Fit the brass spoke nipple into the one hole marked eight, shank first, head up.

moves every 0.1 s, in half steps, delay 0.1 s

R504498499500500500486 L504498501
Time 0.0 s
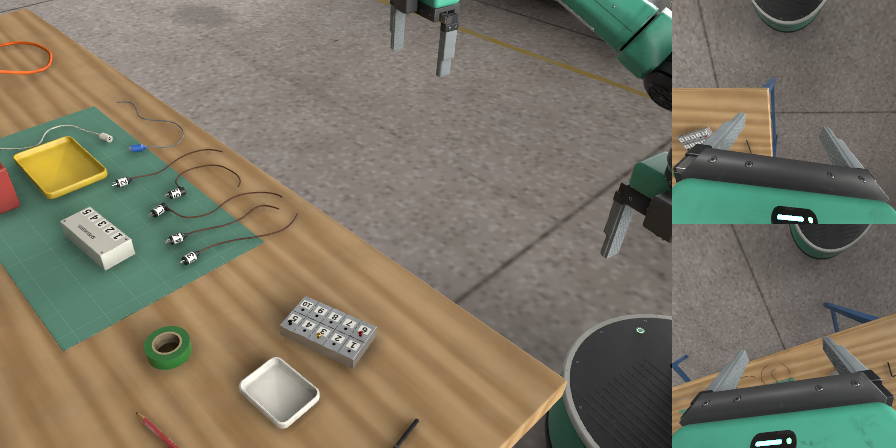C538 R532605487500600500553500415110e584574561 L584615368500600500553500415110e670573336

R501500492500502502500
R494504481499504504483 L502498498
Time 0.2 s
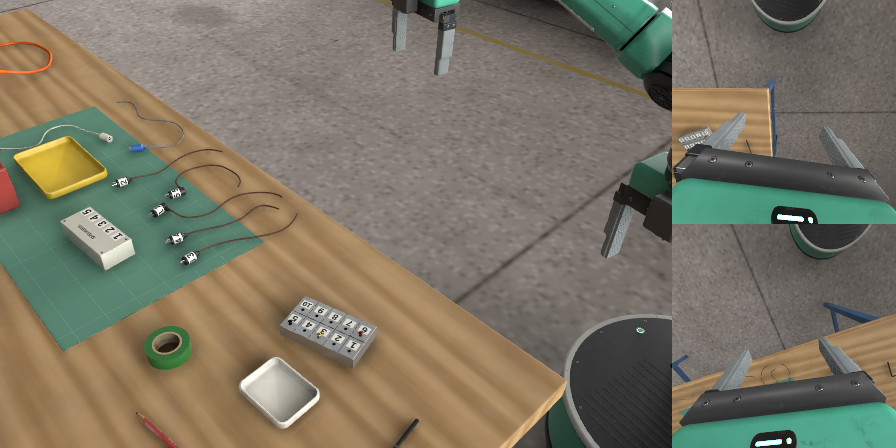C538 R532605487500600500552500415096e584574561 L584615368500600500553500415110e670573336

R487510462499510506500
R479516443499516510487
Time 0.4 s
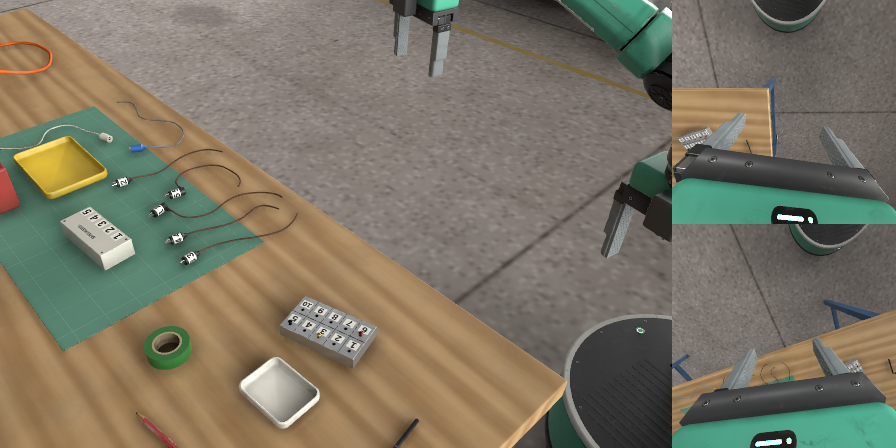C538 R530606484498600499551500414083e583574560 L584615368500600500553500415110e670573336

R473520426498520514500
R469524415498522516486
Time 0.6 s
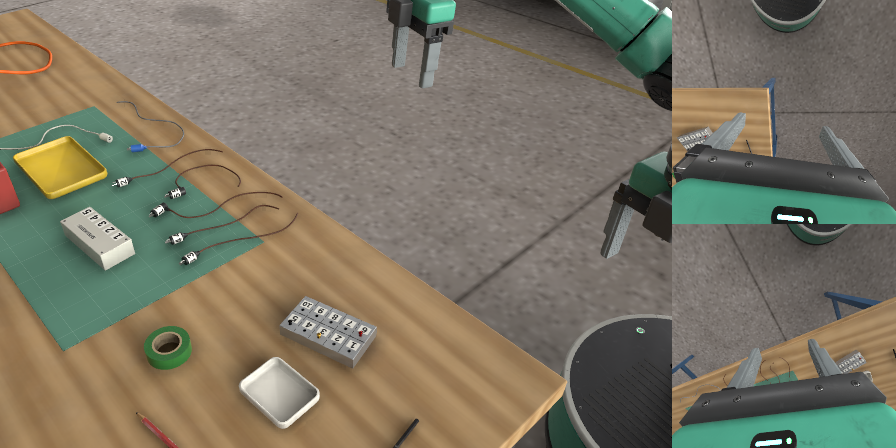C538 R527608477494600499544502410070e581572555 L584615368500600500553500415110e670573336

R465526411498522518500e469496427
R465526409498524518487
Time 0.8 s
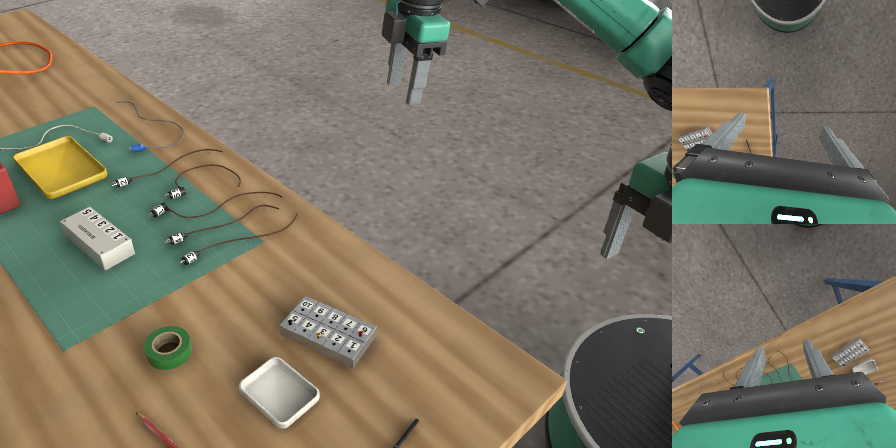C538 R523611467488599500536504407056e579571548 L584615368500600500553500415110e670573336

R465528411498524518500
R465528411497524520486
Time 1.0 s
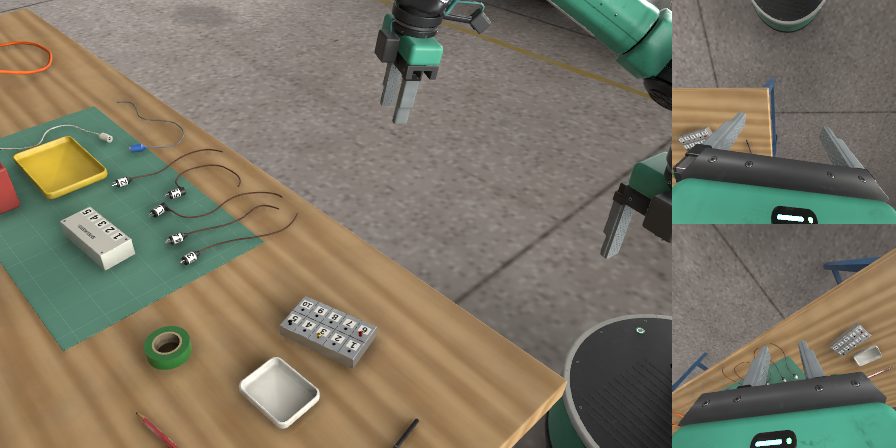C538 R519615458482598501527506404043e576570540 L584615368500600500553500415110e670573336

R467528411497524520500 L504498501
R467528411498524518487
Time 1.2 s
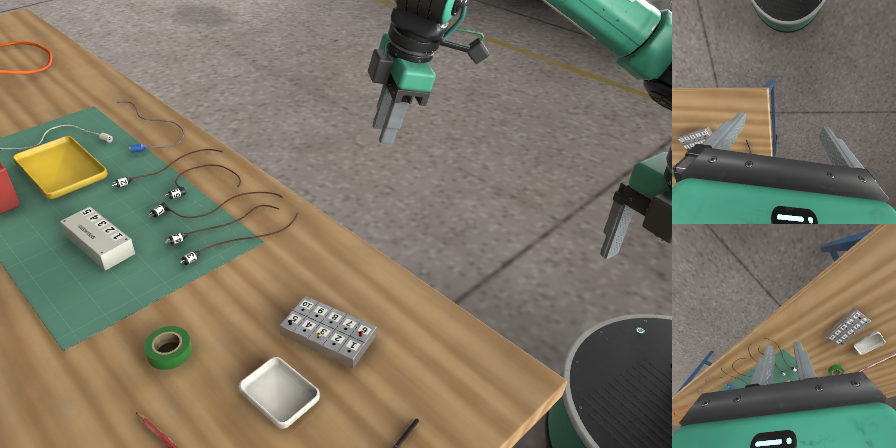C538 R515618448475597503517507402029e573570531 L584615368500600500553500415110e670573336

R465530411498524518500e491502398
R465532413496524518500e493508394
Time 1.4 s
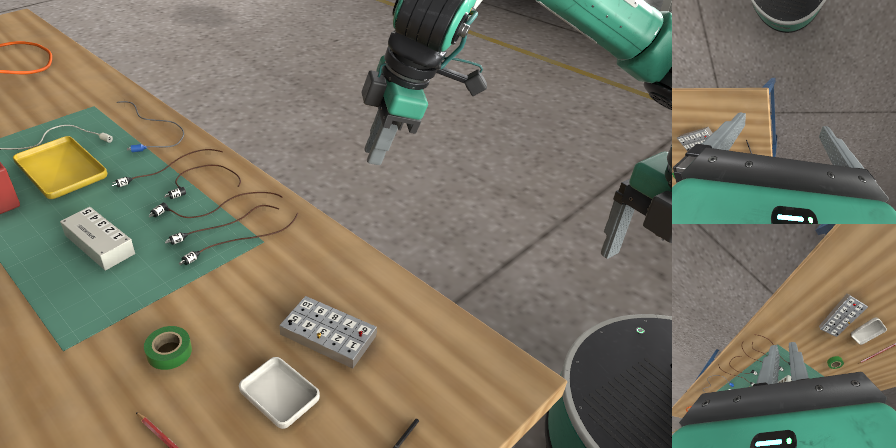C538 R510622438470595505508507401016e572570521 L584615368500600500553500415110e670573336

R467532413495524520500e487530399
R467534415497524520500e485544397
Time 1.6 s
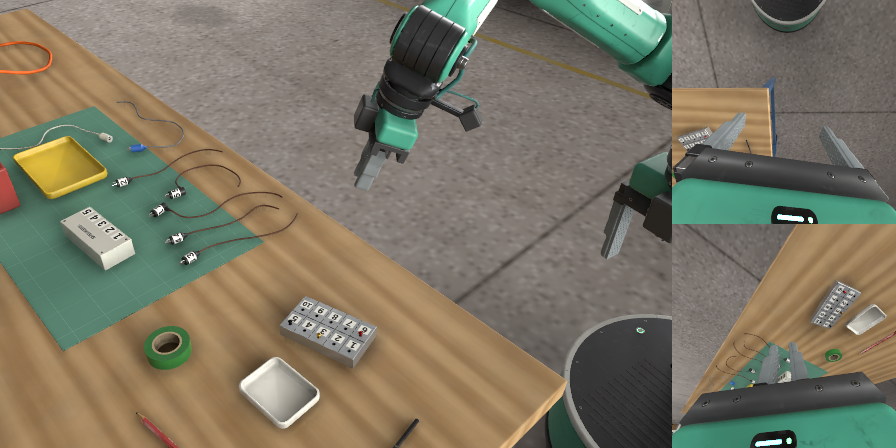C538 R506626428464593507498506400016e571570510 L584615368500600500553500415110e670573336

R466540417498524518500
R466542419498524518500
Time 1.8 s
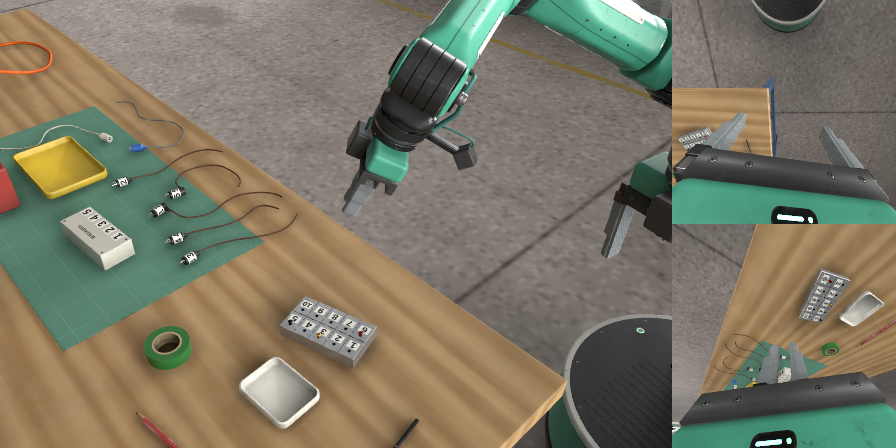C538 R502630419459591510488506401016e569574499 L584615368500600500553500415110e670573336

R468544421498524518500
R470550423497522520500
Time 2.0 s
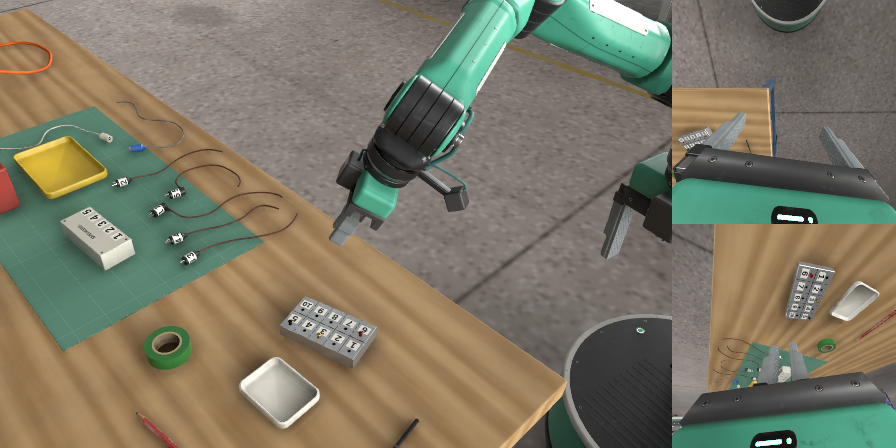C538 R498635410454588514479504402016e570579487 L584615368500600500553500415110e670573336

R474552434498518518500e511578399
R479554447498514512500e513584413
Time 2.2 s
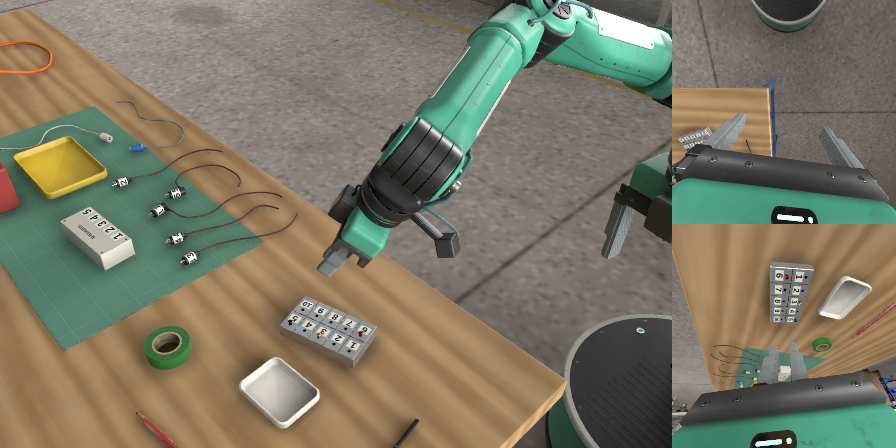C538 R495641401450585517471502404016e571585475 L584615368500600500553500415110e670573336

R485552464499508506500
R491546477
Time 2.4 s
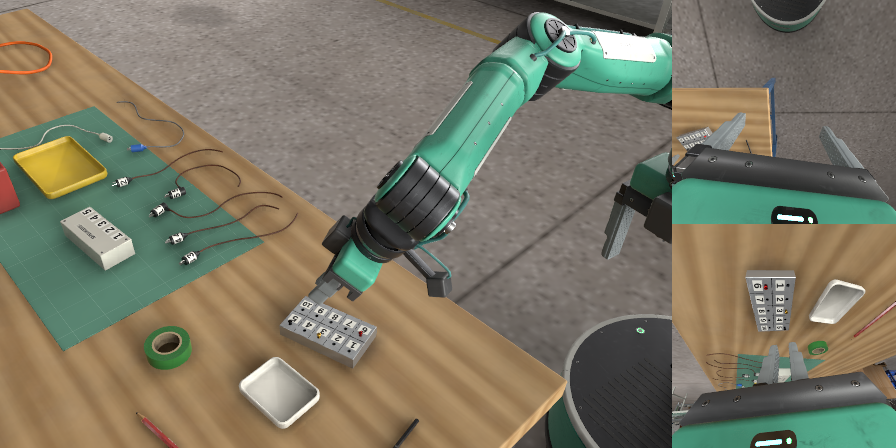C538 R493647396448583519466501406016e572594466 L584615368500600500553500415110e670573336

R497536490
R500524498500500502500
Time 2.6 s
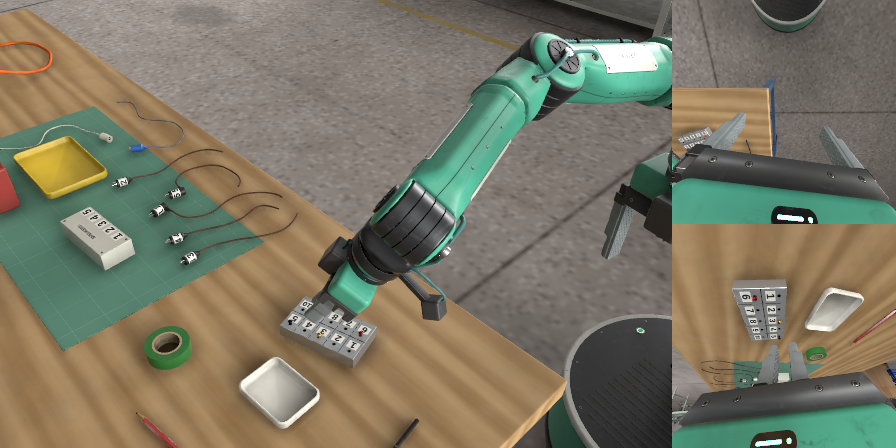C538 R492652394448583519466501406016e573599461 L584615368500600500553500415110e670573336

R500514502
R502506502
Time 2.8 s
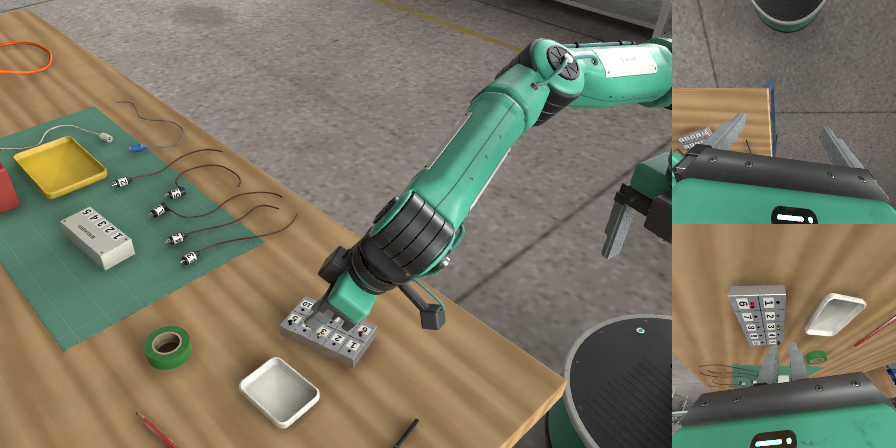C538 R491655393448583520466500406016e573601460 L584615368500600500553500415110e670573336

hold
hold
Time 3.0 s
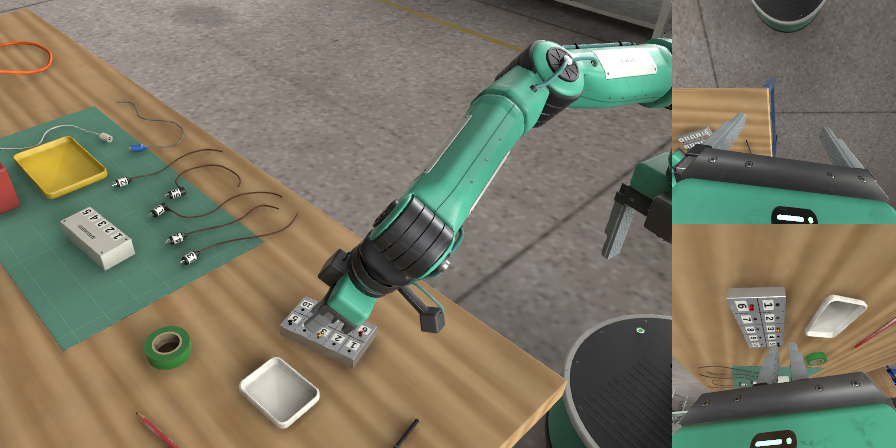C538 R491656393448583520466500406016e573602460 L584615368500600500553500415110e670573336

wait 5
R503496504
R505496507
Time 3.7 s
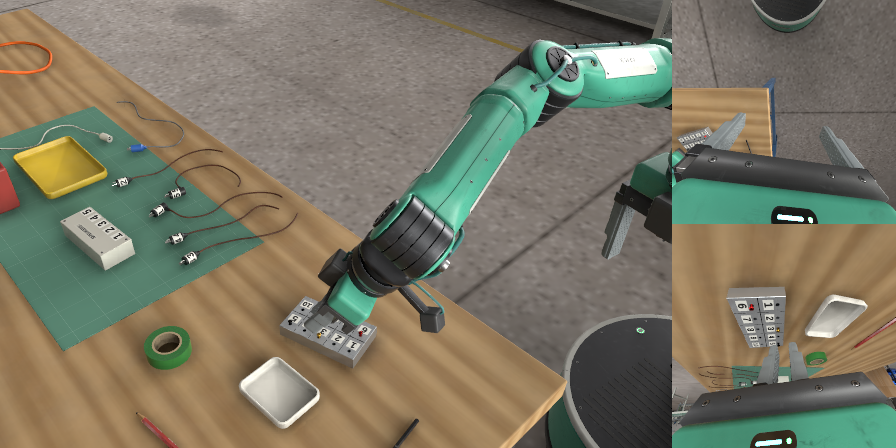C538 R491656393447583519466500406016e573601460 L584615368500600500553500415110e670573336

hold
hold
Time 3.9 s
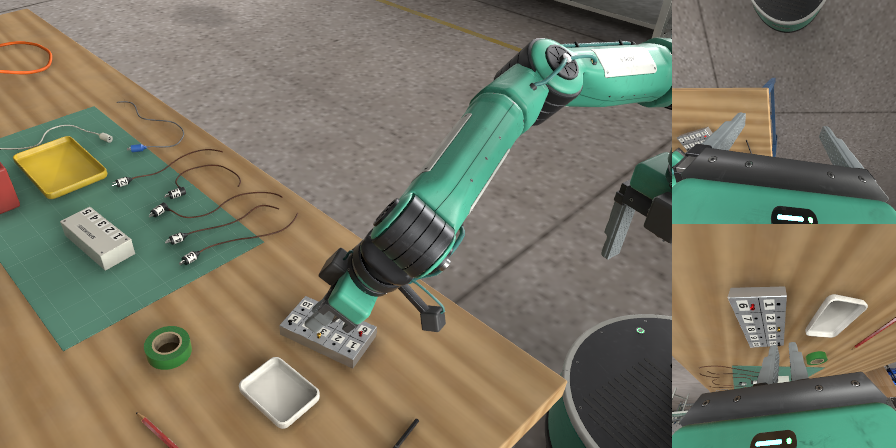C538 R492655394447583519466500406016e573601460 L584615368500600500553500415110e670573336

hold
R501502504
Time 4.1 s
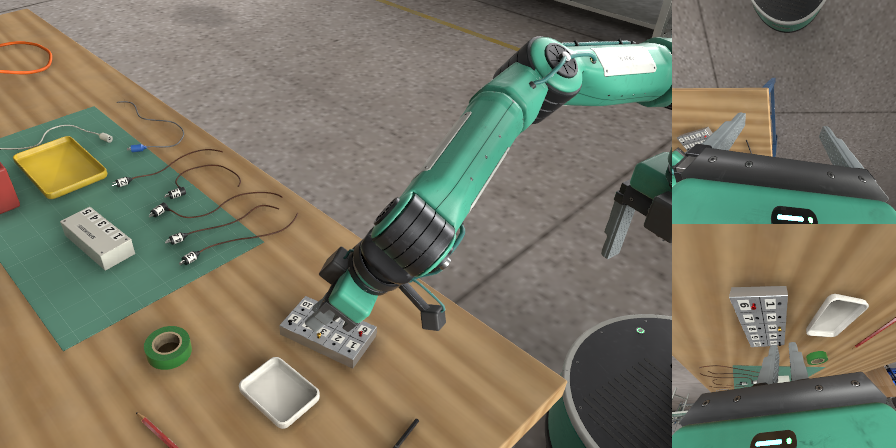C538 R492655394447583519466500406016e573601461 L584615368500600500553500415110e670573336

R501508508
R501516510
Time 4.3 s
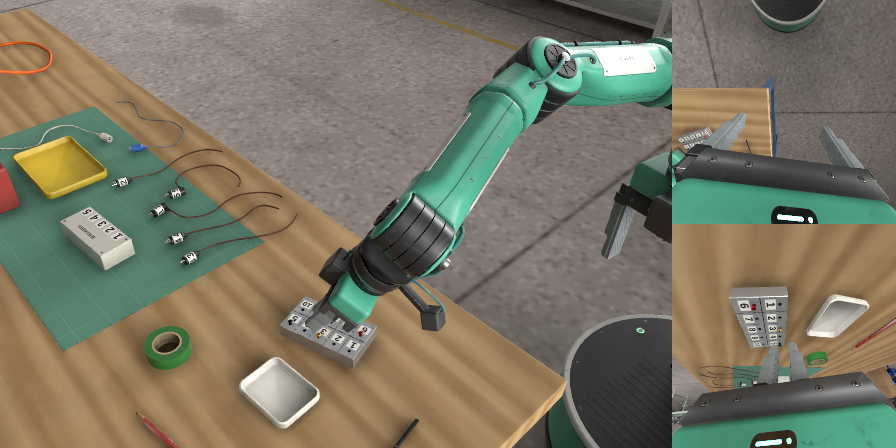C538 R492656394447583519466500406016e573601461 L584615368500600500553500415110e670573336

R501522508
R501522506
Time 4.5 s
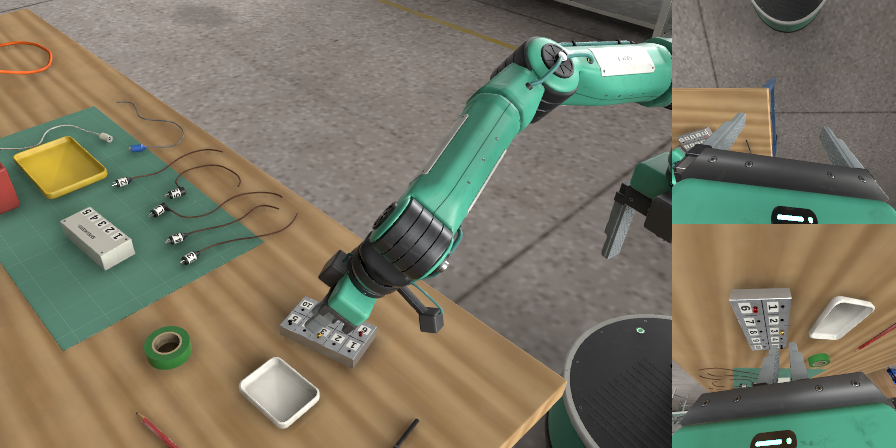C538 R491658395447583519466500406016e572601462 L584615368500600500553500415110e670573336

R503518504
R504514502
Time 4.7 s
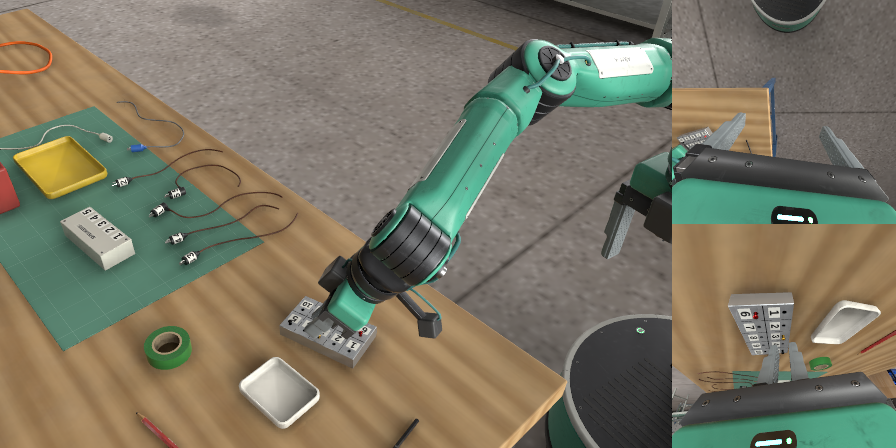C538 R491661395447583520466500406016e572602462 L584615368500600500553500415110e670573336

R502510502
R502504502
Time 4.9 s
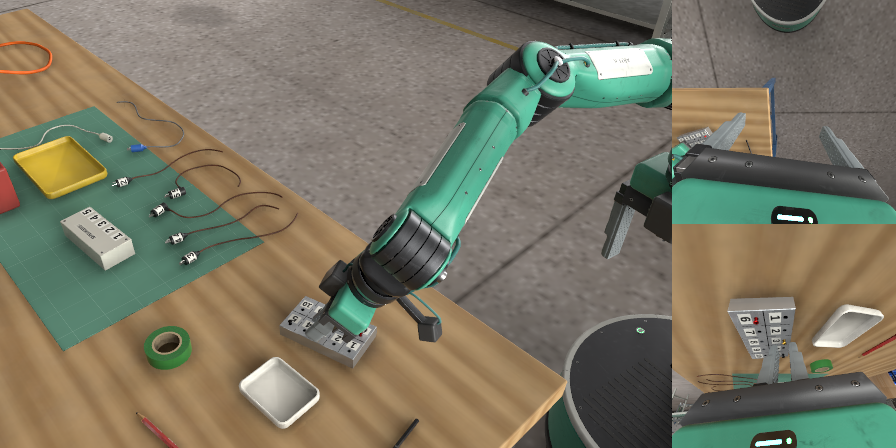C538 R491662395447583520466500406016e571603462 L584615368500600500553500415110e670573336

R502500502
hold
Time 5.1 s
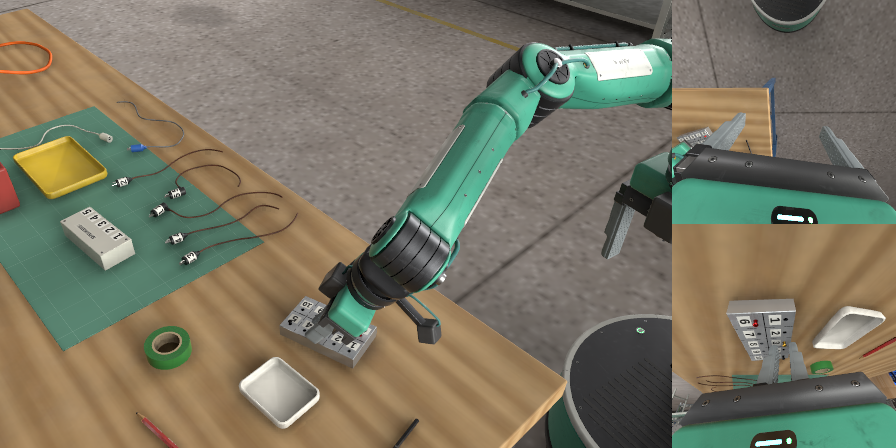C538 R491663395447583520466500406016e571603462 L584615368500600500553500415110e670573336

R504498502500500500485
hold
hold
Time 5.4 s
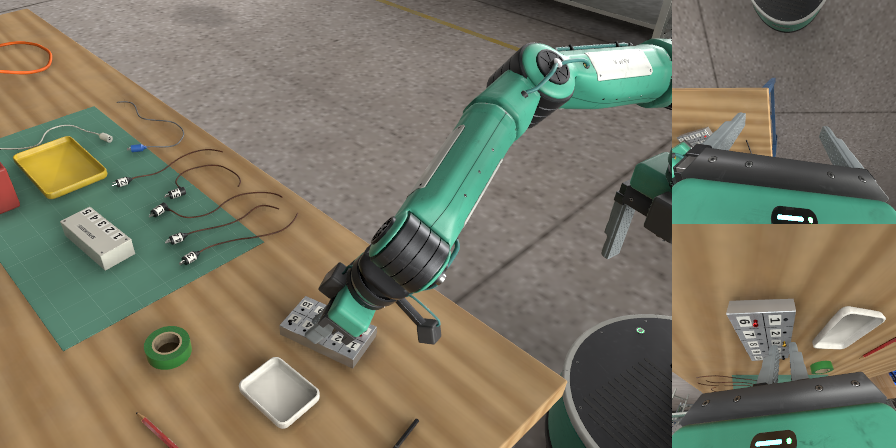C538 R491663395448583520466500406012e571604462 L584615368500600500553500415110e670573336

R502498502
hold
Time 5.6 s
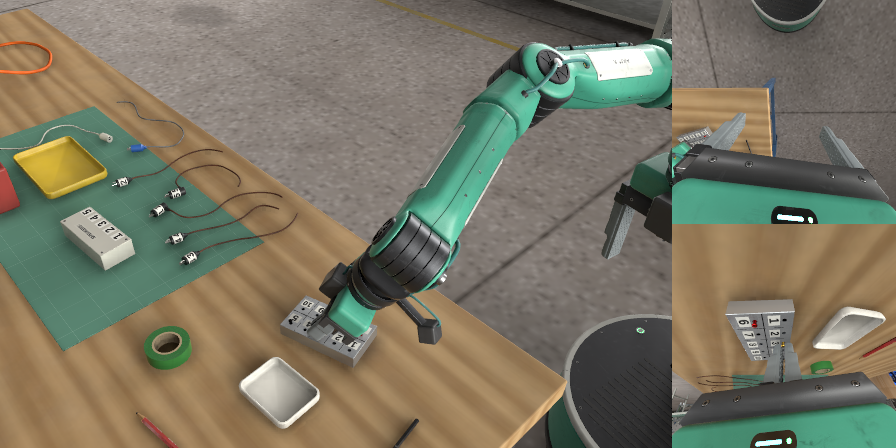C538 R491663395447583520466500406004e571603462 L584615368500600500553500415110e670573336

hold
R502494502
R502490502
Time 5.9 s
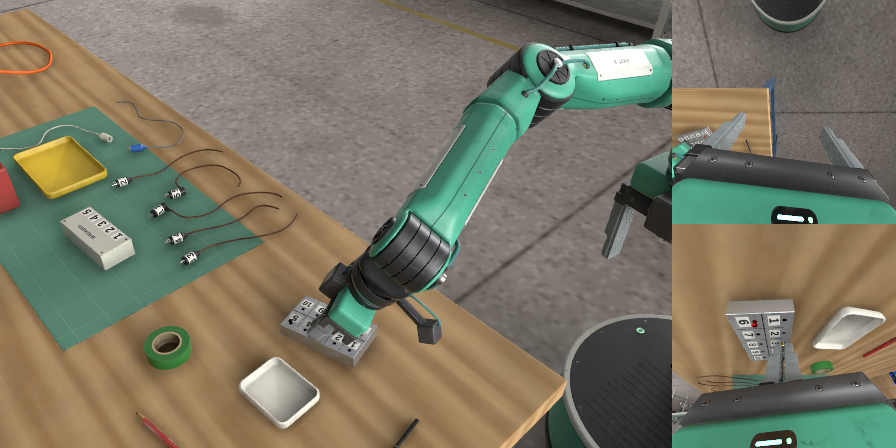C538 R491663395448583520466500406004e571604462 L584615368500600500553500415110e670573336

R502486502
R504484502
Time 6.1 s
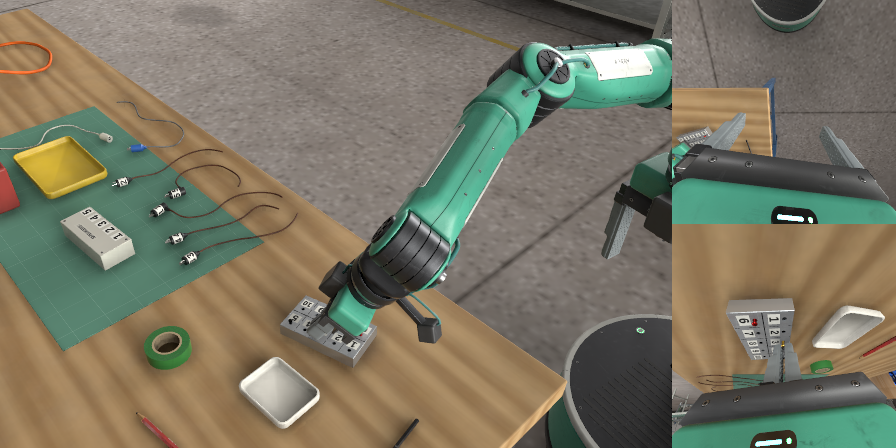C538 R491662395448583520466500406004e571603462 L584615368500600500553500415110e670573336

R507480509
R510478517502500498500
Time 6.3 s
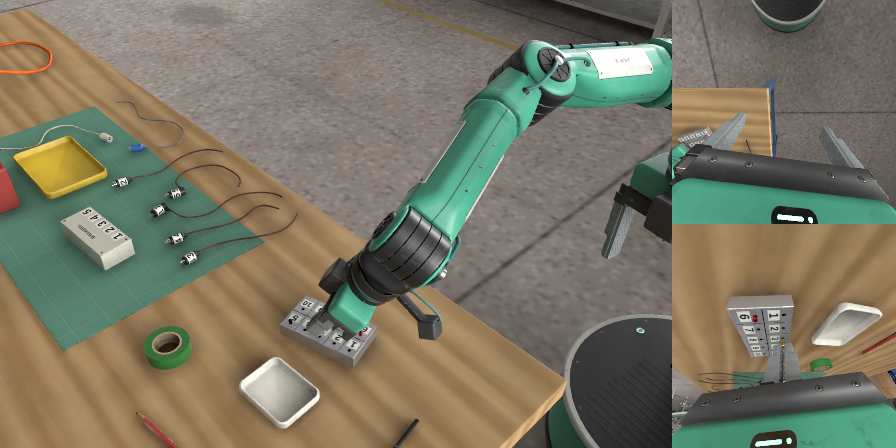C538 R491661395447583520466500406004e572602462 L584615368500600500553500415110e670573336

R515486526504500499500
R519496529504500499500
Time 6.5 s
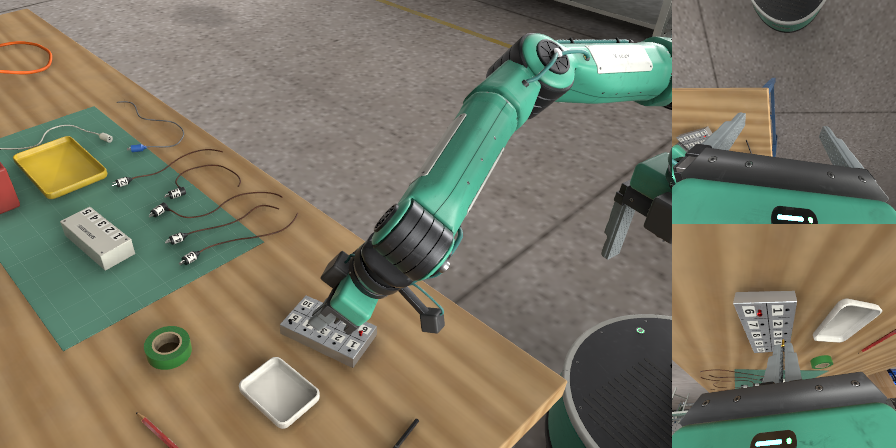C538 R492658397448583520466501406004e571600464 L584615368500600500553500415110e670573336

R515506526504500499500
R512510518
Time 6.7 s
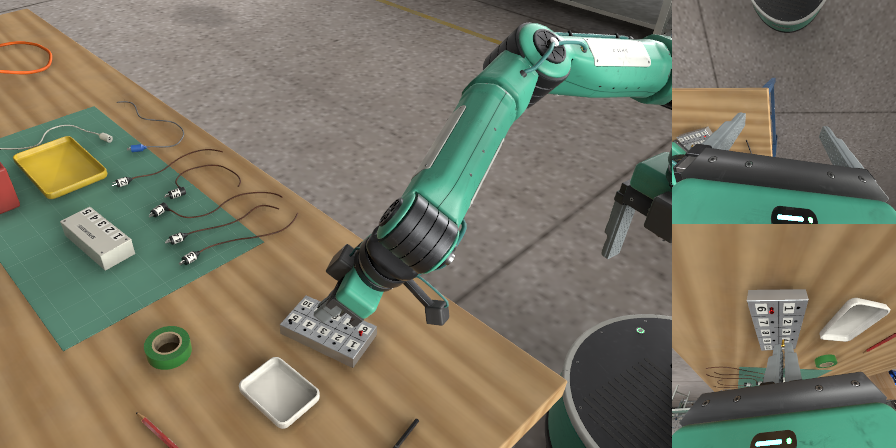C538 R494658400448583521466503406004e570598468 L584615368500600500553500415110e670573336

R507512509
R503508504500500498500
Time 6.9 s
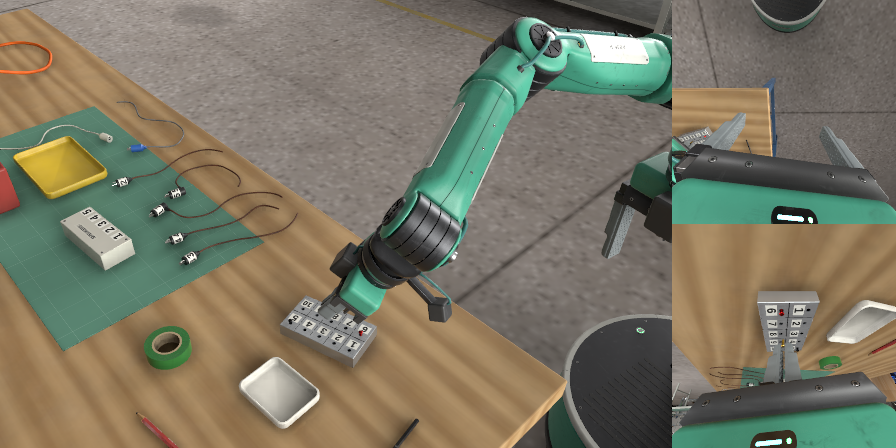C538 R495660402448583522466504406004e569597470 L584615368500600500553500415110e670573336

R502504502
R502500502
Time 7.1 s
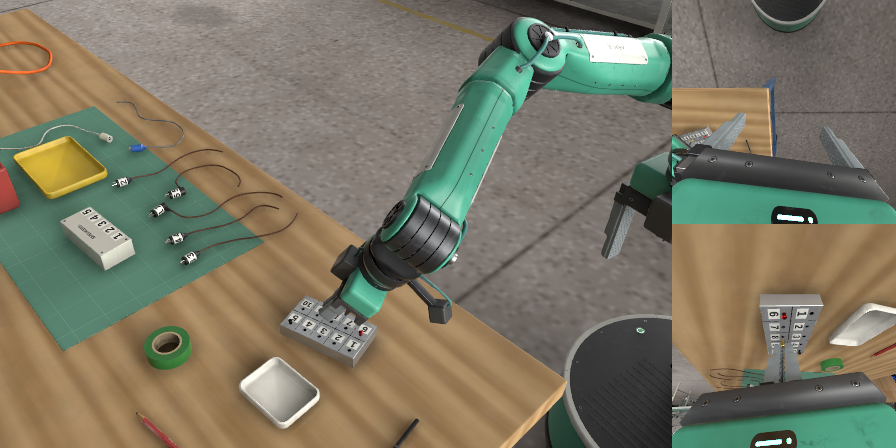C538 R495661402449583522466504406004e569597470 L584615368500600500553500415110e670573336

hold
hold
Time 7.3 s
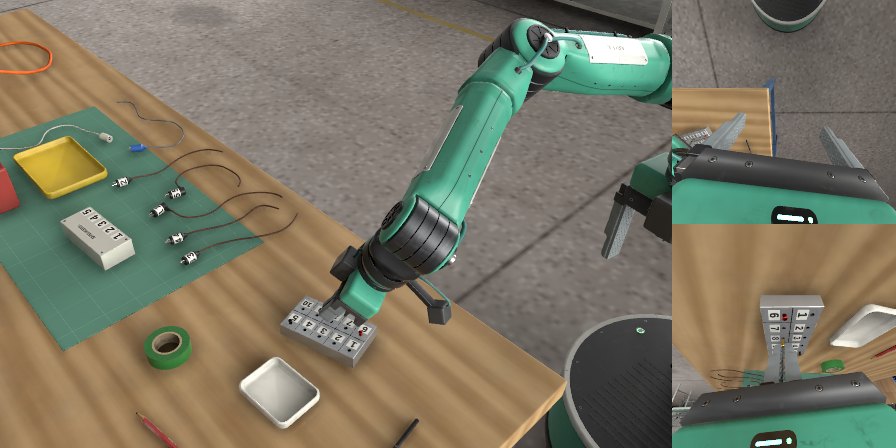C538 R495661402449583522466504406004e569598470 L584615368500600500553500415110e670573336

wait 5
R502498498
hold
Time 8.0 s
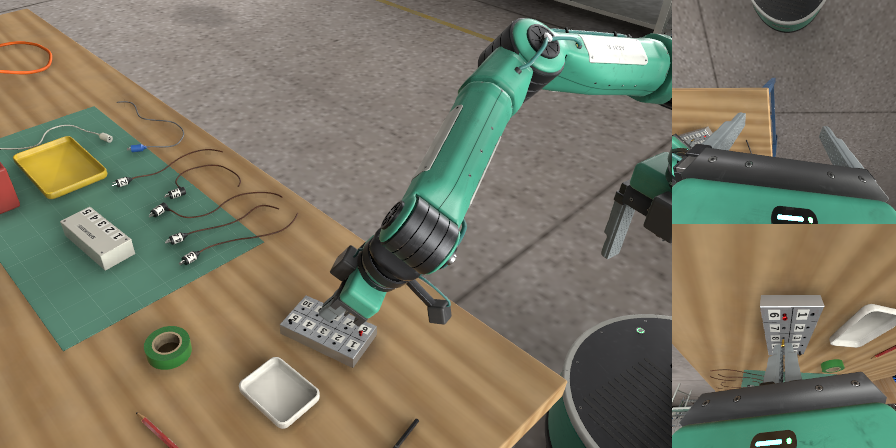C538 R495661402449583522466504406004e569598470 L584615368500600500553500415110e670573336

hold
hold
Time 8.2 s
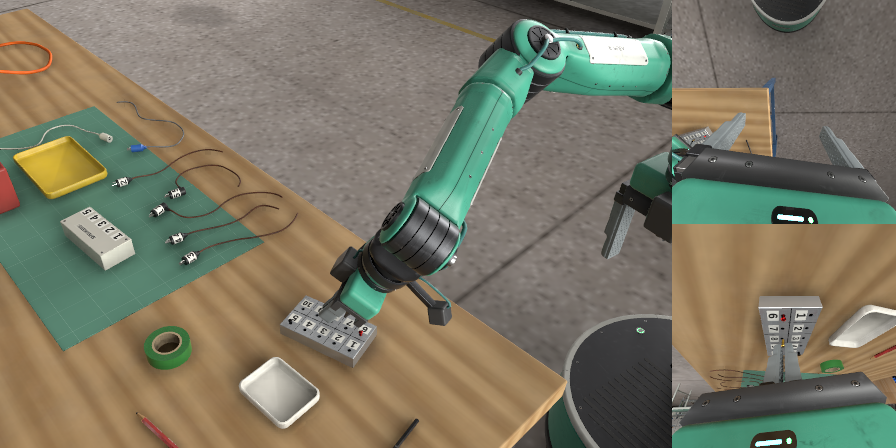C538 R495661402449583522466504406004e569598470 L584615368500600500553500415110e670573336

hold
R502498502
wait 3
R504498502
hold
R501500504
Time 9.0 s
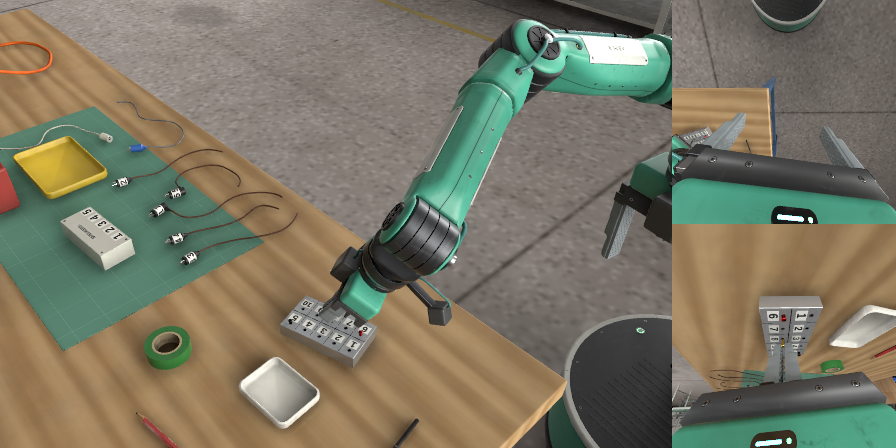C538 R496661402449583522466504406004e569598470 L584615368500600500553500415110e670573336

hold
hold
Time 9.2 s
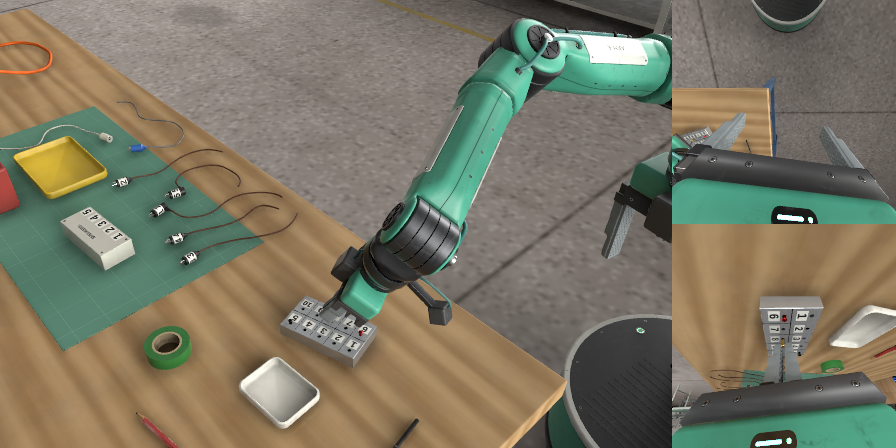C538 R496661402449583522466504406004e569598470 L584615368500600500553500415110e670573336

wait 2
R504498501
R504500501
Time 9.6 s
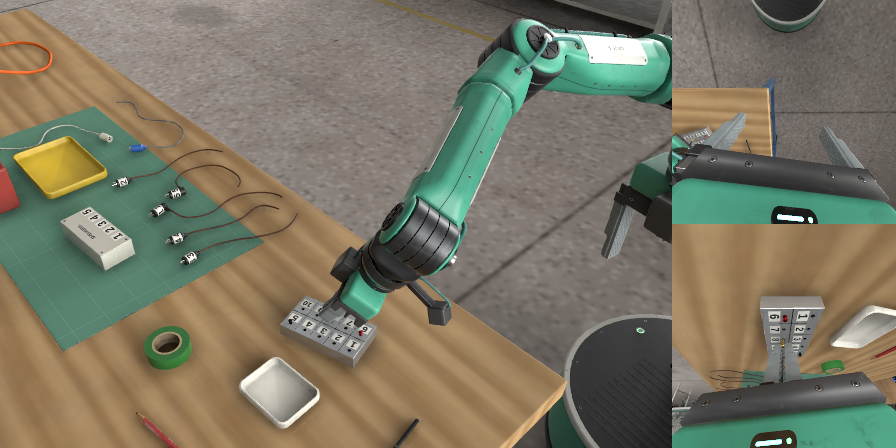C538 R495662402449583522466504406004e569598470 L584615368500600500553500415110e670573336

hold
hold
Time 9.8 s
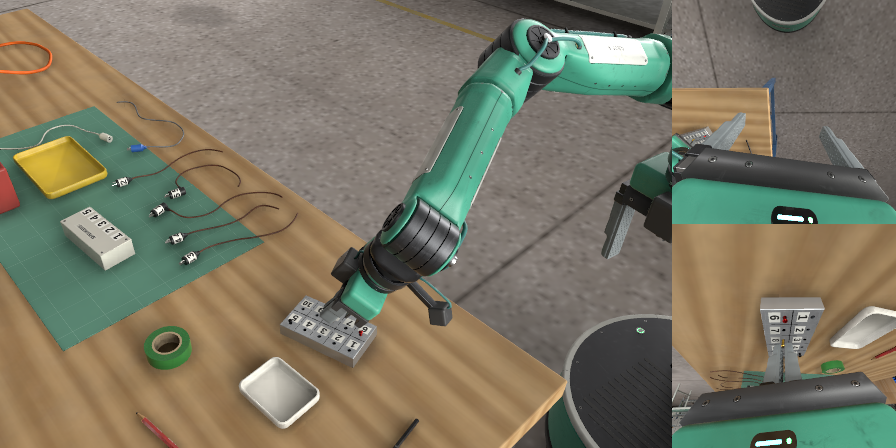C538 R496662402449583522466504406004e569598470 L584615368500600500553500415110e670573336

R502500502
R502502502
R502504502
R502506502
R502508502
hold
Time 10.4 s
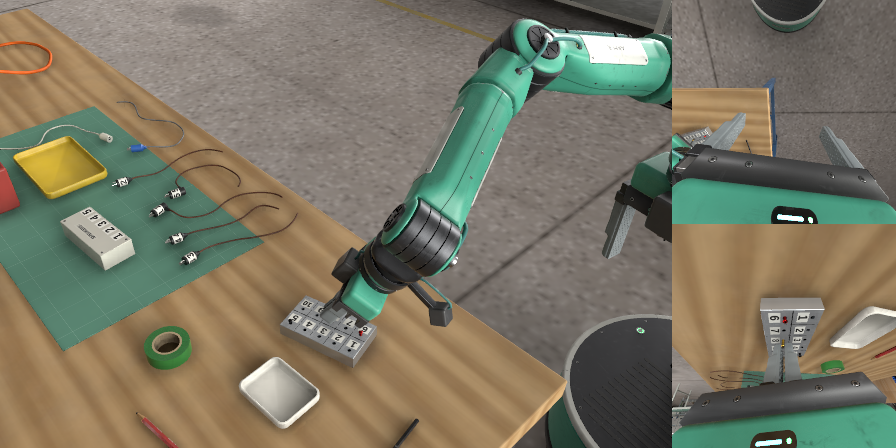C538 R496662402449583522466504406004e569598470 L584615368500600500553500415110e670573336

R502510502
hold
R502500502500500500500
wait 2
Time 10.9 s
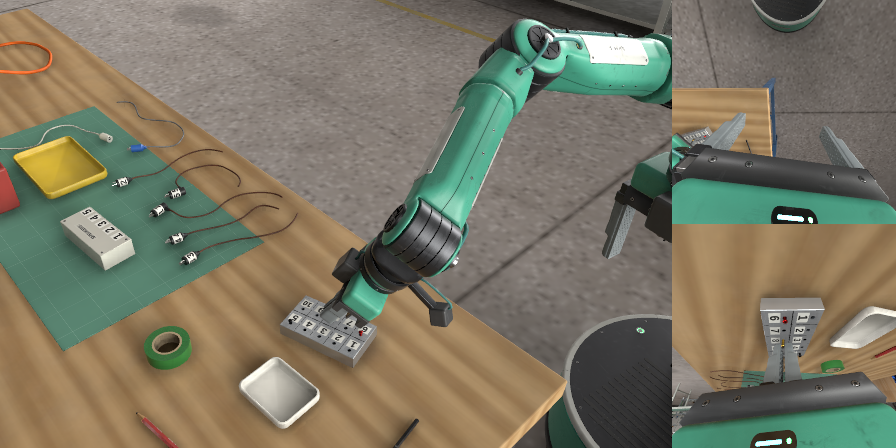C538 R496662402448583522466504406004e569598470 L584615368500600500553500415110e670573336

hold
hold
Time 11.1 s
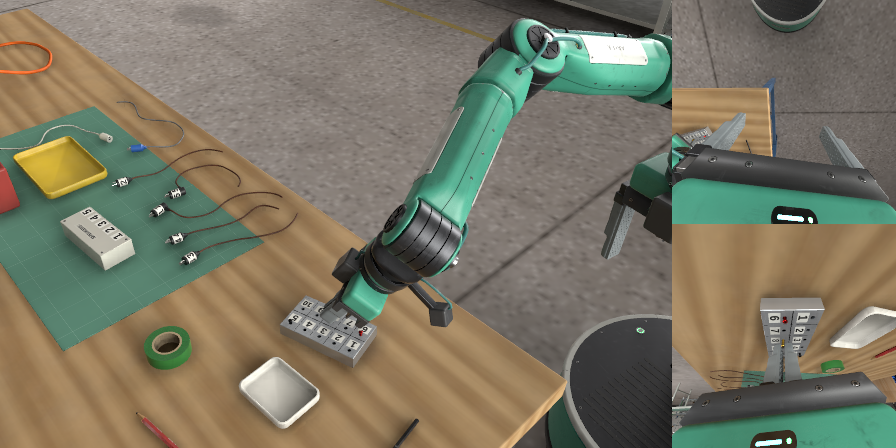C538 R496662402448583522466504406004e569598470 L584615368500600500553500415110e670573336

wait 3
R500500502
hold
hold
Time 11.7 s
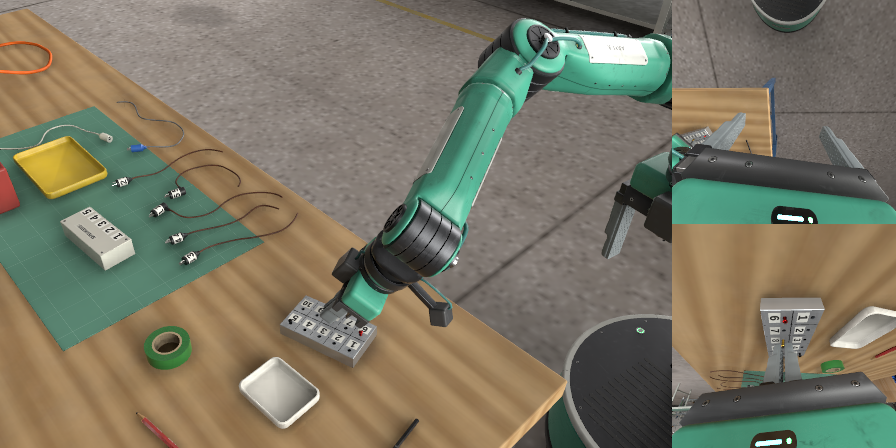C538 R496662402449583522466504406004e569598470 L584615368500600500553500415110e670573336

hold
R502498502
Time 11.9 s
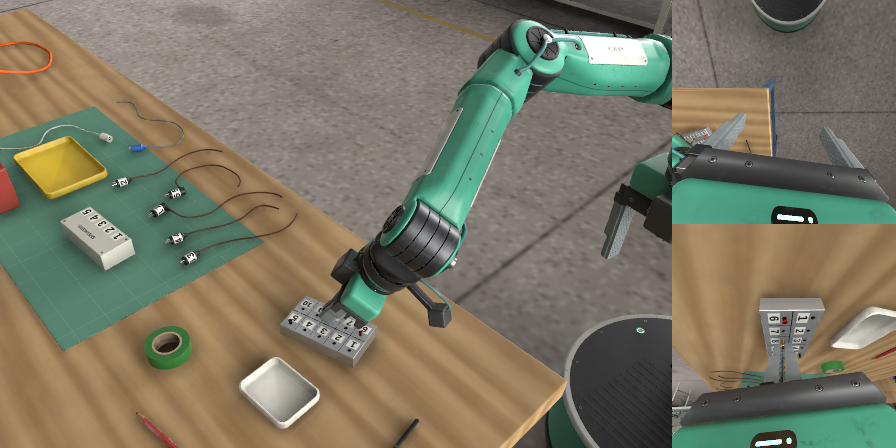C538 R495662402449583522466504406004e569598470 L584615368500600500553500415110e670573336

R502500502
R502502502
R502502500
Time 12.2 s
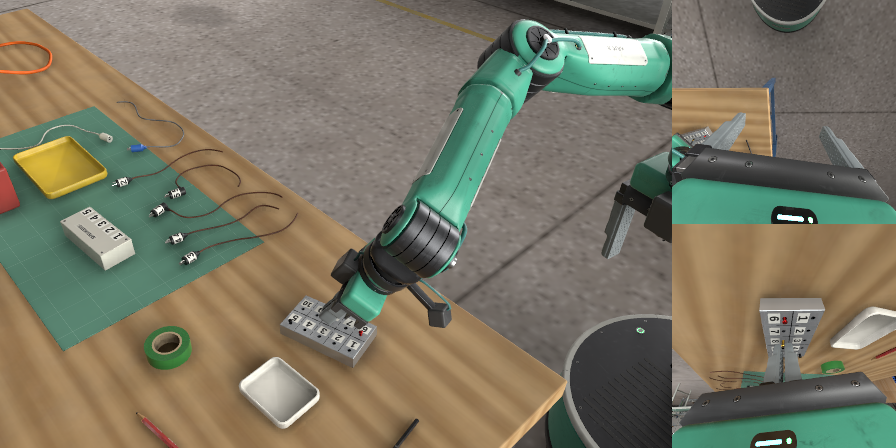C538 R495662402449583522466504406004e569598470 L584615368500600500553500415110e670573336

R502502500
hold
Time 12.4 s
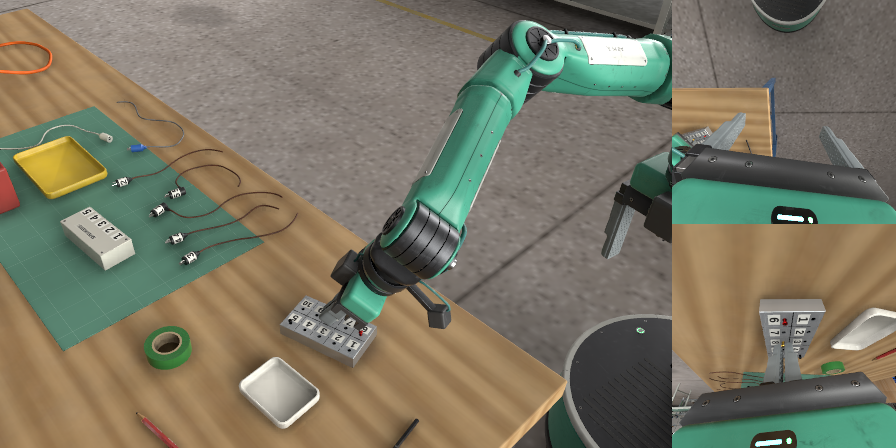C538 R495663402449583522466504406004e569598470 L584615368500600500553500415110e670573336

hold
R502498502500500500510
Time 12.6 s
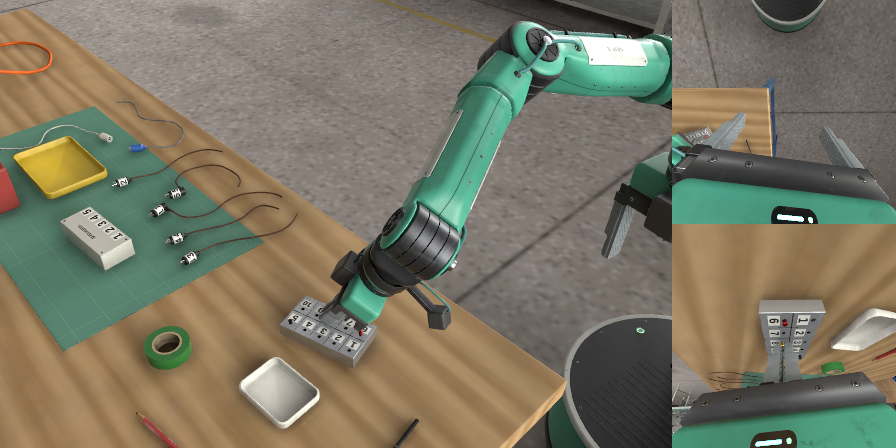C538 R495663402449583523466504406004e569599470 L584615368500600500553500415110e670573336

hold
hold
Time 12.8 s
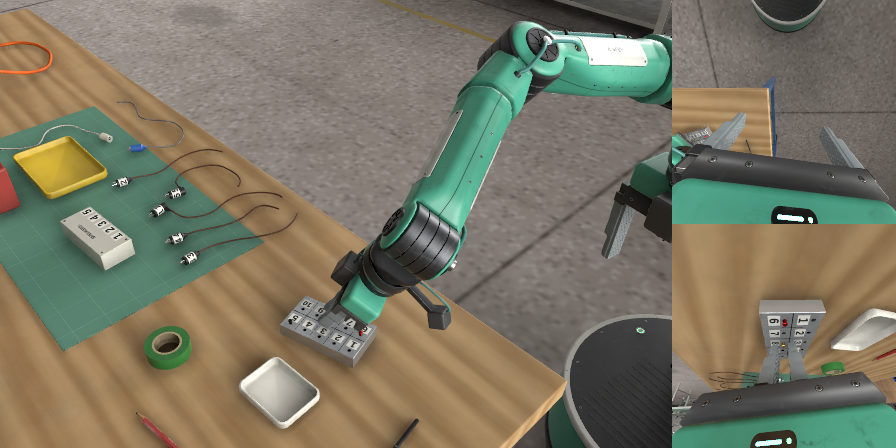C538 R495663402449583523466504406014e569599470 L584615368500600500553500415110e670573336

hold
R504496502
R502490502
R502482500
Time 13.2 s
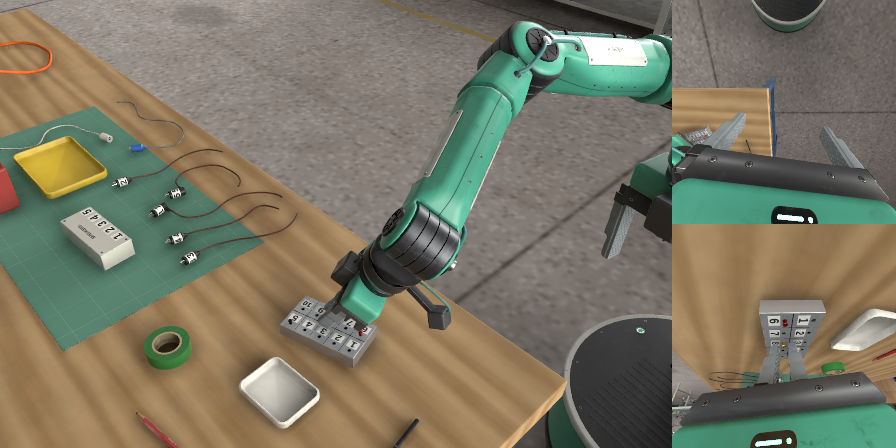C538 R495663402449583523466504406014e569598470 L584615368500600500553500415110e670573336

R506468499
R512456498
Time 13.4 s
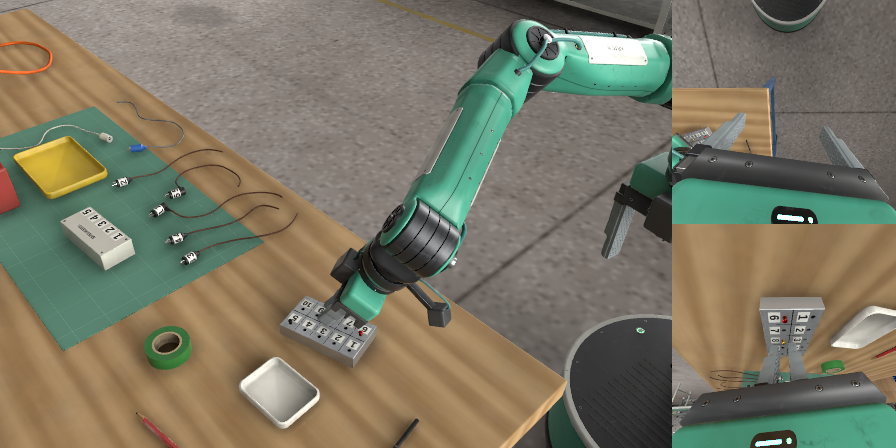C538 R495661402449583523466504406014e569598470 L584615368500600500553500415110e670573336

R525442493
R534434488500500500540
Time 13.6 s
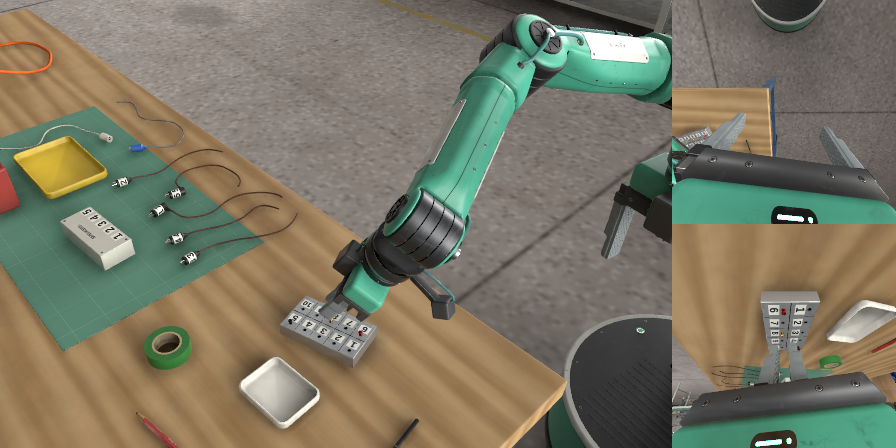C538 R496657401449583522466504406014e569595470 L584615368500600500553500415110e670573336

R536434486500500500540
R532440488500500500540
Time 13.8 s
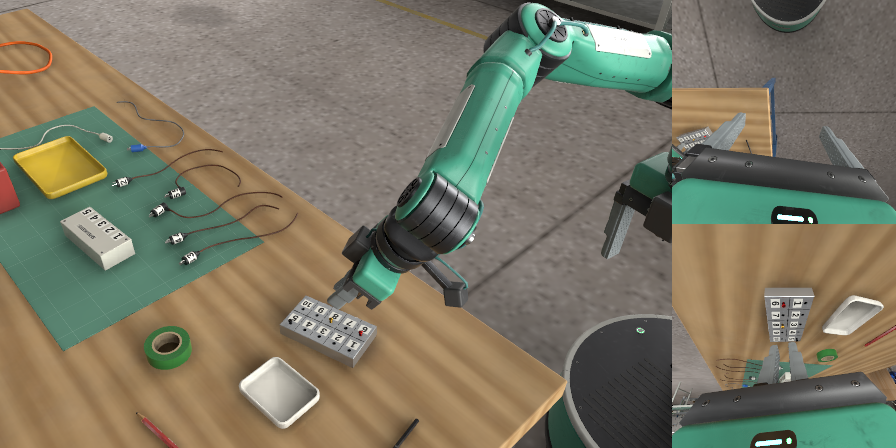C538 R500650400449583522466504406025e571591470 L584615368500600500553500415110e670573336

R525452491500500500540
R519466494500500500540
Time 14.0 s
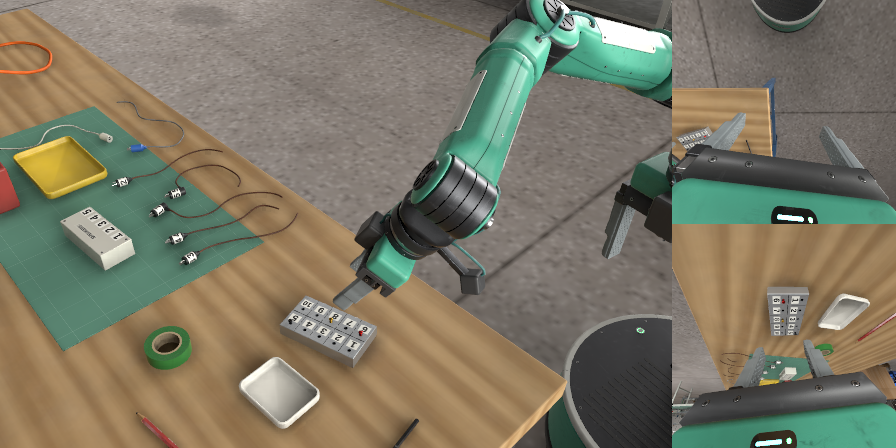C538 R503643398448583522466504406065e572587470 L584615368500600500553500415110e670573336

R512478498500500500525
R506486499
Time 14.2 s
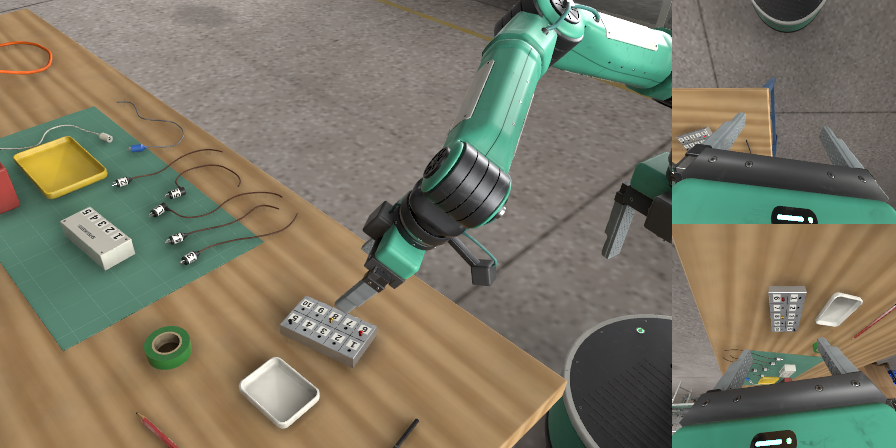C538 R505639398448583522466504406105e573585470 L584615368500600500553500415110e670573336

hold
hold
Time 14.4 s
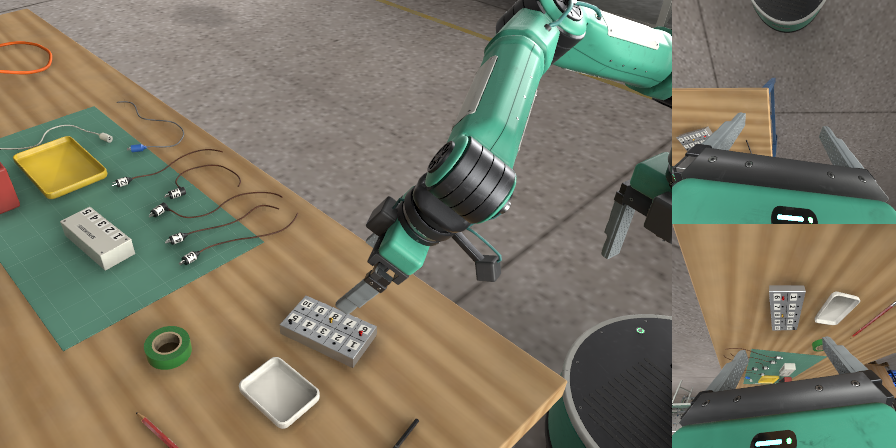C538 R506638397448583522466504406110e573585470 L584615368500600500553500415110e670573336

hold
hold
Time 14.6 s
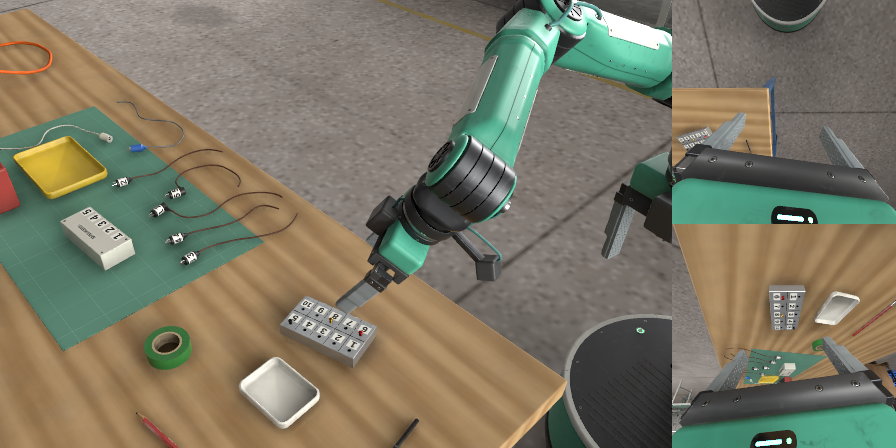C538 R506638397449583522466504406110e573585470 L584615368500600500553500415110e670573336

hold
hold
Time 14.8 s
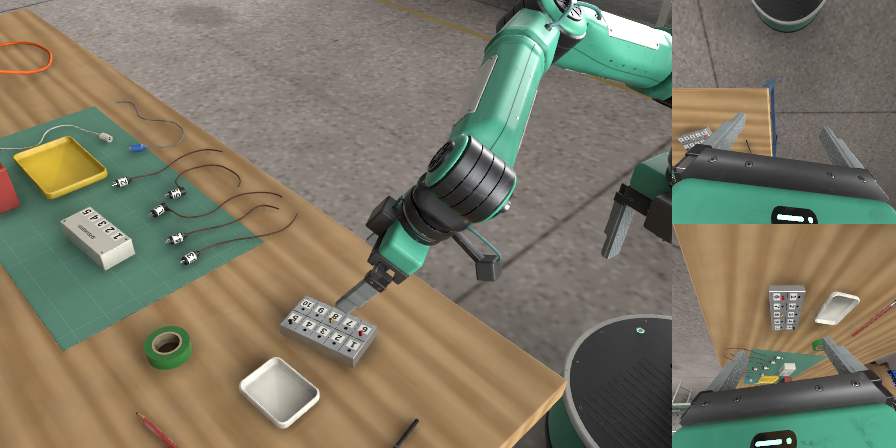C538 R506638397449583522466504406110e573585470 L584615368500600500553500415110e670573336

hold
hold
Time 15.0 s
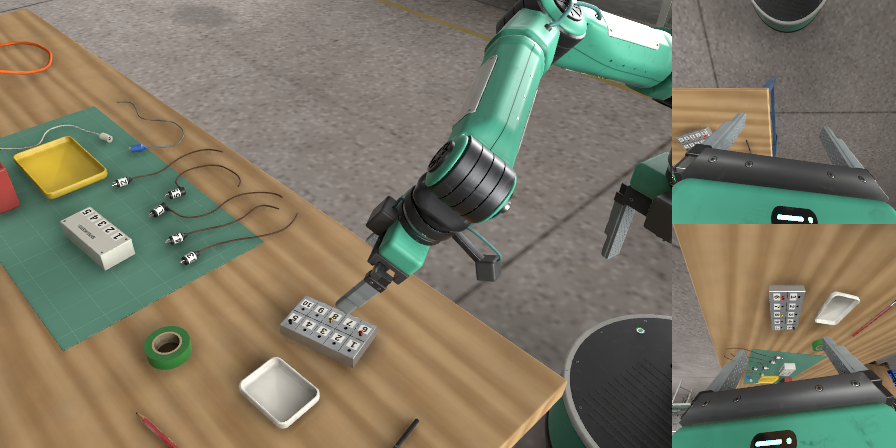C538 R506638397449583522466504406110e573585470 L584615368500600500553500415110e670573336

hold
hold
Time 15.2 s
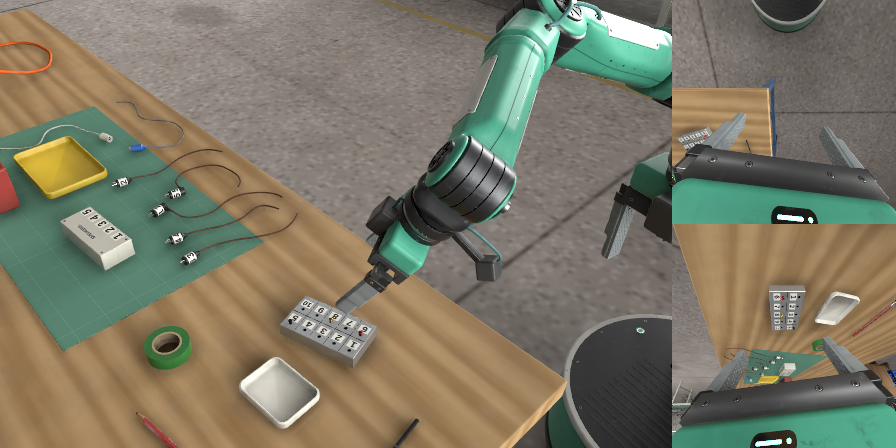C538 R506638397449583522466504406110e573585470 L584615368500600500553500415110e670573336

done
